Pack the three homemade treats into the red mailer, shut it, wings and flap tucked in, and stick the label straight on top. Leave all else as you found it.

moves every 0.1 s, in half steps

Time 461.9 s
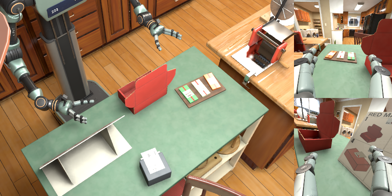C556 R427848469599507486489473404126t500425646i512574647m488574647e325811534 L536831574561507421421503439126t500575645i512426647m488426647e459790677

R498498502t500501500i500499500m500499500 L498498500t500499500i500501500m500501500
R506476499502492500500t500509500i500491500m500491500 L505512487506504509500t500491500i500509500m500509500
R517440497506480499500t500512500i500488500m500488500 L513534464518510524500t500488500i500512500m500512500
R517432497506478499500t500511500i500489500m500489500 L520540463521506527500t500489500i500511500m500511500
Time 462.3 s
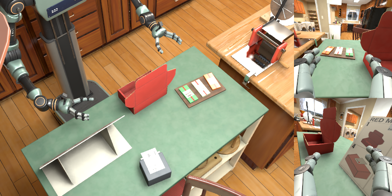C556 R429840469600507496498476403112t500435646i512564647m488564647e324810531 L538836569556520420418499442112t500566646i512436647m488436647e461792675

R510452500505484503500t500508499i500490499m500490499 L516528481516502520500t500491500i500511500m500511500
R506468501504490503500t500507500i500489500m500489500 L506514493510502512500t500493500i500511500m500511500
R503472505502492502500t500506500i500489500m500489500 L500506498t500494500i500511500m500511500
R501470504502490502500t500506500i500488500m500488500 L500500502502500502500t500494500i500511500m500511500
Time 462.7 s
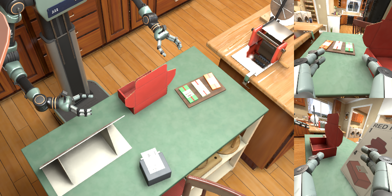C556 R431833470599510504506478403091t500443646i512552647m488552647e323809527 L539840567554529421418496443092t500557646i512448647m488448647e463793672

R502472502504490503500t500507500i500489500m500489500 L500498502t500494500i500511500m500511500
R504474501504492503500t500507500i500489500m500489500 Lt500493500i500504500m500504500
R504482501502494502500t500508500i500488500m500488500 Lt500492500i500505500m500505500
R500492502t500509500i500488500m500488500 Lt500491500
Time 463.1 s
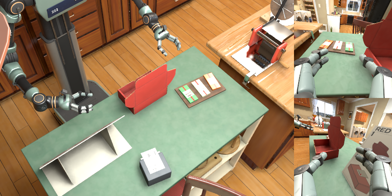C556 R432829470599512510512480403070t500451646i512538647m488538647e323808524 L540840567553529421418496443076t500549646i512456647m488456647e464793672

Rt500509500i500488500m500488500 Lt500501500
Rt500509500i500488500m500488500 Lt500490499i500512499m500512499
Rt500509500i500488500m500488500 Lt500498500i500501500m500501500
Rt500512500i500494500m500494500 Lt500496500
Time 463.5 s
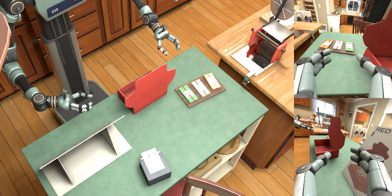C556 R432828470599512510512480403046t500462646i512525647m488525647e322808523 L539840567553529421418496443063t500543646i512462647m488462647e464793672

Rt500512500i500495500m500495500
R498496502t500512500 L496496501
Rt500503499i500496499m500496499
Rt500512496i500489497m500489497
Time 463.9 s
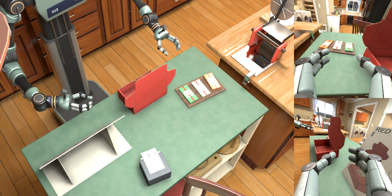C556 R432828470599512510512480403031t500473645i512521647m488521647e322808523 L539840567553529421418496443067t500543646i512458647m488458647e464793672

Rt500503500i500499500m500499500
Rt500511497i500494498m500494498
R500490502502498502500t500498501i500504501m500504501 L500502498502502502500
R501476504503492505500t500499501i500504501m500504501 L506512493508502510500
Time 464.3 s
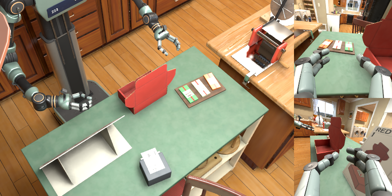C556 R432827470599513511513481403020t500480644i512517645m488517645e322807523 L539840566552531421417495444067t500543646i512458647m488458647e464793672

R503464505504488509500t500497502 L512520490513500517500
R501460504505488513500 L516522491518496520500
R499456506505488517500 L523524497520494520500
R496456507504490519500 L526522503522490521500
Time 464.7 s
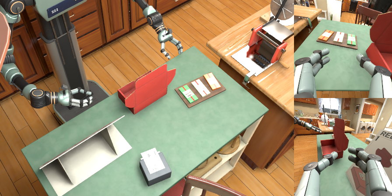C556 R432818471595523521524487404026t500478645i512521647m488521647e321805517 L544846565548549428420491440067t500543646i512458647m488458647e468794668

R495454505504492521500 L529520510524486521500
R493460505503494523500 L532516515523482519500
R491464502503496525500 L533512519521480517500
R488466500503500525500 L532506525522478515500
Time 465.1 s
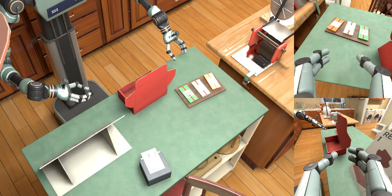C556 R431811472589539525529494404026t500478645i512521647m488521647e319801510 L551851569549567444431491429067t500543646i512458647m488458647e472796663

R486468497501504525500 L533500527520476514500
R487470495502506523500 L533496531518474512500
R485470495500510522500 L530494533518472510500
R483470494498512522500 L530490535517470507500
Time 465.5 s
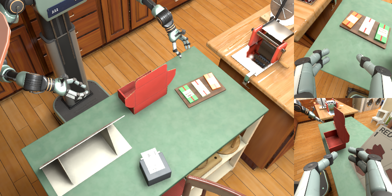C556 R428805471582555519523499403026t500478645i512521647m488521647e317796503 L559850576552578464447497415067t500543646i512458647m488458647e477796658

R483472493498512520500 L527486536515470507500
R484472489498514518500 L527482538515470505500
R482472488496516518500 L525478538513468505500
R485476491497514514500 L516482530510476502500
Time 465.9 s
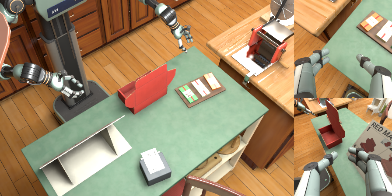C556 R424799468575566510513500401026t500478645i512521647m488521647e316792498 L564847584555582485468504405067t500543646i512458647m488458647e481796654

L507490516506488501500
hold
hold
R498498502
B499502497
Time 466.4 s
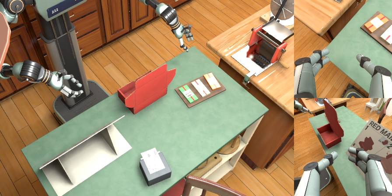C556 R424799467574567508511500401026t500478645i512521647m488521647e316791497 L565846585555583488471505405067t500543646i512458647m488458647e481796653

B497508489
B494516477
B490525465
B487533455
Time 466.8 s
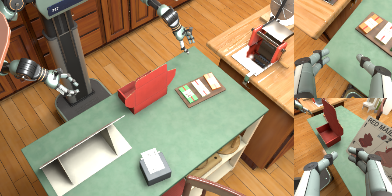C556 R418799470575566504505501400026t500478645i512521647m488521647e312791507 L567846579554583485464506407067t500543646i512458647m488458647e488796653

B485540444
B484545437
B483549431
B482553426
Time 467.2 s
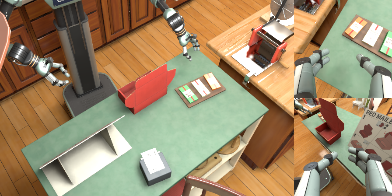C556 R405799484574566490486500401026t500478645i512521647m488521647e308791540 L571846563550583474447505415067t500543646i512458647m488458647e507796650

B481554424
B481554424
B482553426
B483550429
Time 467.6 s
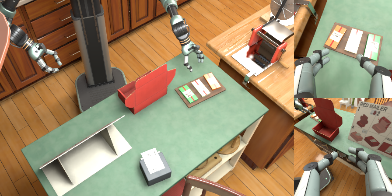C556 R392798504570566473464500407026t500478645i512521647m488521647e310791580 L572846542543583464429505429067t500543646i512458647m488458647e530796641

B484546435
B485540443
B487535450
B490526463
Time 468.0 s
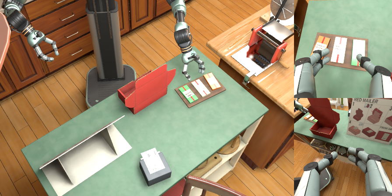C556 R386798520564567461447500415026t500478645i512521647m488521647e319791610 L570847526535583457418505443067t500543646i512458647m488458647e545796630

B493518474
B495510485
hold
hold
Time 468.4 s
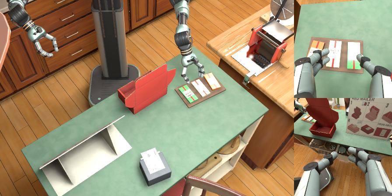C556 R384799525561567457443500418026t500478645i512521647m488521647e322791619 L568847521533583455415505448067t500543646i512458647m488458647e549796627

hold
L500498502
hold
hold
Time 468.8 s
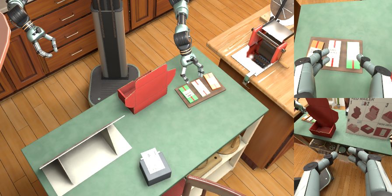C556 R384799525562566458443500418026t500478645i512521647m488521647e322791618 L568847521533583455415505448067t500543646i512458647m488458647e549796627

hold
hold
hold
L491512496513500509500
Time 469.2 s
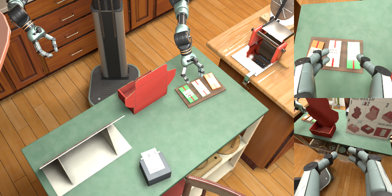C556 R384799525561567458443500418026t500478645i512521647m488521647e322791618 L568847521533583455415505448067t500543646i512458647m488458647e549796627

L484528491523498517500
L478532485527498520500
L476534485529500520500
L476532485529500520500
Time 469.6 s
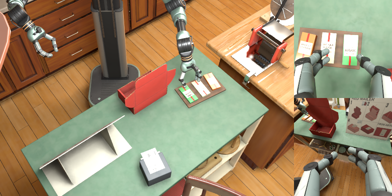C556 R384799525561567458443500418026t500478645i512521647m488521647e322791618 L564854519521594472415504448067t500543646i512458647m488458647e542799614

L480532486527498518500
L482536486525500517500
L484538487523500517500
L491532492516500511500
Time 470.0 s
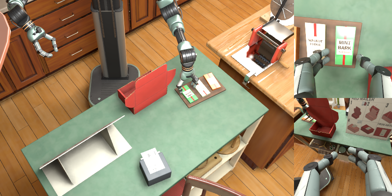C556 R384799525562566458443500418026t500478645i512521647m488521647e322791619 L559863515507599491415502448067t500543646i512458647m488458647e535797597

L496526499507500506500
L500522502504500503500
L500520502502500502500
L500512502
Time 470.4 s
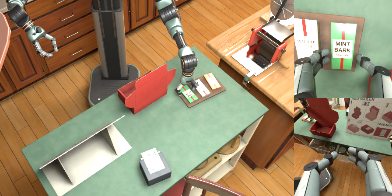C556 R384799525562566458443500418026t500478645i512521647m488521647e322790619 L559868515504600496414501448067t500543646i512458647m488458647e533795592

L500504502500500500500
hold
hold
L501498504t500496499i500504499m500504500
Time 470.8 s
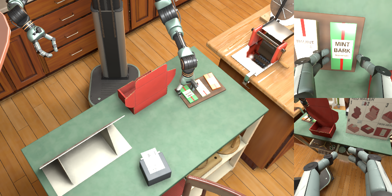C556 R384799525562566458443500418026t500478645i512521647m488521647e322791619 L559868515504600496414502448068t500543646i512458647m488458646e532795591

L501494504t500489499i500512499m500512500
Lt500488500i500512500
Lt500496500i500502500m500503500
L500496502t500492498i500506499m500505499
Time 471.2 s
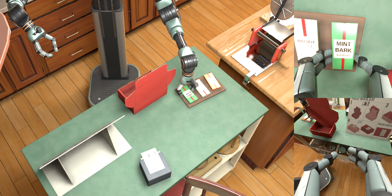C556 R384799525562566458443500418026t500478645i512521647m488521647e322791619 L559868515504600496414501448052t500535646i512466647m488466647e533795592

Lt500482495i500513497m500512497
Lt500476493i500519496m500518496
Lm500518496
Lt500476493i500521496m500520496
L500494502
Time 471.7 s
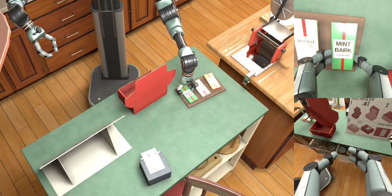C556 R384799525562567458443500418026t500478645i512521647m488521647e322791619 L559868515504600496414501448049t500533645i512467646m488467646e533795592

L499484504496500497500m500519496
L503472507493500494500i500520495
L515454517484500489500
L527440530476498485500
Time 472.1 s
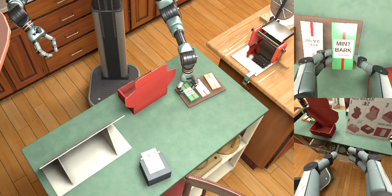C556 R384799525562567458443500418026t500478645i512521647m488521647e322790619 L560862516509599490415502448049t500533645i512467647m488467646e536797600

L530434543473498482500
L523432547471500482500
L497438555471498484500
L465450560470498486500
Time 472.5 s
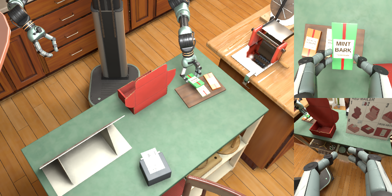C556 R384799525562567458443500418026t500478645i512521647m488521647e322791619 L564848526522593470416502446049t500533645i512467647m488467646e550795623

L438464563471498490500
L420478561476496495500
L413488556480496500500
L406490550482496500500
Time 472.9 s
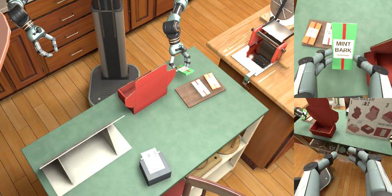C556 R384799525562567458443500418026t500478645i512521647m488521647e322791618 L548843539528584453417496444049t500533645i512467647m488467646e553792643

L405490534485496503500
L401492515489496506500
L404496491494498509500
L404498468500498512500
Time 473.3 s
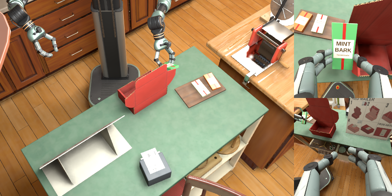C556 R384799525561567458443500418026t500478645i512521647m488521647e322791618 L527841542526581447419488443049t500533645i512467647m488467646e527807650

L414498450503500515500
L423502438507500516500
L426502430509502518500
L430500431509502518500
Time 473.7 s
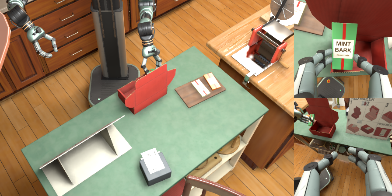C556 R384799525562566458443500418026t500478645i512521647m488521647e322791618 L509842528516586451421481442049t500533645i512467647m488467646e501815633

L430500433509500518500
L429502435509500516500
L450500453508502512500
L479498482
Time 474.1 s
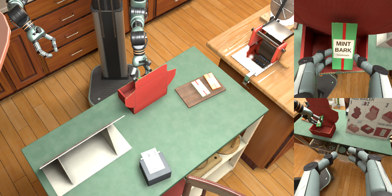C556 R384799525562566458443500418026t500478645i512521647m488521647e322791618 L495843514506590457423477441049t500533645i512467647m488467646e489813616

L500498500500500502500
hold
hold
L502498502
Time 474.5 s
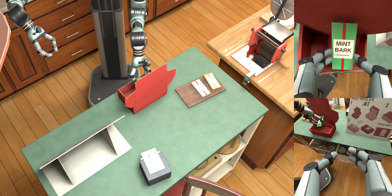C556 R384799525562566458443500418026t500478645i512521647m488521647e322791619 L494843514505590457423476441049t500533645i512467647m488467646e490813616

hold
L502500500
L504500503
hold
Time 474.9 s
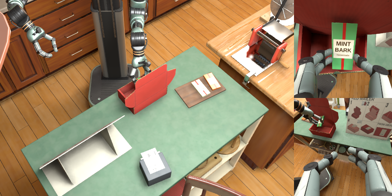C556 R384799525562566458443500418026t500478645i512521647m488521647e322791618 L494843514505590457423476441049t500533645i512467647m488467646e490813616

hold
hold
L500524502512502500500
L500552502527502499500
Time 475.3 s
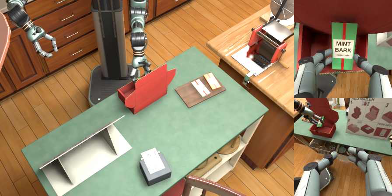C556 R384799525562566458443500418026t500478645i512521647m488521647e322791618 L494845514505592460423478440049t500533645i512467647m488467646e490813614

L500562500533502500500
L500560500533504500500
L502560502531504500500
L501558504529502500500
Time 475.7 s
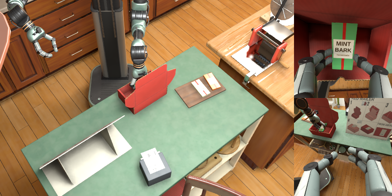C556 R384799525562566458443500418026t500478645i512521647m488521647e322791618 L494860515504599484421493439049t500533645i512467647m488467646e492810604

L499542504520502500500
L500528502512502500500
L500522502506500499500
L500520502504500501500
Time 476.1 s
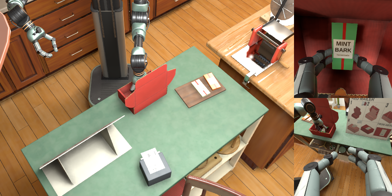C556 R384799525562566458443500418026t500478645i512521647m488521647e322791619 L494868515504600496421501439049t500533645i512467647m488467646e493807598

L500512502502500500500
hold
hold
L502498502t500482495i500516496m500514497
L502498500t500494499i500505499m500505499
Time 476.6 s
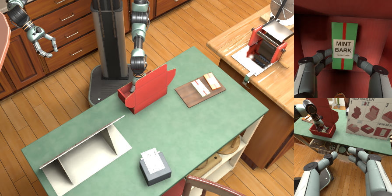C556 R384799525562566458443500418026t500478645i512521647m488521647e322791619 L494870515504600497421501439049t500533645i512467646m488467646e493807597

Lt500501500i500499500m500499500
Lt500502500i500498500m500498500
Lt500503500i500497500m500497500
L502494502t500503500i500496500m500496500
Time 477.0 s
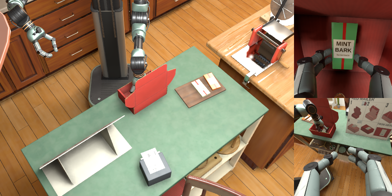C556 R384799525562566458443500418026t500478645i512521647m488521647e322791619 L494870515504600497421501439055t500537645i512464646m488465646e493807597

L502480502t500508500i500493500m500493500
L504464503494500501500t500506500
L504446503482498500500
L503436505469496500500
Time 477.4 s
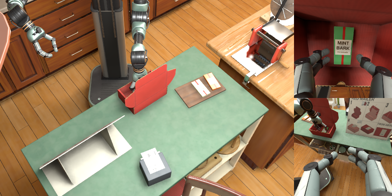C556 R384799525562566458443500418026t500478645i512521647m488521647e322791619 L494861515504599487421495438067t500543645i512459646m488459646e493809600

L505430507463496501500
L512432511462496498500
L529438518463498492500
L547448530465498489500
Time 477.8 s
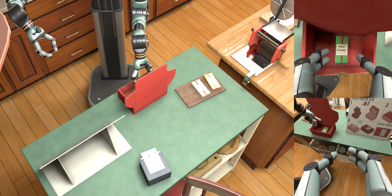C556 R384799525562566458443500418026t500478645i512521647m488521647e322791619 L498846517508591460422481440067t500543645i512458646m488458646e492813615

L570468547473498484500
L586486558480500480500
L594494562484500476500
L594496558488500477500
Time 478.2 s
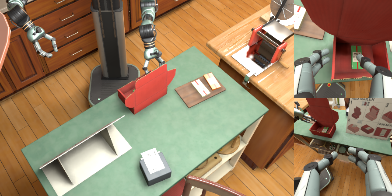C556 R384799525562566458443500418026t500478645i512521647m488521647e322791618 L517843529521582447420484443067t500543645i512458646m488458646e506815634

L596498548492502480500
L599500534496502481500
L604504521499502484500
L609506508503502486500
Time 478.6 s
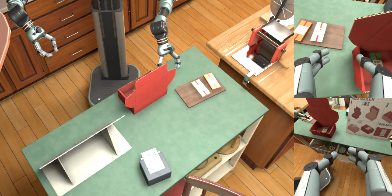C556 R384799525562566458443500418026t500478645i512521647m488521647e322791618 L539843535531577445417494445067t500543645i512458646m488458646e533806645

L610508492508502489500
L606506481512504490500
L602506471514504493500
L600508467514504493500
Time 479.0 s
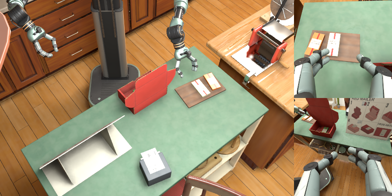C556 R384799525562566458443500418026t500478645i512521647m488521647e322791618 L563846530535580451415504447067t500543645i512458646m488458646e552793639

L600508467516504493500
L592506470513504495500
L555502482509502498500
L519500496
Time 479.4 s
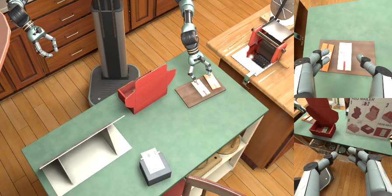C556 R384799525561567458443500418026t500478645i512521647m488521647e322791618 L579847524536583457414511449067t500543645i512458646m488458646e555790629

hold
hold
hold
L500498502
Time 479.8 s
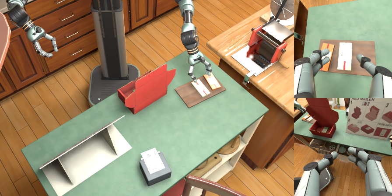C556 R384799525562566458443500418026t500478645i512521647m488521647e322791618 L579847525536583457414511449067t500543645i512458646m488458646e555791629

L502506502505500503500
L502520502516500513500
L500528502522500521500
L498532502526500522500
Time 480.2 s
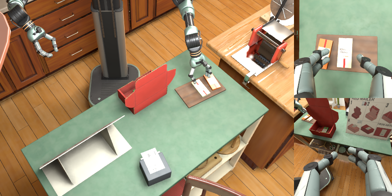C556 R384799525561567458443500418026t500478645i512521647m488521647e322791618 L579853525526591469413508451067t500543645i512458646m488458646e553792624

L498532502526500522500
L498530502526498522500
L498530502524498521500
L498534502523500519500
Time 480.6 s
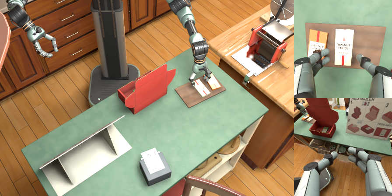C556 R384799525561567458443500418026t500478645i512521647m488521647e322791618 L578860525511599487413503451067t500543645i512458646m488458646e548793610

L500532502518500514500
L500528502513500509500
L499524504507500506500
L499522504504500503500
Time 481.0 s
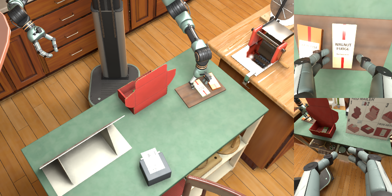C556 R384799525561567458443500418026t500478645i512521647m488521647e322791619 L578867526504600496413501451067t500543645i512458646m488458646e544792600

L500518502
L500506500500500500500
hold
L500502502
Lm500500501
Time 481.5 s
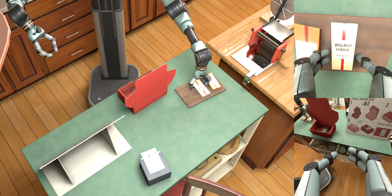C556 R384799525562566458443500418026t500478645i512521647m488521647e322791619 L578868525504600496413502451067t500543645i512458646m488458646e543791598

L500500502t500491500i500508500m500509500
L500498502t500488500i500512500m500512500
L500496502t500488500i500512500m500512500
Lt500496500i500503500m500503500
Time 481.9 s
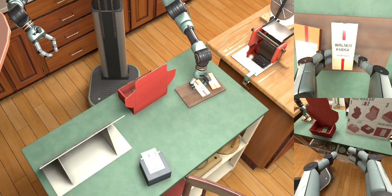C556 R384799525562567458443500418026t500478645i512521647m488521647e322791619 L578868525504600496413501451051t500535645i512466647m488466646e543792598

Lt500489498i500508499m500506499
Lt500480494i500514496m500513497
Lt500477493i500517496m500516496
Lt500475493i500520495m500519496
Lm500519496
Lt500476493i500520495
L499488504498500498500
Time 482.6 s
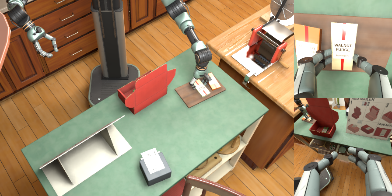C556 R384799525562567458443500418026t500478645i512521647m488521647e322791619 L578868525504600496413501451049t500532645i512466646m488466646e543792599

L499476504495500495500
L499458504487500491500
L496442507478500485500
L492432511473500482500
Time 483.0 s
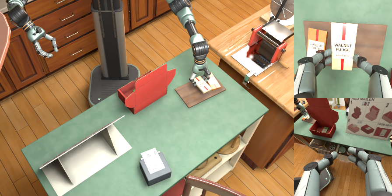C556 R384799525562567458443500418026t500478645i512521647m488521647e322791619 L578858526513598484413504451049t500532645i512466646m488466646e548793610

L484430517469498482500
L467434524469498482500
L440448537470498486500
L417462547473496493500
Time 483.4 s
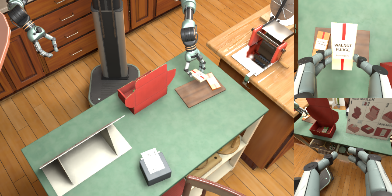C556 R384799525562567458443500418026t500478645i512521647m488521647e322791619 L568846532525589463414503449049t500532645i512466646m488466646e558787630

L403476554476496497500
L401486554478496498500
L400490551480494500500
L402490541483494503500
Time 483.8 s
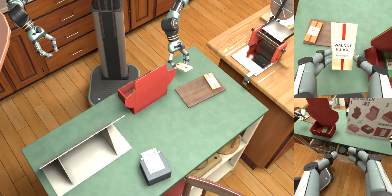C556 R384799525562567458443500418026t500478645i512521647m488521647e322791618 L547843543528582450416496445049t500532645i512466646m488466646e557787645

L402490523487496504500
L403492507491496506500
L405496483496496509500
L407500465500498512500
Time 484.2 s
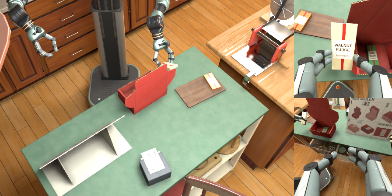C556 R384799525561567458443500418026t500478645i512521647m488521647e322791618 L526842542525581447419488443049t500532645i512466646m488466646e530806651

L411500445505498515500
L420502433509500518500
L421502427508500520500
L425502428508500520500
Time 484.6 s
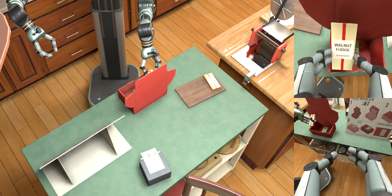C556 R384799525562566458443500418026t500478645i512521647m488521647e322791618 L507843526514586452421480442049t500532645i512466646m488466646e502815633

L425500428509500518500
L428500430509500518500
L455498458506500511500
L486498487
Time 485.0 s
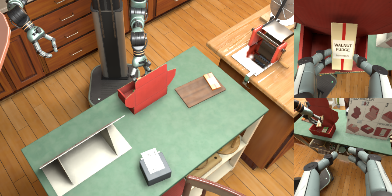C556 R383799525562566458443500418026t500478645i512521647m488521647e322791618 L495843514506590457423476440049t500532645i512466646m488466646e490813616

hold
hold
hold
L502498502
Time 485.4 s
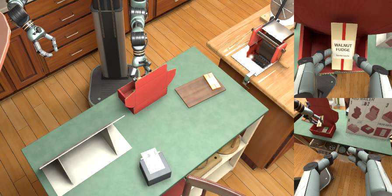C556 R384799525562566458443500418026t500478645i512521647m488521647e322791619 L495843514505590457423476441049t500532645i512466646m488466646e490813616

L500510502506500501500
L500530502518502500500
L500546500529504500500
L500550500533504500500
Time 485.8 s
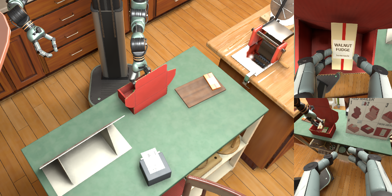C556 R384799525562566458443500418026t500478645i512521647m488521647e322791618 L494851515505596471422485439049t500532645i512466646m488466646e491812611

L500550502531504500500
L500550502531504500500
L500546502526502501500
L500532502516500501500
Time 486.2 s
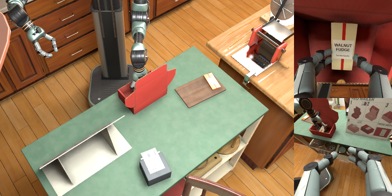C556 R384799525562566458443500418026t500478645i512521647m488521647e322791619 L494862515504600492421498439049t500532645i512466646m488466646e492809600

L499524504508500500500
L501522504506502499500
L500516502
L502506502502500500500
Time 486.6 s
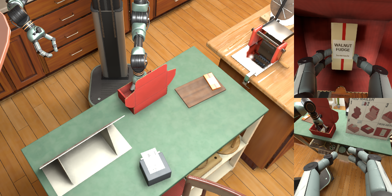C556 R384799525562566458443500418026t500478645i512521647m488521647e322790619 L494867515504600496421501439049t500532645i512466646m488466646e493807597

hold
L502498502
hold
Lt500487497i500512498m500511498
L502498500t500499500i500501500m500501500
Lt500501500i500499500m500499500
L502498500t500502500i500497500m500497500
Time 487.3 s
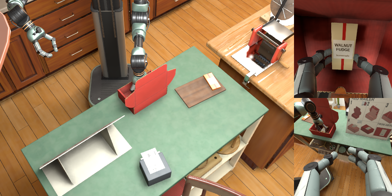C556 R384799525562566458443500418026t500478645i512521647m488521647e322791619 L494867515504600497421501439052t500534645i512465647m488465646e493807597

Lt500503500i500496500m500496500
Lt500508500i500493500m500493500
L502490502t500508500
L502476502498500500500t500506500i500496500m500496500
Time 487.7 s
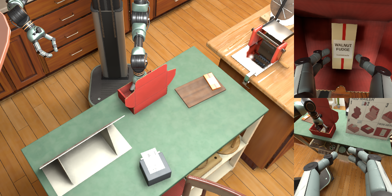C556 R384799525562566458443500418026t500478645i512521647m488521647e322791619 L494865515504600497421501439066t500542645i512459647m488459646e493807597

L502462502490498500500
L502450502478498500500
L505442505467496500500
L507440507463496501500
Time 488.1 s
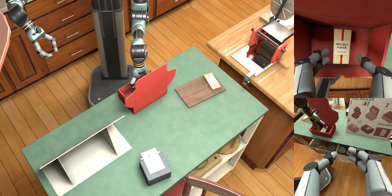C556 R384799525562566458443500418026t500478645i512521647m488521647e322791619 L495854515505597478422490438067t500543645i512458647m488458646e492810604

L516444511464498499500
L531450520465498493500
L550460535468500487500
L570476549477502483500
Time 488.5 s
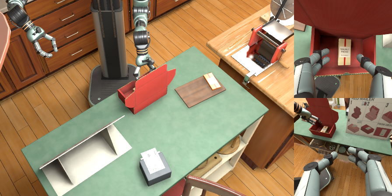C556 R384799525562566458443500418026t500478645i512521647m488521647e322791619 L503844520511589455421480442067t500543645i512458647m488458646e494814620

L584488558484504480500
L588496561488504479500
L588498561490504480500
L591498557490504480500
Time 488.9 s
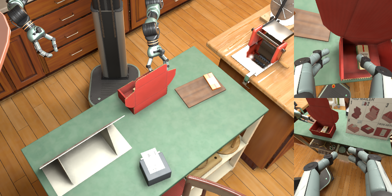C556 R384799525562566458443500418026t500478645i512521647m488521647e322791618 L522843533522582447417487446067t500543645i512458647m488458646e514813639

L590498549494504480500
L593498543498504481500
L599500534500504482500
L602502522504506482500
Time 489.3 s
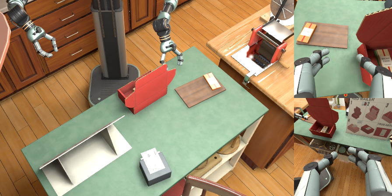C556 R384799525562566458443500418026t500478645i512521647m488521647e322791618 L543843541531577444414498449067t500543645i512458647m488458646e542799650

L604504513509506485500
L604506502513504488500
L601506496515504489500
L604504492515506489500
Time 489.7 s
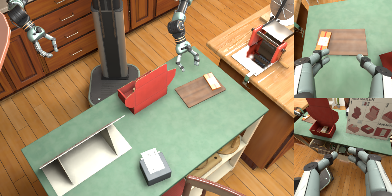C556 R384799525562566458443500418026t500478645i512521647m488521647e322791618 L566845541536579450412511453068t500543645i512458647m488458646e562780645

L602504490516506489500
L604504488516506489500
L602504488516506489500
L600504492516504489500
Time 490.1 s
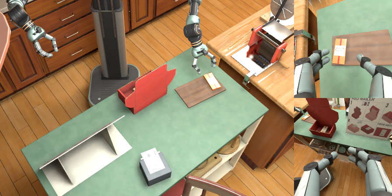C556 R384799525561567458443500418026t500478645i512521647m488521647e322791618 L589847538541582459412524460068t500543645i512458647m488458646e567774638

L577504493512504492500
L539502498507502495500
L508498502
hold
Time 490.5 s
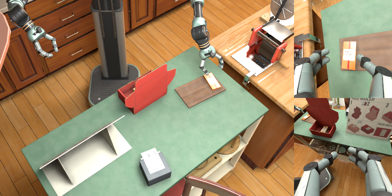C556 R384799525561567458443500418026t500478645i512521647m488521647e322791618 L597847537542583463412528462068t500543645i512458647m488458646e566776635

hold
hold
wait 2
L498496502
hold
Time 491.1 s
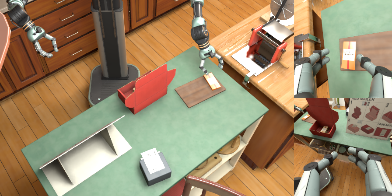C556 R384799525561567458443500418026t500478645i512521647m488521647e322791618 L597847537542582463412528462068t500543645i512458647m488458646e566776635

hold
hold
L502512502508500510500
L502526502518498522500
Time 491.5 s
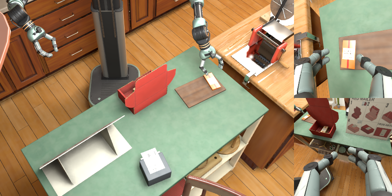C556 R384799525561566458443500418026t500478645i512521647m488521647e322791618 L597849538538586466411525463068t500543645i512458647m488458646e566777634

L500534502521498529500
L500532502521498527500
L500530502521498527500
L499530504521498527500
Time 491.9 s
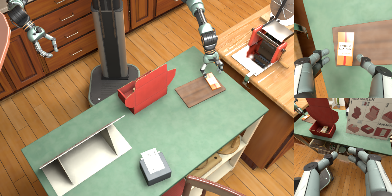C556 R384799525561567458443500418026t500478645i512521647m488521647e322791618 L597857538519596482407512464068t500543645i512458647m488458646e561783624

L499534504520498524500
L500534502518498522500
L498532502513498517500
L498526502509498508500
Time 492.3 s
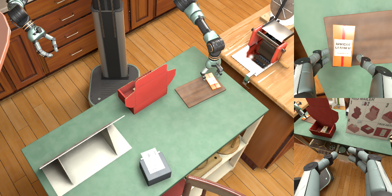C556 R384799525561567458443500418026t500478645i512521647m488521647e322791618 L596865538504600493407502464068t500543645i512458647m488458646e555786610

L499524504505500503500
L500520502
L500512502502500500500
hold
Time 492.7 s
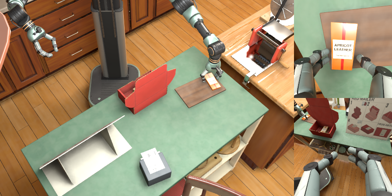C556 R384799525561566458443500418026t500478645i512521647m488521647e322791619 L596868538503600496407501464067t500543645i512458647m488458646e552786604

hold
hold
L499498504t500496500i500504500m500504500
L499496504t500488500i500512500m500512500
L500494502
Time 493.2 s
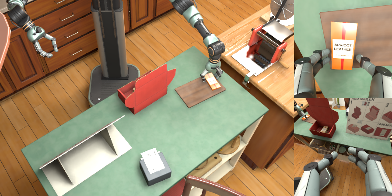C556 R384799525561567458443500418026t500478645i512521647m488521647e322791618 L596868538503600496407501464062t500540645i512461647m488460646e552787604

Lt500496500i500503500m500501500
Lt500492499i500506499m500505499
Lt500483496i500512497m500512498
Lt500476493i500519496m500518496
hold
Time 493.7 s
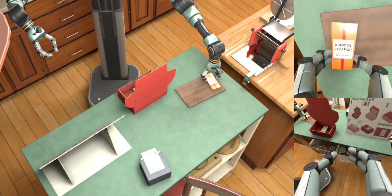C556 R384799525561567458443500418026t500478645i512521647m488521647e322791618 L596868538503600496407501464049t500533645i512466646m488466646e552787604

Lt500476493i500521496m500520496
L500496502i500521495
L500484502496500497500
L498468502493500493500m500519496
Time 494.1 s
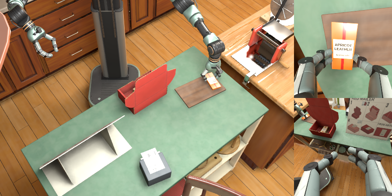C556 R384799525562567458443500418026t500478645i512521647m488521647e322791619 L596866538505600494407502464049t500533645i512467646m488467646e553787606

L491450502491500486500
L484436501490500480500
L472430498487500475500
L459434502482500476500
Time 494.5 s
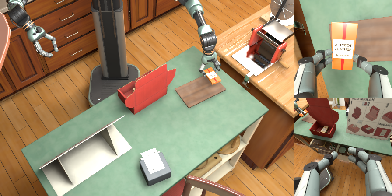C556 R384799525562567458443500418026t500478645i512521647m488521647e322791619 L592853537521597485408514463049t500533645i512467646m488467646e559785620

L443436509480498480500
L423452519476496487500
L407472528472496496500
L400482533471494502500
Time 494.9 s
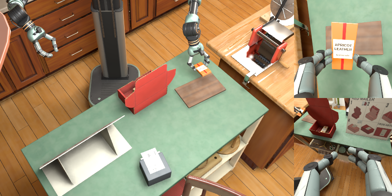C556 R384799525562567458443500418026t500478645i512521647m488521647e322791618 L575844542530590468411515458049t500533645i512467646m488467646e567774635

L398488532473494505500
L398490530473494505500
L396492528474492505500
L400492519478492506500
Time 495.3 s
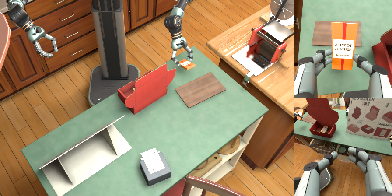C556 R384799525561567458443500418026t500478645i512521647m488521647e322791618 L552842547529583453413503451049t500533645i512467646m488467646e566773645

L401494507480494508500
L408494490486494509500
L411496478492494511500
L415498465498496512500
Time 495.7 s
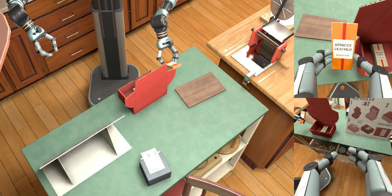C556 R384799525561567458443500418026t500478645i512521647m488521647e322791618 L532841544526580447415492447049t500533645i512467646m488467646e541799652

L416500450501496515500
L414502440505496517500
L419502437507496518500
L419502435508496520500
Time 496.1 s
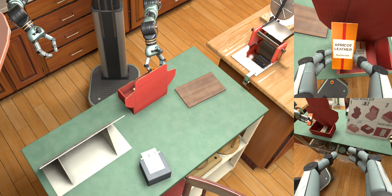C556 R384799525562567458443500418026t500478645i512521647m488521647e322791618 L513842530517585451419484444049t500533645i512467646m488467646e510814638

L421500435508496520500
L423500436507496518500
L423500436507496518500
L442500454505498513500
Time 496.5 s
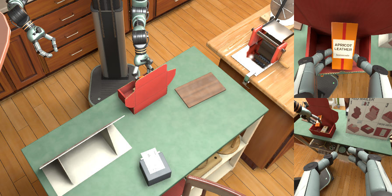C556 R384799525562566458443500418026t500478645i512521647m488521647e322791618 L496843516506590456423477441049t500533645i512467646m488467646e492814619

L475498481
hold
hold
hold
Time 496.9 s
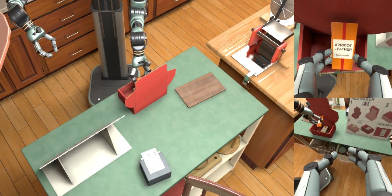C556 R384799525562566458443500418026t500478645i512521647m488521647e322791619 L495843515505590457423476441049t500533645i512467646m488467646e489813616

hold
L504500501
L506500501
hold
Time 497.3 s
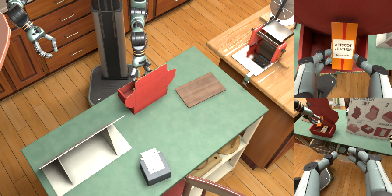C556 R384799525562566458443500418026t500478645i512521647m488521647e322791618 L495843514505590457423476441049t500533645i512467646m488467646e490813616

hold
L502502502502500500500
L500516502514502501500
L498532502526502501500
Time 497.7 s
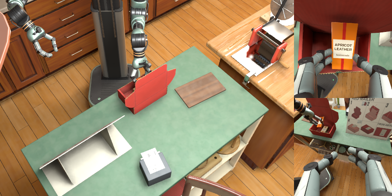C556 R384799525562566458443500418026t500478645i512521647m488521647e322791619 L495846515505593463423480440049t500533645i512467646m488467646e491813614

L498540500531504500500
L500542500531504500500
L500542500531504500500
L500542502531502500500
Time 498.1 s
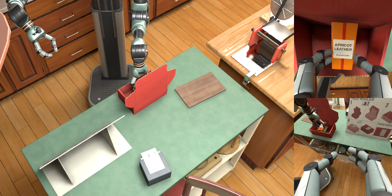C556 R384799525562566458443500418026t500478645i512521647m488521647e322791618 L494856515504599486421495439049t500533645i512467646m488467646e492810603

L499534504522502500500
L499526504512502500500
L499522504506500499500
L500518502504500499500
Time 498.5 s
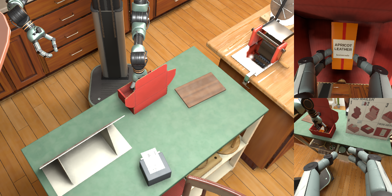C556 R384799525562566458443500418026t500478645i512521647m488521647e322791619 L494862515504600496421501439049t500533645i512467646m488467646e493808598

L500510500
hold
hold
L501498504
Lt500482495i500515497m500515497
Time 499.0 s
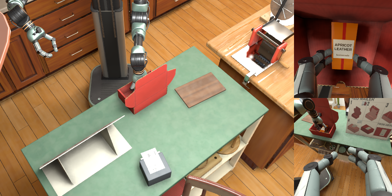C556 R384799525562566458443500418026t500478645i512521647m488521647e322791619 L494864515505600496421501439049t500533645i512467646m488467646e492807597

L502498502t500494499i500505499m500505499
L504498499t500501500i500499500m500499500
Lt500502500i500498500m500498500
Lt500503500i500497500m500497500
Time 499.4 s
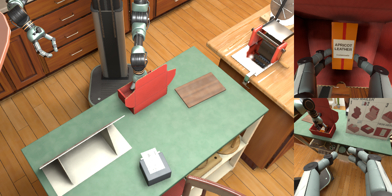C556 R384799525562566458443500418026t500478645i512521647m488521647e322791619 L494863515505600496421501439053t500535645i512465647m488465646e493807597

Lt500504500i500496500m500496500
L502494502t500508500i500493500m500493500
L502482502m500495500
L502468502496500501500i500496500
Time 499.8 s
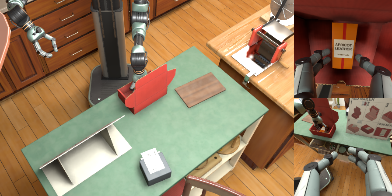C556 R384799525562566458443500418026t500478645i512521647m488521647e322791619 L494862515505600496421501439065t500542645i512459647m488459646e493807597

L502458502484498501500
L503454505471496500500
L503450505463498501500
L503450507463500501500
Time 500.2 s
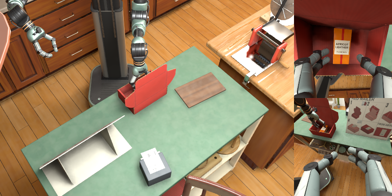C556 R384799525562566458443500418026t500478645i512521647m488521647e322791619 L495852515504597477422489439068t500543645i512458647m488459646e492811606

L500450508467508500500
L498448508469516500500
L496450509474524499500
L496454511478528498500
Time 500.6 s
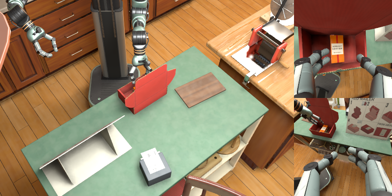C556 R384799525562566458443500418026t500478645i512521647m488521647e322791618 L494841516501589455415476452068t500543645i512458647m488459646e492814618

L496458511482530496500
L496462511484532497500
L496464511486534497500
L494466511488534498500
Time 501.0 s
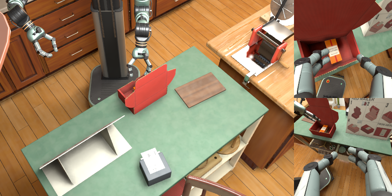C556 R384799525562566458443500418026t500478645i512521647m488521647e322791618 L492832518491583445406475477068t500543645i512458647m488459646e498815623

L494466511489534496500
L496466511489534496500
L496464511488534498500
L496466511488534498500
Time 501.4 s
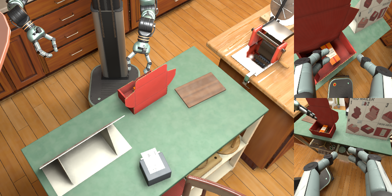C556 R384799525562566458443500418026t500478645i512521647m488521647e322791618 L490825520479579442403477504068t500543645i512458647m488459646e507814624

L496466511489534496500
L494466511489534496500
L494464509486534497500
L494464509486536497500
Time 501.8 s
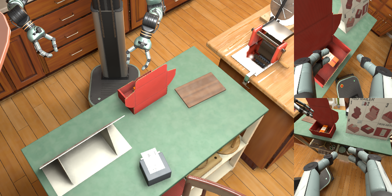C556 R384799525562566458443500418026t500478645i512521647m488521647e322791618 L489817522466574442407482531068t500543645i512458647m488459646e519812624

L496466511489534496500
L496464511489534496500
L494464509488534498500
L492462509486536497500
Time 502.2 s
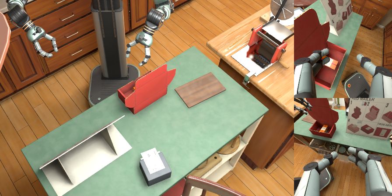C556 R384799525562566458443500418026t500478645i512521647m488521647e322791618 L487810523454571446418489556068t500543645i512458647m488459646e531807622

L494464511488534498500
L494464511489534496500
L494460511489534496500
L494462509488532498500
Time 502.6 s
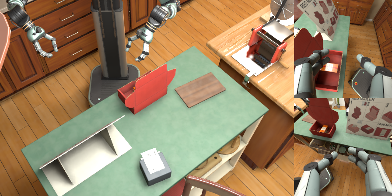C556 R384799525562566458443500418026t500478645i512521647m488521647e322791618 L485802526443568454435497576068t500543645i512458647m488459646e539802618

L496476507492520498500
hold
hold
L500498502
B500500501
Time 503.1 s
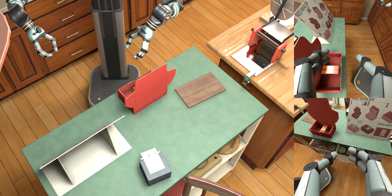C556 R384799525562566458443500418026t500478645i512521647m488521647e322791618 L484799526440567457442500581068t500543645i512458647m488459646e541800617

B502498507
B505495518
B509491531
B513488543
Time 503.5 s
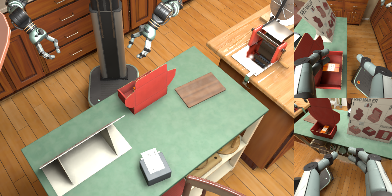C556 R389798521564566461448500415026t500478645i512521647m488521647e322791610 L489799527442567453437500578068t500543645i512458647m488459646e540801620

B517485554
B519483562
B521481570
B522480573
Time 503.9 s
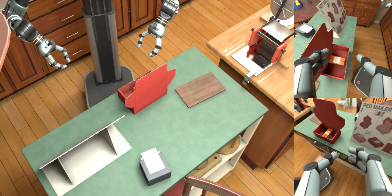C556 R406799505570566473464500407026t500478645i512521647m488521647e324791581 L503799530452567444424500565068t500543645i512458647m488459646e537801631

B523479576
B523480574
B522481571
B520483565
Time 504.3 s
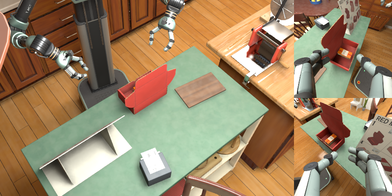C556 R430799491574566490486500401026t500478645i512521647m488521647e334791547 L520799537465567434412500547068t500543645i512458647m488459646e530801643

B517485559
B514487549
B511490537
B508493525
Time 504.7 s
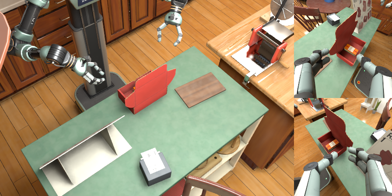C556 R449799485575567501501500400026t500478645i512521647m488521647e344791525 L531799544476567430405500532068t500543645i512458647m488459646e524800651

B503497512
hold
hold
hold
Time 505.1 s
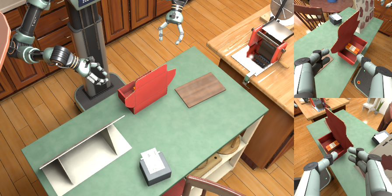C556 R452799485575566503504500400026t500478645i512521647m488521647e346790523 L532799546477567429405500530068t500543645i512458647m488459646e523800652

hold
hold
hold
hold
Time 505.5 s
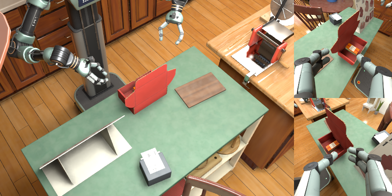C556 R452799485575567503503500400026t500478645i512521647m488521647e346791523 L532799546477567429405500530068t500543645i512458647m488459646e523801652

hold
hold
hold
R500504502e504508501 L500504502e498508498
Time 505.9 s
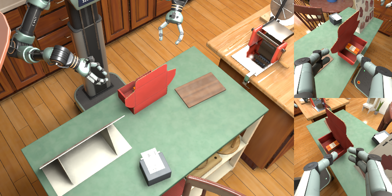C556 R452799485575566503503500400026t500478645i512521647m488521647e346791523 L532799546477567429405500530068t500543645i512458647m488459646e523800652

R500518502e504522501 L500518502e498522498
R498534502e502536500 L500534502e498536498
R498546502e502544502 L500546502e496544499
R500550502e503548505 L498550502e494548499
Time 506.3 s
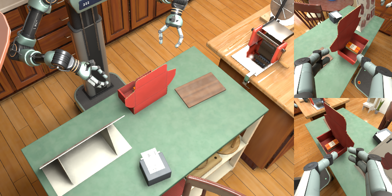C556 R452806485575567503503500400026t500478645i512521647m488521647e346797523 L532806546477567429405500530068t500543645i512458647m488459646e523807652

R500544502e504546503 L498544502e496544499
R498540502e502542500 L500540502e498542498
R498538502e502542500 L499538504e500540498
R498532502e503540496 L499532504e505540497
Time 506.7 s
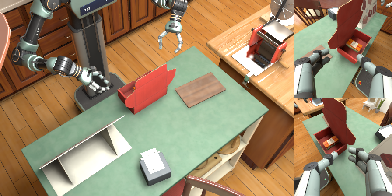C556 R452816485575566503503500400026t500478645i512521647m488521647e347807524 L532816546477567429405500530068t500543645i512458647m488459646e522816652

R500514502e502526492 L500516502e507528493
hold
hold
hold
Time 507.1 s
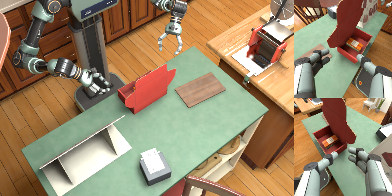C556 R452818485575566503503500400026t500478645i512521647m488521647e346810523 L532818546477567429405500530068t500543645i512458647m488459646e524820652

R497500504
R500500502 Lt500498500i500502500m500502500
R512500490496490499500 L508498489498510498500t500490500i500510500m500510500
R527500475492478500500 L518498469497522493500t500488500i500512500m500512500
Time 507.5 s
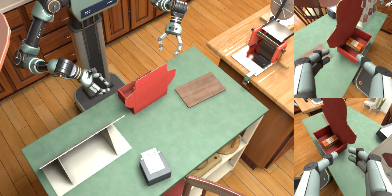C556 R453818484575566504506499400026t500478645i512521647m488521647e349812523 L533818545476567430406501533063t500541645i512460647m488461646e524820650

R539500467489470502500 L527500456498530489500t500488500i500512500m500512500
R544500466489468502500 L528500455498530489500t500489500i500512500m500512500
R543498468489468502500 L527498456498532489500t500492500i500508500m500507500
R540498471490470500500 L524498460498530489500t500493499i500506499m500505499
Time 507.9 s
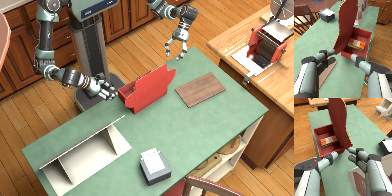C556 R462818477572568516529492405026t500478645i512521647m488521647e372817518 L539818535465568435416508554035t500527645i512474647m488475646e524820631

R541502478490472500500 L517502458496528489500t500497500i500504500m500503500
R542510482492476500500 L509510457498524491500t500496499i500504499m500504499
R540516492494484501500 L502516460499518494500t500501501i500500501m500499501
R535522501496492501500 L492520468499510496500t500497500i500503500m500502500
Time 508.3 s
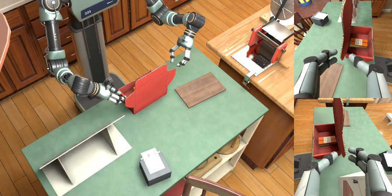C556 R472821473568569525546487412026t500478645i512521647m488521647e390816516 L541821525457569442428513568028t500523645i512478646m488478646e523818616

R527524507 L485522474t500488497i500509498m500508498
R524522511498500500500 L484522480t500500501i500501500m500501500
R524524513 L481524482t500501501m500500501
R524524511 L483524482500500500500i500496501
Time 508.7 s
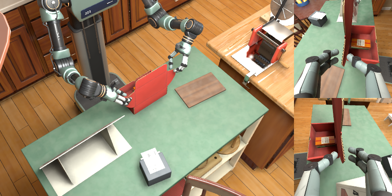C556 R478826474567569525547486413026t500478645i512521647m488521647e396818519 L538826520457569442429515569022t500520645i512481646m488480646e518819611

R517516507 L489518485
R505506505 Lt500501500
L498498502
hold
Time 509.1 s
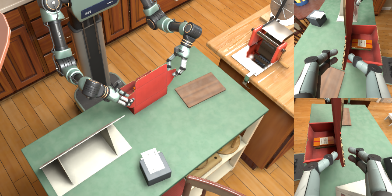C556 R480829475567569525547486413026t500478645i512521647m488521647e397819521 L537829518457569442429514569026t500522645i512479646m488479647e516819610

hold
hold
hold
L498498500
hold
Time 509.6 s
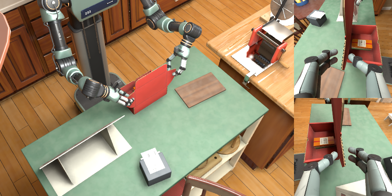C556 R480829475567569525547486413026t500478645i512521647m488521647e397819521 L537829518457569442429514569026t500522645i512479646m488479647e516820610

hold
R499498504t500502500i500498500m500498500 L499498506t500498500i500501500m500502500
R501498506t500505500i500495500m500495500 L498498508500498500500t500495500i500505500m500506500
hold
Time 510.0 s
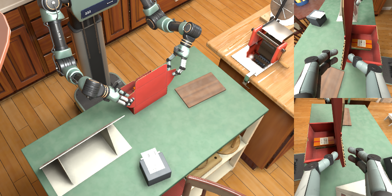C556 R480829476568569525547486413023t500480645i512519647m488519647e398819521 L536829518457569442429514569023t500520645i512480646m488480647e516820610

R499498504t500505500i500495500m500495500 Lt500495500i500505500m500506500
Rt500505500i500495500m500495500 Lt500495500i500505500m500506500
Rt500505500i500495500m500495500 Lt500495500i500505500m500506500
Rt500505500i500495500m500495500 Lt500495500i500505500m500506500
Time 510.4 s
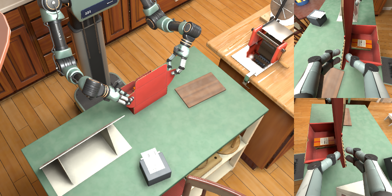C556 R480829476567569525547486413011t500486645i512514647m488514647e398819521 L536829519458569442429514569010t500514645i512486647m488488647e516820611

R497498504500502500500t500505500i500495500m500495500 L499498504500498500500t500495500i500505500m500506500
R497498505506508501500t500505500i500495500m500495500 L497498505503492505500t500495500i500505500m500506500
R494498509511516504500t500505500i500495500m500495500 L492498509506486509500t500495500i500505500m500505499
R494496511513520507500t500505500i500494500m500497500 L490498510510480512500t500500499i500505500m500501499
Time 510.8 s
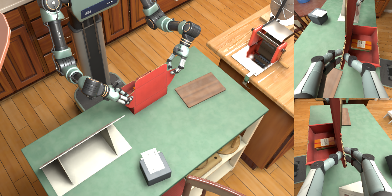C556 R480829477568569524542490410001t500491646i512508647m488509647e397820522 L536829519459569441424510565001t500510646i512492647m488492648e516821612

R493498513515522507500t500506497i500495498m500494497 L488498510510478512500t500496498i500502499m500505498
R495498515515522505500t500512493i500492495m500488494 L488498508510478512500t500490495i500506497m500511495
R495498515515522505500t500517490i500489493m500483491 L486498507509478514500t500483492i500510494m500516493
R497498516515522505500t500516491m500484492 L486498507509478514500t500482491i500511494m500518492
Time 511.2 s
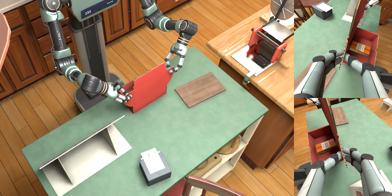C556 R478829479568570520526502404000t500493645i512506646m488509647e395822524 L534829521462570440414498551000t500508645i512495646m488491647e513823614

R499498516515522505500t500516491i500489495m500483492 L486498507509478514500
R501496516516522503500t500516492 L485498505509478514500t500484492i500510495m500519492
R503498517518522504500 L483498505509478514500
R503498517518524504500 L481498502507476516500
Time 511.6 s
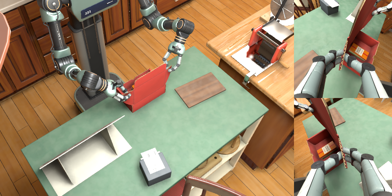C556 R478829481568571517509515401000t500493644i512506646m488510646e394824527 L532829522466571439407486535000t500508645i512495645m488491647e511824615

R505498517518524504500 L482498500507476518500
R507498518518524504500 L482498500509476518500
R507500518518524502500 L482500498509476518500
R509500518520526502500 L482500498507474518500
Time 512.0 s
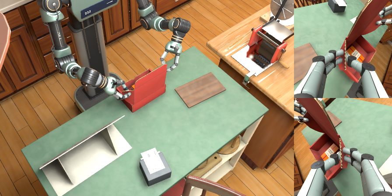C556 R478829484569571513490527404000t500492645i512506646m488508646e394825531 L529828523469571437405473516000t500509645i512494645m488493647e507826616

R509500518520526502500m500485494 L482500498507474518500t500483491m500516493
R509502518520526502500 L482502496508474520500
R509502516522528502500 L482502496508472520500
R509502516522528502500 L482502496508472522500
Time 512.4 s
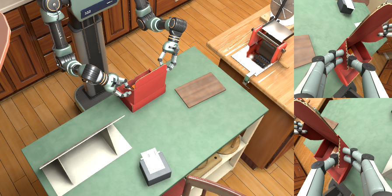C556 R479829486570571508470540413000t500491646i512506645m488508646e395827535 L527828522473571435408460494000t500510646i512494645m488493647e502828616

R509504516522528500500 L482504496508472522500
R509506518523526498500 L482504498504474521500t500481490i500510497
R508508520519524496500t500519489i500490496 L478508500500476518500
R503512525512518492500 L474512505495480513500
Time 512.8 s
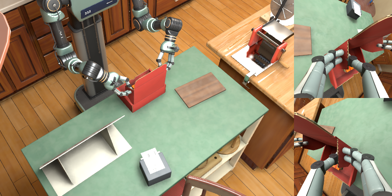C556 R480829488571570502453550427001t500490646i512507645m488510647e395829540 L524828522479570432417450474001t500511646i512494645m488491648e496830616

R498518530504514489500t500520489i500487495 L471518511490486510500
R493524533497508483500 L471524514483492503500
R491530533492504480500 L470530518478496498500i500512495
R491534533488500479500 L472534519477500493500
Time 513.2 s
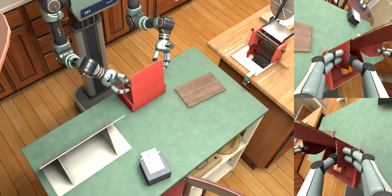C556 R477831493578562491452550428003t500489646i512508645m488511647e388833553 L520831527488562422418450472003t500512647i512493645m488489648e485833626

R492538529486498479500 L474538515475504491500
R493544527484496478500 L476544516474504489500
R493548525482494478500 L479548514474504489500
R496550522480494480500 L482548511474506487500
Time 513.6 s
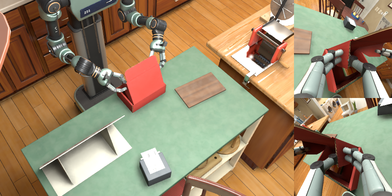C556 R473836499586547480458543420004t500489646i512508646m488512647e376834568 L516836531496547412412457481004t500512646i512492645m488489648e472834641

R498550520480494480500 L484550509474506487500
R498550518480494480500 L486550507475506485500
R497550516476492479500 L486550507473506480500
R497548514473492482500 L489548506476508479500
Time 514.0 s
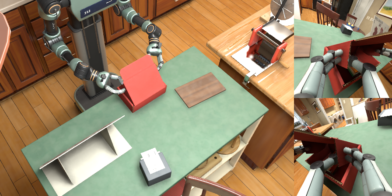C556 R471844502592528473465531412004t500490646i512510646m488512648e368832580 L513844534501528404405469489004t500512646i512492645m488489648e464832653

R498544508476492485500 L493544505480508480500
R501530504487492491500 L498530500488506489500
hold
hold
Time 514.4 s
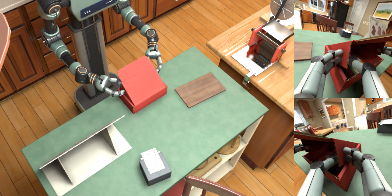C556 R470849503594518471467520408004t500490646i512509646m488512648e367831582 L513849536503518402403479493003t500511646i512492645m488489648e463831656

L497504495502506502500
R504504501502494500500t500515493i500488495m500486494 L496504497t500485493i500511496m500515494
R504506501500492502500t500505498i500496499m500495499 L498504498500508498500t500495498i500504499m500505498
R504506501495492503500t500499500i500501500m500501500 L498504498501508494500t500501500i500499500m500499500
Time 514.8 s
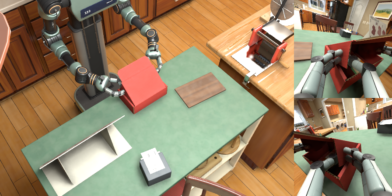C556 R470850503594518471468519407004t500489646i512509646m488512648e366831582 L513849536503518402402480494004t500512646i512491646m488489648e464831656

R502504500493492503500t500498500i500502500m500502500 L500504498502508492500t500502500i500498500m500498500
R500502498493492503500t500497500i500503500m500504500 L500502500502508490500t500503500i500497500m500497500
R496500499493494503500t500496500i500504500m500505500 L501500504502506492500t500504499i500496500m500496499
R489498502495496503500t500488499i500513500m500512499 L500498508501504494500t500511499i500486500m500487498
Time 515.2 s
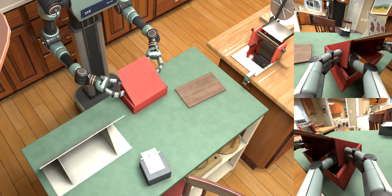C556 R470850503595519474471514405011t500486646i512512646m488516648e365831580 L513850536500519402401486497010t500515646i512488646m488486648e466831657

R472494509t500484499i500514500 L498492528t500518499i500478501m500480498
R454488513498498502500t500488499i500510500 L500488549t500523500i500473501m500476499
R446476514494494501500t500496500m500503500 L511482557505504505500t500526500i500471501m500474500
R447462510487488504500 L526476552514510513500t500526500i500472500m500475500
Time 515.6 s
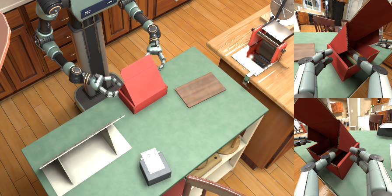C556 R461847505595520476474511404036t500472645i512525646m488525647e353827578 L514848545498521402401486499058t500538646i512462647m488463647e471828667

R465442501476478507500 L545472531522518521500i500483500
R479426492467468510500 L563470513531524529500
R489418485461462511500 L571470500538526534500
R491418486459460512500 L571474492540526535500
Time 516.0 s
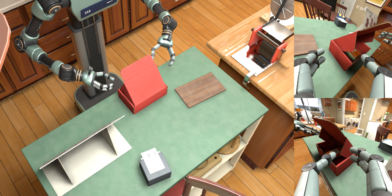C556 R455833504597523492495487401034t500473646i512525646m488525647e336817557 L526842549476539411407465510092t500555646i512446647m488446647e505822672

R497424493461462511500 L562480476538526532500
R505426503461462511500 L555484460536526532500
R520438510464464509500 L540492443533524529500
R531452517467468510500 L526502432530522524500
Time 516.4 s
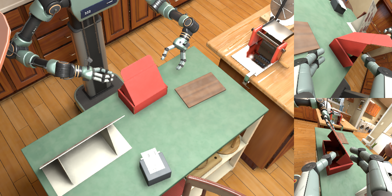C556 R457818504594532512525460412034t500474646i512525646m488525647e334810537 L538839541449552431421441514093t500556646i512446647m488445647e520823644

R536460522472472509500 L519506428528520522500
R536466522476476507500 L515506438523516519500
R533474521480480506500 L510506449518512514500
R532478523480480506500 L509506453518512512500
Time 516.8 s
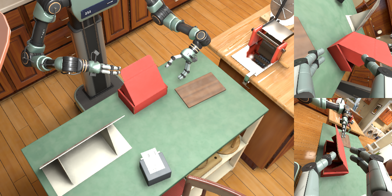C556 R465811509589541522543447427034t500474646i512525646m488525647e353822536 L541841527433553448433427512093t500556646i512446647m488445647e524816615

R531480520480482506500 L509504455516512511500
R520486512489488504500 L506502473511506508500
L502500492
L498498502500500498500
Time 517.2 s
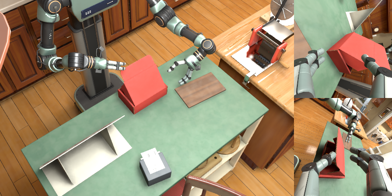C556 R470809511585545526551442436034t500474646i512525646m488525647e368827537 L543842521427552456439422509093t500556646i512446647m488445647e528807602

hold
L497498504
hold
hold
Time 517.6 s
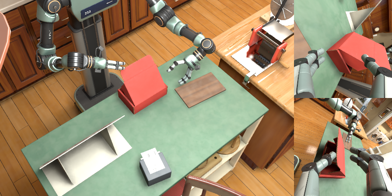C556 R469808511585545526551442436034t500474646i512525646m488525647e368827536 L542842521427553456438422509093t500556646i512446647m488445647e528808602

hold
R500500502 L500498502
R500500502498500500500
hold
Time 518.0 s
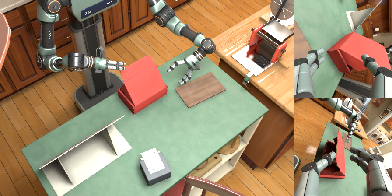C556 R470809511585545526550442436034t500474646i512525646m488525647e368827537 L542842521427553456438422509093t500556646i512446647m488445647e528807602

hold
R505512513495502497500 L466504479498502500500
R511524525491502496500 L433510456496502497500
R515528527491500494500 L421512447496504497500
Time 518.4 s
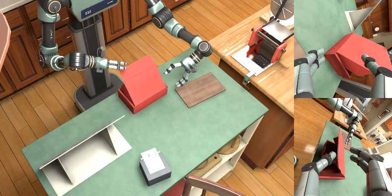C556 R471811514586545524549439438034t500474646i512525646m488525647e370830543 L536844516427553456437423511093t500556646i512446647m488445647e523809600

R520524524493500496500 L421512447496504497500
R523520517 L423514448495504497500
R524516511498500500500 L423514448495504497500
R525512509 L424514450496502497500
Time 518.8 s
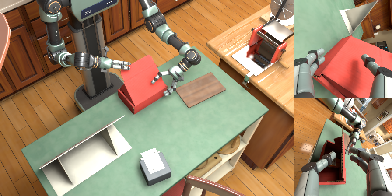C556 R476816517587544522548436440034t500474646i512525646m488525647e380833554 L519847504427553457436425516093t500556646i512446647m488445647e514811593

R525512509 L426512452496502497500
R525510509 L447510471
R525510509 L471508490498502500500
R527510509 L482510500498502500500
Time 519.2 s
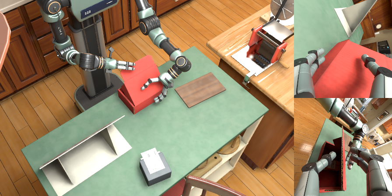C556 R482819519587544522548436440034t500474646i512525646m488525647e390834561 L507850497427553457436426518093t500556646i512446647m488445647e507811589

R525510509 L483510503
R513506507 L489506502
R504500503
L498498502
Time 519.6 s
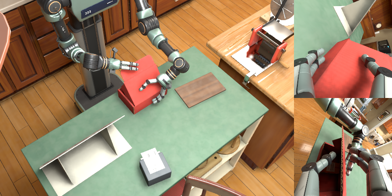C556 R485821520587544522548436440034t500474646i512525646m488525647e395834564 L505852497427553457436426519093t500556646i512446647m488445647e505812589

hold
hold
hold
R497498504 L497496504
hold
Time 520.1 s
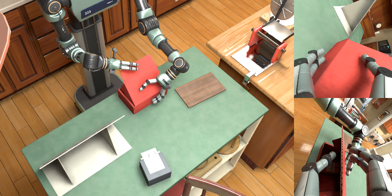C556 R485821520587544522548436440034t500474646i512525646m488525647e395834564 L505852497427553457436426519093t500556646i512446647m488445647e505812589

hold
hold
Rt500505500i500496501m500495500 L498498502
R500496502500502500500m500494500
Rt500505500i500495500m500494500 L497500504
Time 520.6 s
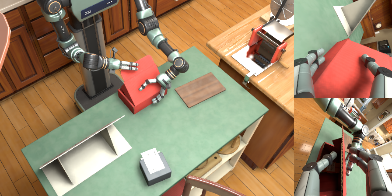C556 R485821520587544522548436440028t500477646i512523647m488522647e395834565 L505852497427553457436426518093t500556646i512446647m488445647e505812589

Rt500505500i500494500m500494500
Rt500505500i500494500m500494500
Rt500505500i500494500m500494500
Rt500505500i500494500m500494500
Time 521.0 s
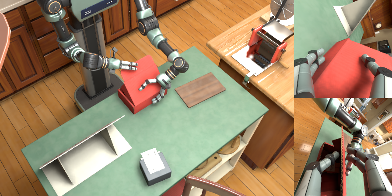C556 R485821520587544522547436440016t500482646i512517647m488516647e395834565 L505852497427553457436426518093t500556646i512446647m488445647e505813589

Rt500505500i500494500m500494500
Rt500505500i500494500m500494500
R498500502498500498500t500505500i500494500m500493500 L500496502
R495504505487498493500t500505500i500494499m500493499 L500496500502498500500
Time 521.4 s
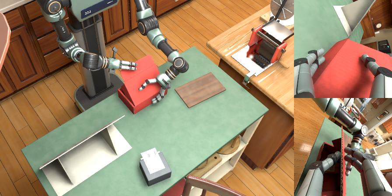C556 R485821520588543521547435440004t500488646i512510647m488509647e395834565 L505852497427553457436426518093t500556646i512446647m488445647e505813589

R494506509474498487500t500505500i500494499 L498494500504498503500
R494508511469498483500t500505500i500498500m500498499 L498494500504498503500
R494512511467498483500t500504498i500496498m500495498
R496512509467498483500t500509495i500491496m500492496 L500498502502498500500
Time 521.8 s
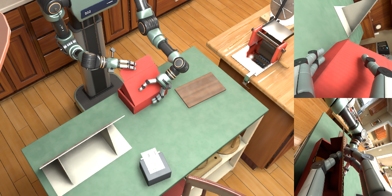C556 R484823521592537514540419457000t500491646i512509648m488507647e391834574 L505851496427553457437424516093t500556646i512446647m488445647e505812589

R496514507467498483500t500512493i500486494m500489495 L500498500
R497516504467498483500 L500498500
R498516502467498483500i500486494m500492496
R500516502465498483500m500493497 L500498502502500500500
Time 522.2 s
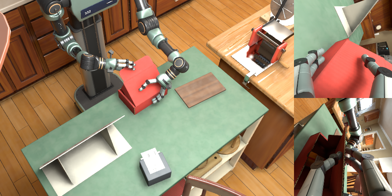C556 R483825522596527508528406479000t500491645i512509647m488504646e386833581 L505851496427553457436424515094t500556646i512446647m488444647e505812588

R502518502465500483500
R502520500465500483500 L500500502
R505520497466500485500t500511495i500486494 L498500502502498502500m500503500
R507522493466502487500
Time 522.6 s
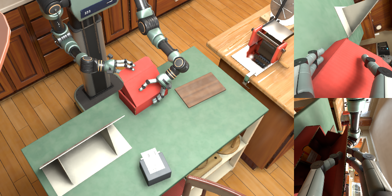C556 R483828522599516503516401504000t500492645i512512648m488504646e382832586 L505851496427553457436424514095t500556646i512446647m488441646e505811588

R508524491464502487500 L498502502m500505501
R508522491464502487500 L497502504504500503500m500507501
R510520490464502485500t500509496i500482493 Lm500508501
R510518490464504485500 L497502505504498503500m500509501
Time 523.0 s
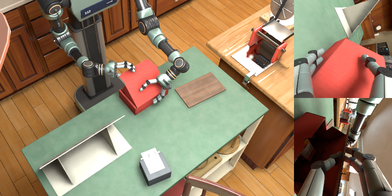C556 R484832521600504499504404529000t500493645i512511647m488505647e380832587 L505851495427553457437424514095t500556646i512446647m488441646e506811588

R508518489464504485500
R508516489464504485500 Lm500510501
R511516488465504483500 L495500503504498503500
R511514486467504483500 Lm500509501
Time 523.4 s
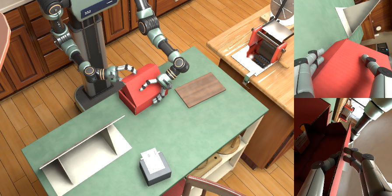C556 R486835519600491497494416553000t500491645i512508647m488506647e381832585 L505851496427553456437424513094t500556646i512446647m488443646e505811588

R511512486467504483500t500512494i500487494 L495498503504500503500
R511512484467504483500 L495498503504500503500m500509501
R511510486469504483500
R508506491482502490500
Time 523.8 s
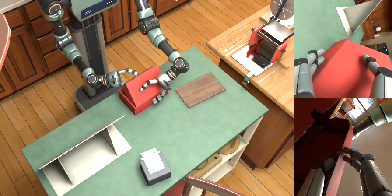C556 R488837516597477499485433572000t500491646i512508646m488506647e384833579 L505851495427553457437423512094t500556646i512446647m488444646e506811588

R503502495 Lm500509501
hold
hold
R499502494505496503500t500506497i500494497m500495498 L498498502502496500500
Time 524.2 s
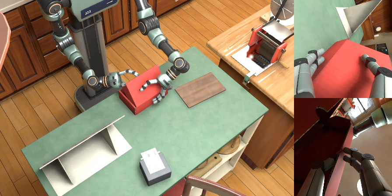C556 R488837516597476499484435574000t500491646i512508646m488507647e384834578 L505851495427553457437423512094t500556646i512446647m488444646e506811588

R498504489511492506500t500501500i500499500m500499500 L500498500500494500500
R498506491521494508500t500498500i500502500m500501500 L498498502m500509501
R496508497530498512500t500497500i500503500m500502500 L497500504
R497508504534498513500t500496500i500503500m500501499 L497500505498500500500
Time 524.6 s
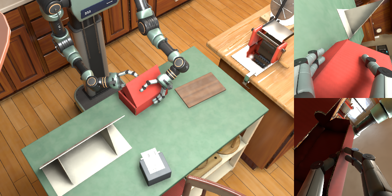C556 R488839514598481500486424564005t500489646i512511647m488513648e383834577 L506851495428553455437423510093t500556646i512446647m488446647e505812589

R496506507534498513500t500492500i500507499m500504498
R496508509536498513500t500490500i500510500m500507498 L495500505498502500500
R496506509536498513500i500508500m500506498 L495500505496502499500m500507501
R496506509536498513500m500503497 L495500505496502497500m500506501
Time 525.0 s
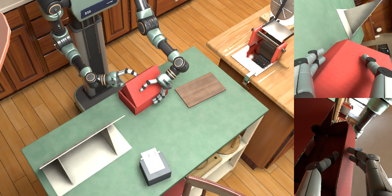C556 R487840516600491498493409542024t500480646i512519647m488524647e381833581 L506851495429553454436424513093t500556646i512446647m488447647e505813589

R496506509536500513500i500502500 L497500505498502498500
R496502509536500513500m500496498 L495500505498504500500
R494500509536498513500m500493499 Lm500504500
R494500507536498513500m500491499 L497500505498502500500m500503500
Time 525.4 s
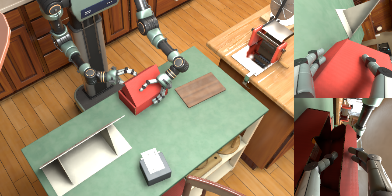C556 R485841518600501497502402517029t500478646i512521647m488529646e380832584 L506851496429553454435426515092t500556646i512446647m488448647e504813589

R496500507536498513500m500489499 L494502507496502499500
R496500507536498513500m500487499 Lm500502500
R497500505536498515500m500486498 L497502505498504498500
R497500505536500515500m500486498 L497504505498504498500m500502500
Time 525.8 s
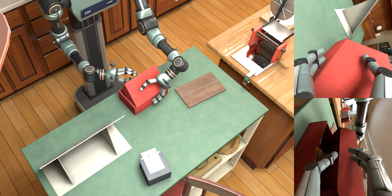C556 R484841520599511501511401492028t500478646i512521647m488527647e380832584 L505851496429553454434427518092t500556646i512446647m488447647e504813590

R497500505536500513500m500486498 L497504505498502500500
R499500504538498514500m500486497 L497504505498502500500m500501500
R499500504536498515500 L497504505498504498500
R497504505530500512500 L496506507496504497500
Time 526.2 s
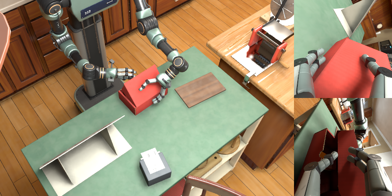C556 R484841521598520505521408468023t500478646i512521647m488516645e380833583 L505852497429553454433428521092t500556646i512446647m488447647e504814590

R494510507525500509500m500496499 L496506509495504497500m500499500
R492520511m500499500 L496508511491506494500
R491528513505500503500m500502501 L495512513489510494500
R491532513m500504502 L496512511489510494500m500499500
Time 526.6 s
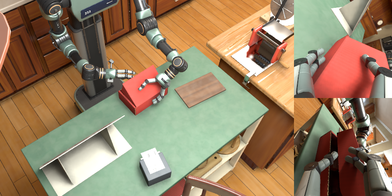C556 R482846523597524508525413458021t500478646i512521647m488512644e379832584 L505853498428553454432433529093t500557646i512446647m488446647e503815591

R491532513m500506502 L498512512489508492500
R494530511m500507502 L498514512491508494500t500499500
R496528509m500507502 L500514510491508494500
R496524507m500508502 L500514510491506494500
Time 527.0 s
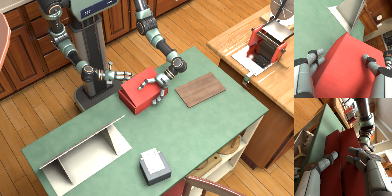C556 R480852526597524508525413458023t500478646i512521647m488515645e377832586 L504856499428552454431438537094t500557645i512446647m488445647e503816592

R496520507m500508503 L500514510493506494500t500498500
R494514507m500509503 L502514509491508492500
R493510507m500509502 L504514509487510491500t500497500
R489504512m500508501 L504514509486512489500t500496500m500499500
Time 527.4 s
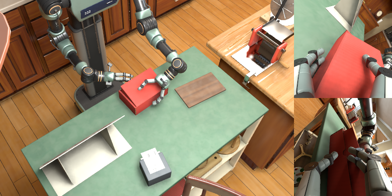C556 R478856527597524508525413458025t500478646i512521647m488521647e375831587 L504858500428552454430444545095t500558645i512446647m488445647e503816593

R482496517 L506512509486512489500
R474490517m500500499 L507510507484512491500
R465482511m500496499 L507510506484510491500t500496501
R460472504 L505510505488510489500
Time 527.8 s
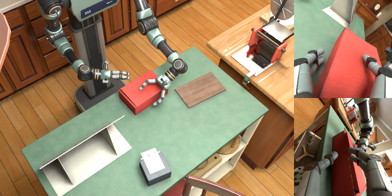C556 R473855530597524508525413458027t500478646i512521647m488524647e369830589 L505860500428552454431454556095t500557645i512446647m488445647e504816593

R462466498 L503510505491508492500
R476476497m500498500 L504506503493504494500
Lt500496500
hold
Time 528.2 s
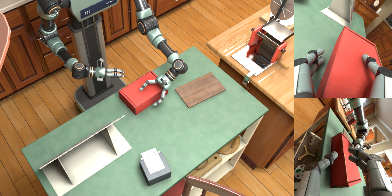C556 R467850530597524508525413457026t500478646i512521647m488521647e361828587 L506860500428552454431459560095t500557645i512446647m488445647e505815593

Lt500495500
hold
hold
R493486496505500505500t500506500i500495500m500495500 L513458507t500489501i500507500m500508500
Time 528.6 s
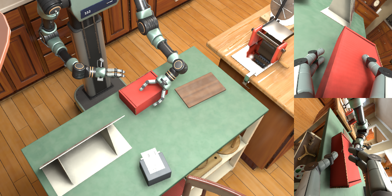C556 R467850529597524508525413457025t500478646i512521647m488521647e362828587 L506860500428553454431459560093t500556645i512446647m488445647e505815593

R487476491512500511500 L525418505497502495500t500486501i500511500m500512500
R486470489514500513500t500506500i500495500m500495500 L538414502491502484500t500490500i500511500
R484470489514500513500t500506500i500494500m500495500 L549438502485500474500i500511500m500512500
R486472489514500513500t500506500i500495500m500495500 L551464502482498470500t500497500i500511500m500512500
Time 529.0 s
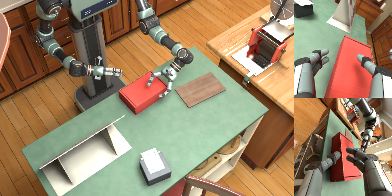C556 R464844527594533511534421448012t500486646i512515647m488515647e356828580 L516844501436558450427474563068t500544646i512458647m488458647e507816594

R490472488513502515500i500495500m500495500 L547482499482498468500t500497500i500512500m500512500
R495474485514502513500t500502499i500498499m500498499 L545490499482498466500t500494500i500512500m500512500
R499476484514500513500t500506497i500495498m500495498 L545492499480500465500t500489500i500512500m500512500
R504480480514500513500t500501500i500498500m500498500 L545492499480500467500t500488500i500512500m500512500
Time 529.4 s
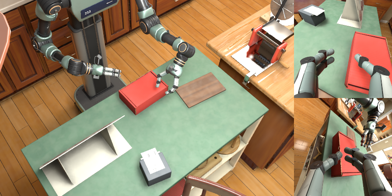C556 R463839523590541514541431440002t500491644i512510646m488510646e355829571 L526843500452565441423502564047t500536646i512472647m488472647e507817597

R511482478512502513500t500499501 L543492498482498468500t500488500i500506500m500506500
R519486475512502513500 L543492500482498466500t500488500i500505500m500505500
R524488474514500513500 L543492500480498465500t500496499i500504499m500504499
R528490471513500515500 L543494500480498467500t500497500i500502500m500502500
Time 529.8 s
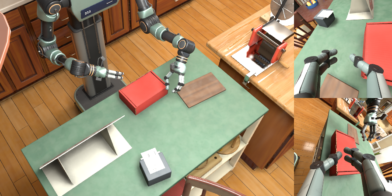C556 R468836517586548518547442433003t500489646i512510647m488510647e363831563 L536841499470566431427530561029t500525645i512479647m488479646e507820601

R533492468513500515500 L543494500480498465500t500497499i500503499m500503499
R533492468514502513500 L543494500480498465500t500491498i500506499m500505499
R533492470514502513500 L543492500480498465500t500498500i500501500m500501500
R533492470514500513500 L541492500482498468500i500498501m500498501
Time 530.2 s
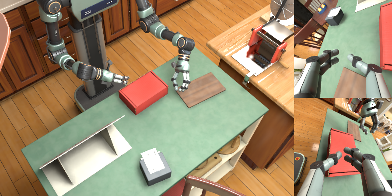C556 R475835510580555523552455428003t500489646i512510647m488510647e378833554 L546840498487561422437556554021t500520645i512482646m488482646e507822606

R533492468514500513500 L543494500482498468500i500497501m500497501
R531492467513502515500 L545494499480498465500i500498500
R533492468513502515500 L545494499480498465500
R533492468511500515500 L545494499480498465500
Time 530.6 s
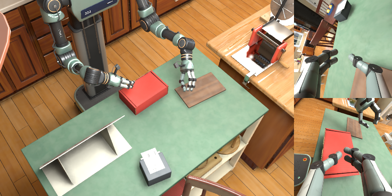C556 R483834503574560529556468423003t500489646i512510647m488510647e392831545 L557839498502550414454577544025t500522645i512479647m488479647e507824610

R533492468512500513500 L545496499480498465500
R533492468514502513500 L547496499482498468500
R530492471512502513500 L545494501484498470500
R518494483507502507500 L528494502488498479500
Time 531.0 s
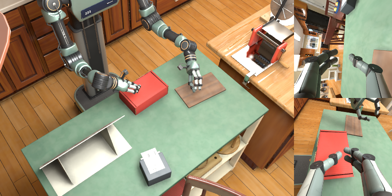C556 R490833496569564534558481420003t500489646i512510647m488510647e404826536 L567838497514537408473591533026t500522645i512479646m488479647e509824612

hold
R495498503500500500500
hold
hold
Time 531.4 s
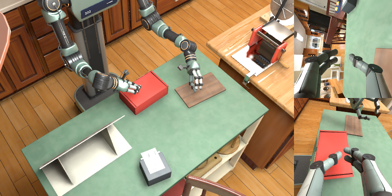C556 R489833496568564535558482420003t500489646i512510647m488510647e405825535 L568838497515536408475591531026t500522645i512479646m488479647e509824613

R500498500 L500498500
L500498498
R500498500 L498498498
hold
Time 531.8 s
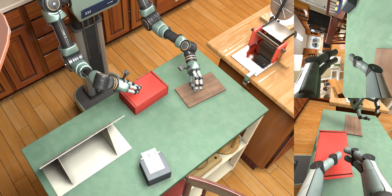C556 R490833496568564535558482420003t500489646i512510647m488510647e405825535 L568838496515536408475591531026t500522645i512479646m488479647e509824612

hold
hold
B501497496
B505487486
B510473473
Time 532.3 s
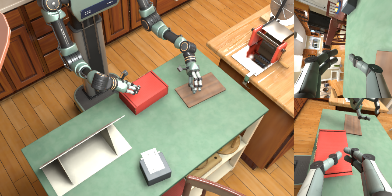C556 R487833494569565533556481419003t500489646i512510647m488510647e402825533 L565838493513535407475591532026t500522645i512479646m488479647e508824609

B515459460
B518451451
B519446445
B518448447
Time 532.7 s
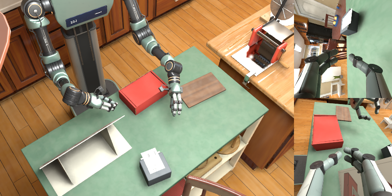C556 R456834466573564523544482412003t500489646i512510647m488510647e378825519 L533838454500536407480591535026t500522645i512479646m488479647e494824579

B517452451
B514461460
B509474472
B504489487
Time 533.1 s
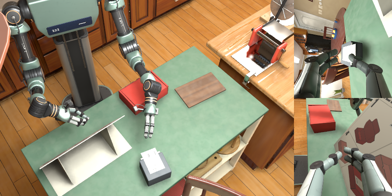C556 R425833448576564514533482407003t500489646i512510647m488510647e356825510 L501838427489536408485591538026t500522645i512479646m488479647e478824556

hold
hold
hold
hold
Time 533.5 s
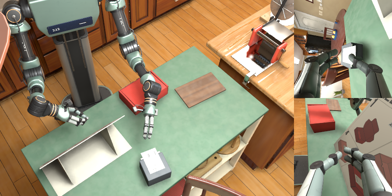C556 R427833449575564514533481407003t500489646i512510647m488510647e356825510 L502838428488536407484591537026t500522645i512479646m488479647e478824555

hold
hold
hold
hold
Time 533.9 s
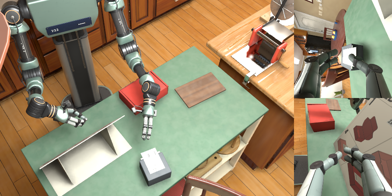C556 R426833448575564514532482407003t500489646i512510647m488510647e356825510 L501838427488536407485591537026t500522645i512479646m488479647e478824555

hold
L503524496
L504550489
L505560487
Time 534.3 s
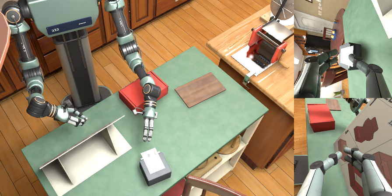C556 R426833448575564514533482407003t500489646i512510647m488510647e356825510 L502844426488536407485591537026t500522645i512479646m488479647e478823553

L507556487500498500500
L507550485
L506538483
L506518481
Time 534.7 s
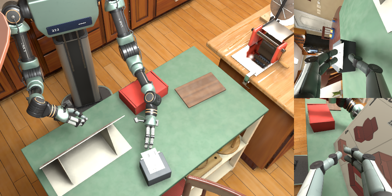C556 R426833448575564514533482407003t500489646i512510647m488510647e356825510 L503855422488536407484591537026t500522645i512479646m488479647e478820548

L506506479
L506500479
L506498483
L502496490
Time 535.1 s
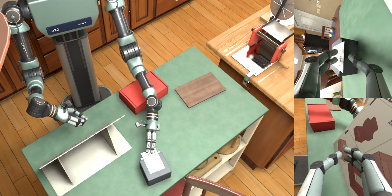C556 R426833448575564514533482407003t500489646i512510647m488510647e356825510 L505856417488536407484591537026t500522645i512479646m488479647e480816542

L500496498
hold
hold
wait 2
L497496504
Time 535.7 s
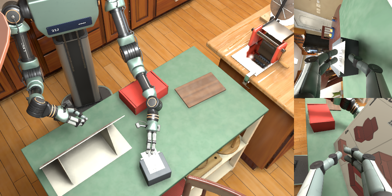C556 R426833448575564514533482407003t500489646i512510647m488510647e356825510 L505856416489536407484591537026t500522645i512479646m488479647e480815541

L497496505
hold
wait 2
L499496504t500495500i500505500m500505500
L499494504
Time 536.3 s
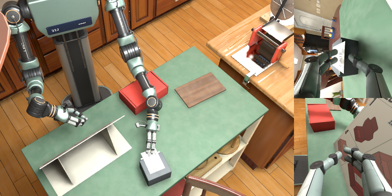C556 R426833448575564514533482407003t500489646i512510647m488510647e356825510 L505856417488536407484591537025t500522645i512480646m488480647e480816542

Lm500506500
L497492504t500495500i500505500m500506500
Lt500495500i500505500m500506500
L498494502i500505500m500506500
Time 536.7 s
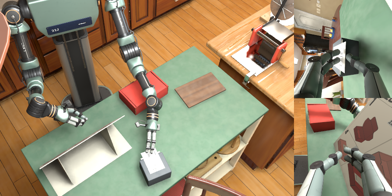C556 R426833448575564514533482407003t500489646i512510647m488510647e356825510 L505855417489536407484591537012t500515645i512486647m488487647e480816542

L500494502t500495500i500505500m500506500
L500494502t500495500i500505500m500506500
Lt500495500i500505500m500506500
Lt500495500i500505500m500501499
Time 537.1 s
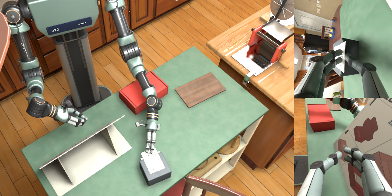C556 R426833448575564514533482407003t500489646i512510647m488510647e356825510 L505855417488536407484591537001t500510646i512491647m488492648e480816542

Lt500498499i500502499m500504498
L498496502t500492496i500505497m500509496
L497488505t500488493i500508495m500514494
L496478511t500486492i500510495m500515493
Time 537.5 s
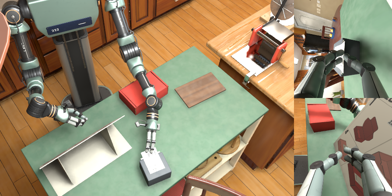C556 R426833448575564514533482407003t500489646i512510647m488510647e356825510 L505853417489536407484592537000t500508645i512495645m488493647e480816543

L493474517t500486493
L492468519m500513494
L491454525t500488494i500510495
L487446532
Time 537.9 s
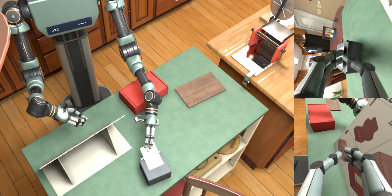C556 R426833448575564514533482407003t500489646i512510647m488510647e356825510 L503847421489536407484591537000t500507644i512495645m488495646e479820548

L484444538m500512495
L485446544500502500500
L492452560500504500500
L499458577500508502500
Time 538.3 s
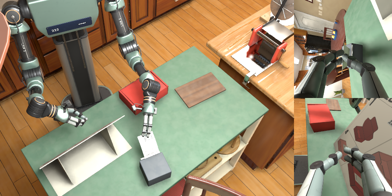C556 R426833448575564514533482407003t500489646i512510647m488510647e356825510 L501835431488536408485591538000t500507644i512495645m488495647e478825558

L504472591498510502500
L505482599498512500500
L490488602500518500500
L474490597500522500500
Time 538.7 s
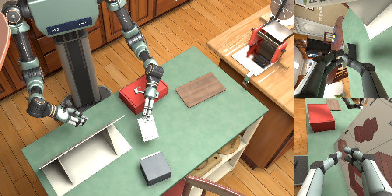C556 R426833448575564514533482407003t500489646i512510647m488510647e356825510 L500831451479536409488591539000t500507644i512495645m488495647e487828578

L457496591500526500500
L444498587498530500500
L437498581498530502500
L440498574500528502500
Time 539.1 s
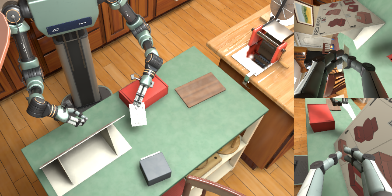C556 R426833448575564514533482407003t500489646i512510647m488510647e356825509 L489830470462536415496591541000t500507644i512495645m488495647e493825596

L462498545500520500500
L487498516
hold
hold
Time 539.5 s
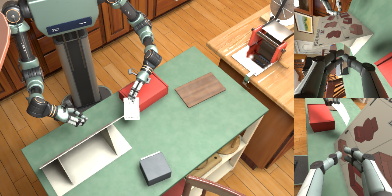C556 R426833448575564514533482407003t500489646i512510647m488510647e356825509 L484830476454536419500591541000t500507644i512495645m488495647e495823601

hold
hold
B499499503
B498497512
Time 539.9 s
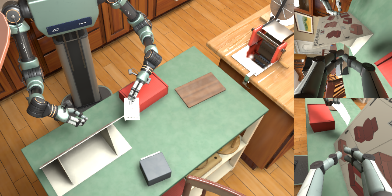C556 R426833448575564514533482407003t500489646i512510647m488510647e356825509 L484830477455536419499591541000t500507644i512495645m488495647e495823601

B495494524
B493490537
B490487548
B489484557
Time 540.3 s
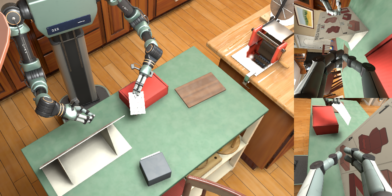C556 R436833454573564522543482411003t500489646i512510647m488510647e359825507 L491831488463536414495591541000t500507644i512495645m488495647e488823613

B488483564
B487481571
B486480575
B485479577
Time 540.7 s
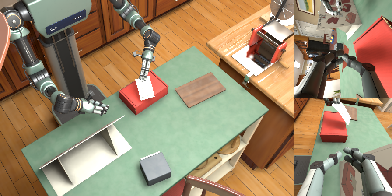C556 R452833467567564537560482422003t500489646i512510647m488510647e366825503 L499831512482536408487591539000t500507644i512495645m488495647e470823634

B486480574
B487481571
B488483564
B489485558
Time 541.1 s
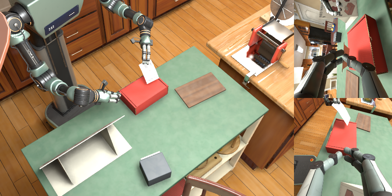C556 R465833485558564550575482437003t500489646i512510647m488510647e374825501 L501830538502536407479591535000t500507644i512495645m488495647e447823651

B491488548
B493491536
B495493525
B497496512
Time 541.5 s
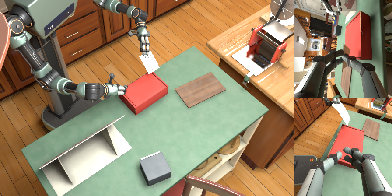C556 R471833495551564557582482446003t500489646i512510647m488510647e378825501 L500830553513536408475591532000t500507644i512495645m488495647e433823658

hold
hold
hold
hold
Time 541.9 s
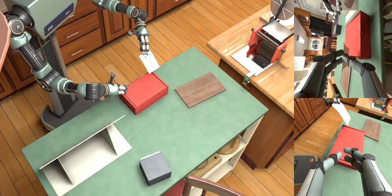C556 R472833495551564557583482447003t500489646i512510647m488510647e378825501 L500831553514536408475591532000t500507644i512495645m488495647e432823658

hold
hold
Lt500489495i500511495m500512494
hold
hold
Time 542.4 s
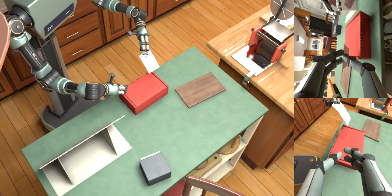C556 R471833495551564557583482447003t500489646i512510647m488510647e378825501 L500830553514536408475591532000t500507644i512495645m488495646e432823658

R513498495 L491500465
R529498487 L485502432498500502500
R536498483 L482502417
R534498482 L484502419500498502500
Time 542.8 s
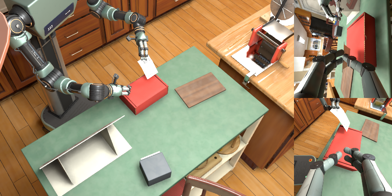C556 R477833493551564557583482447003t500489646i512510647m488510647e383822499 L498831541513535407474591531000t500507644i512495645m488495646e428830641

R533496486500498500500 L483502421500498502500
R531496488 L482502425500500502500
R533496488 L482502425498500502500
R531498488 L484504429
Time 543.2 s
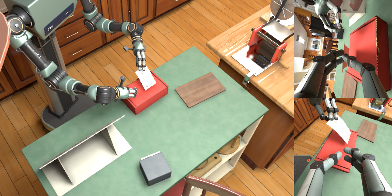C556 R485833490550564558583482448003t500489646i512510647m488510647e390817496 L495832524514534407472591530000t500507644i512495645m488495646e421833619

R518498493 L489500455
R504498499
hold
L499498506
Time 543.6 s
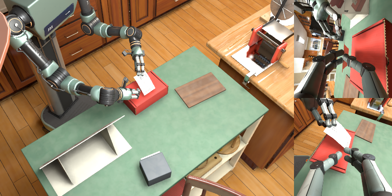C556 R487833489550564558583482448003t500489646i512510647m488510647e392815496 L493833518514534407472591530000t500507644i512495645m488495646e419833612

hold
hold
L500500500
L502500500
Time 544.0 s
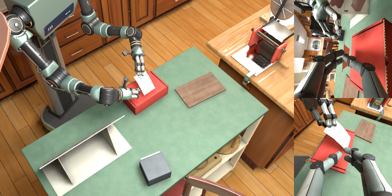C556 R487833489550564558583482448003t500489646i512510647m488510647e392815496 L494833518514534407472591530000t500507644i512495645m488495646e419833612

hold
hold
hold
R510510512501498496500 L498516500
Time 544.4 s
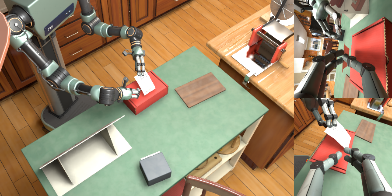C556 R487833489550564558583482448003t500489646i512510647m488510647e392815496 L494833518514534407472591530000t500507644i512495645m488495646e420833612

R524524525502494492500 L498532498502500498500
R530528533504494493500 L498536500503500496500
R529526530504496493500 L500530502
R529528530502496490500 L495526505
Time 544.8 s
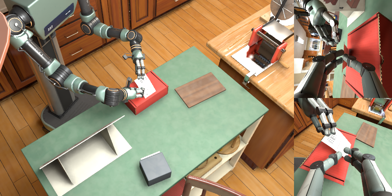C556 R494839495551560561584478450003t500489646i512510647m488510647e395814499 L494840517514535407474591531000t500507644i512495645m488495646e419833612

R527528530502494490500 L493520507
R522524525504496493500 L493518507
R518524520503498495500 L494520507
R515522515 L494520507
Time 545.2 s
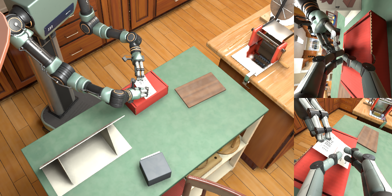C556 R499845500553556564584475453003t500489646i512510647m488510647e398812501 L493845519514535407473591531000t500507644i512495645m488495646e417833614

R510520512502500498500 L494518507
R506518509 L495510505
R507518507502500498500
R507518507502502498500 L498500498
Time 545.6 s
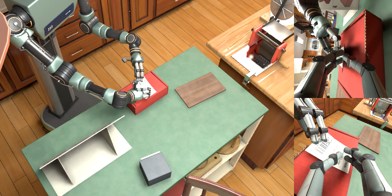C556 R502850503553554565584475453003t500489646i512510647m488510647e400811501 L492848520514535407474591531000t500507644i512495645m488495646e416834615

R505518507502502498500 L501500496
R501518504
R498520502 L500498498
R494524501495496497500
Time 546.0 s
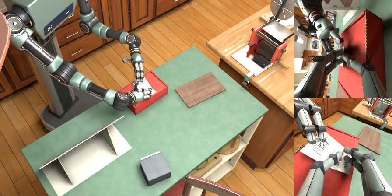C556 R503852503555552566583474452003t500489646i512510647m488509646e401810500 L493848519514535407474591531000t500507644i512495645m488495646e417833615

R494526501489490492500
R494528499484484487500
R494528501483484484500m500501502
R494528501487490491500t500499500
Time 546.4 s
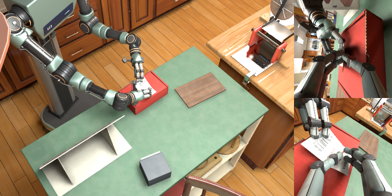C556 R503852504555552566583458463001t500491645i512510647m488508645e401809500 L493848519514535407474591531000t500507644i512495645m488496646e417833614

Rm500502503
Rt500497501
Rt500496501m500503503 Li500512494
L502500500502500500500t500491496i500509496m500508496
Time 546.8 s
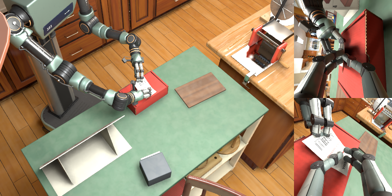C556 R503852503555552566583456466000t500492645i512510647m488508645e401809500 L493848519514535407474591531000t500508644i512495645m488496646e417833614

Rt500495502m500504504 L502498500507500506500t500497499i500503499m500503499
L502494498512502513500t500501500i500499500m500499500
Rt500495502 L504496499516506520500t500502500i500498500m500498500
Rt500494502m500505504 L502500500522508523500t500503500i500496500m500496500
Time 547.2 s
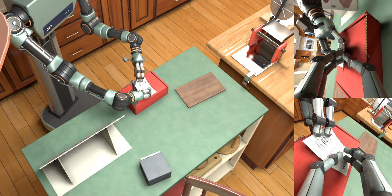C556 R503852503555552566583456466001t500491645i512510647m488508646e401810500 L493848519509543410467586538000t500509645i512494646m488495646e421833612

L502500500525508526500t500504500i500495500m500495500
Rm500506504 L502500500527508528500t500510500i500491501m500489500
L504500501527508530500t500511500i500492501m500490500
Rt500494502m500507503 L502500500527506530500t500511499i500493500
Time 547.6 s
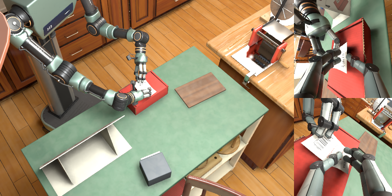C556 R503852503555552566583456466001t500490645i512510647m488507646e401810500 L493848519494560420454569555014t500517645i512486646m488486646e431830606

Rm500508503 L500502502527504528500t500508499i500496500
R496528501 L499502506528502524500
Rm500509504 L496500507528500522500
L496500509526500522500t500506501
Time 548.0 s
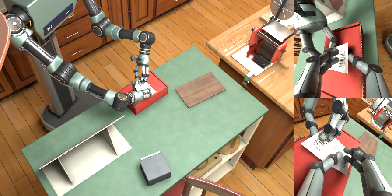C556 R503852503555552566583456466002t500490645i512510647m488509646e401810500 L492849519480572434443547568022t500522644i512483646m488482646e439825599

R496526501499500504500 L498502508521500517500t500500501
Rt500494503 L501504504516500513500t500496501
Rt500493503 L497502505509500508500t500494500
L494500511t500496500
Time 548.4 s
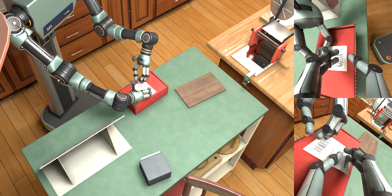C556 R502853503555551566583456466003t500491645i512510647m488513649e401809500 L491849521473577442439533572022t500521645i512482646m488482646e442822596

Rm500502501 L491496516498502498500
Rt500492504m500501500 L488494518495502495500
Rt500491504m500499500 L491496513
Rm500498499
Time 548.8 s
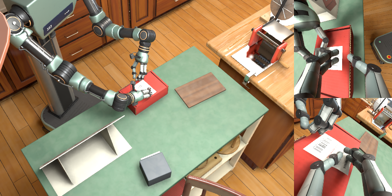C556 R502853503554551566583456466003t500492645i512510647m488515649e401809500 L489848524475577441441536572020t500519645i512482646m488482646e439825599

Rt500490504m500497499
Rt500489504m500496498
Rm500495498
R498524502t500489504m500494497
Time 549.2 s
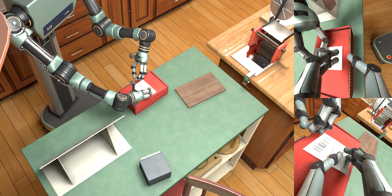C556 R502853503554551567583456466003t500491645i512510647m488514648e401809500 L489848524475577441441536572020t500519645i512482646m488482646e439825599

Rt500489504 L504502499
Rt500488504m500494497
Rm500493498
Rm500493498
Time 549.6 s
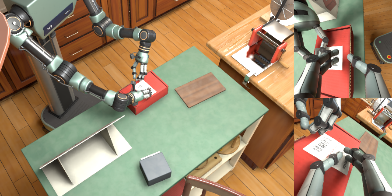C556 R503852503554551567583456466003t500491645i512510647m488512647e401809500 L489848524474577441441536572020t500519645i512482646m488482646e439824599

Rt500488504
Rm500493498
R495522505494496499500t500488504 L504490511496500499500t500509500i500491500m500491500
R494516509487488491500m500493497 L510470531493500494500t500512500i500487500m500487500
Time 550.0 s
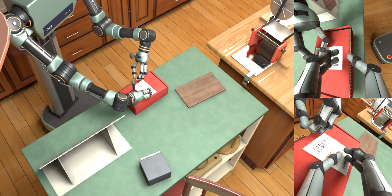C556 R503852503554551566583455467003t500490645i512510647m488510647e401809500 L489848525475576440441537572022t500521645i512481646m488481646e440825600

R489512516484482487500 L515456546491500492500
R483512525485480485500 L516452550489500492500
R477512532488482489500t500487505m500501501 L518452553489500494500
R472512535495484495500m500504502 L523454556489500492500
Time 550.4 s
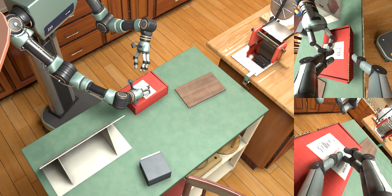C556 R501852507551553568581443483000t500491645i512510647m488505645e400812502 L493838535480573435443545569044t500531645i512470646m488470647e443826612

R471512535500486500500t500486505 L530458555489500492500
R471514533500488502500m500503501 L536462554489500494500
R476514530500490502500 L542462555489500494500
R479514522501494504500t500486504 L542464555489500492500
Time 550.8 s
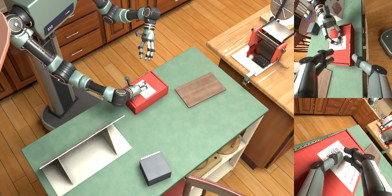C556 R496852513546552572581442490001t500491645i512510647m488508646e398814506 L501829547484569429446554565044t500531645i512470646m488469647e451823628

R480512518503496507500m500501500 L542464555489500492500
R480512520503496507500 L538464555489500492500
R480514520501494504500 L530470543493500494500
R482512519 L512486521496500497500
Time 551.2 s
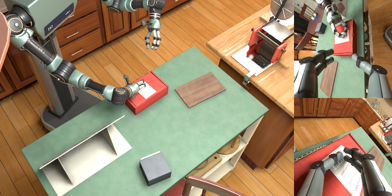C556 R493853516542553574583445492001t500491645i512510647m488509646e397815508 L509822558487565425449561561044t500531645i512470646m488469647e457816643

R488512510 L502496502
R494512499
R502512488502504502500
R511510478501510504500
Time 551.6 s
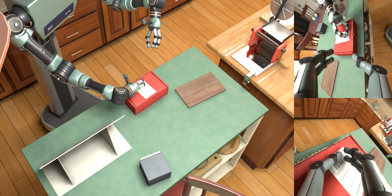C556 R493852517542552574583445491003t500489646i512510647m488509646e397815508 L510821558488564424449562560044t500531645i512470646m488469647e457816644

R517512467499514504500t500488503
R523514458499516504500
R528514451499520504500t500491502
R534514442499524504500t500492502
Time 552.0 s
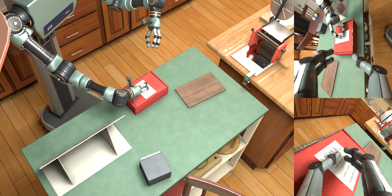C556 R499852510549552570583447481006t500486646i512510647m488509646e399812503 L510821559488564424449562560044t500531645i512470646m488469647e457816643

R537514438499526504500t500493502
R539512437499528504500
R531512449499522504500t500494503
R512514472499512504500t500494503 L500500498
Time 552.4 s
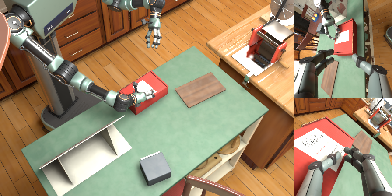C556 R508852499559552562579449466005t500487645i512510647m488509646e403806498 L510821558488564424449562560044t500531645i512470646m488469647e457816643

R500514488t500495503
Rt500495502
Rt500495502
Rt500496502
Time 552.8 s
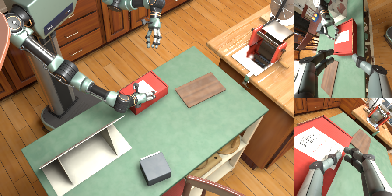C556 R508852498560552561579450465004t500488646i512510647m488509646e404805497 L510821558488564424449562560044t500531645i512470646m488469647e457816643

Rt500496502
Rt500496502 L497500495
Rt500496502
hold
hold
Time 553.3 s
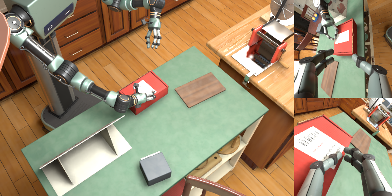C556 R508852497560552561579450465003t500490645i512510647m488509646e404806497 L510821558488564424449562560044t500531645i512470646m488469647e457816643

R487486495499502506500t500486502i500508500m500509500
R475460491500502510500t500475501i500517500m500517500
R459442490502500511500t500475499i500520500m500520500
R442438486502500513500t500488498
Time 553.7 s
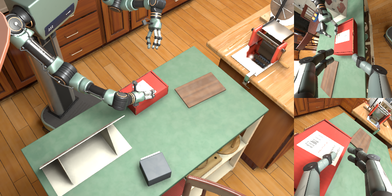C556 R504845496557555560582455464035t500469647i512522647m488522646e399811499 L510822558488564424449561561044t500531645i512470646m488469647e457816643

R426442481500500512500t500498499
R417444477500500510500t500503499
R411448474502500511500
R412450472502500511500
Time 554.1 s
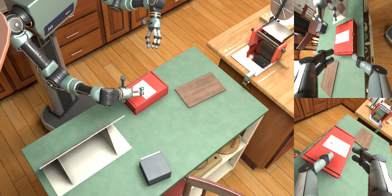C556 R486833491553560559585462463045t500467645i512530647m488530646e389817497 L510821558488564424449561561044t500531645i512470646m488469647e457816644

R412448472500500512500t500501500
R415450475500500512500
R448470485
R481488494502498502500
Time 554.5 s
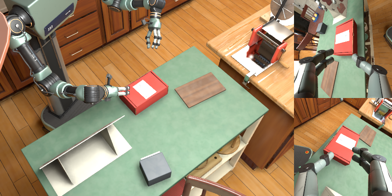C556 R471824486549564559587468462045t500468645i512531647m488530646e380820490 L510821558488564424449562561044t500531645i512470646m488469647e457816644

hold
hold
hold
hold
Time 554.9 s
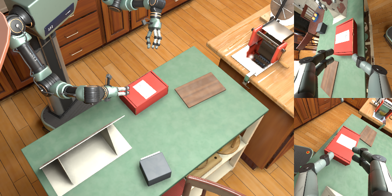C556 R471824486548564559587469463045t500468645i512531647m488530646e381819490 L510822558488564424449561561044t500531645i512470646m488469647e457816644

R496498501
hold
hold
hold
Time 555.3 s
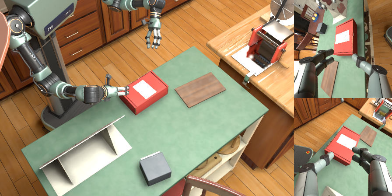C556 R470824486548564559587469463045t500468645i512531647m488530646e381819490 L510822558488564424449561561044t500531645i512470646m488469647e457816644

hold
hold
hold
hold
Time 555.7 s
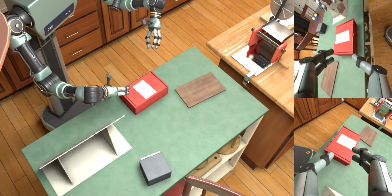C556 R470824486548564559587469463045t500468645i512531647m488530646e381819490 L510822558488564424449561561044t500531645i512470646m488469647e457816644

hold
hold
hold
hold
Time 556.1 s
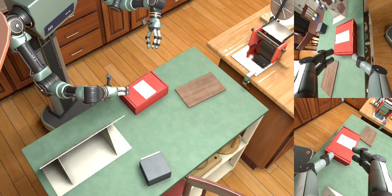C556 R470824486548564559587469463045t500468645i512531647m488530646e381819490 L510822558488564424449561561044t500531645i512470646m488469647e457816644

done
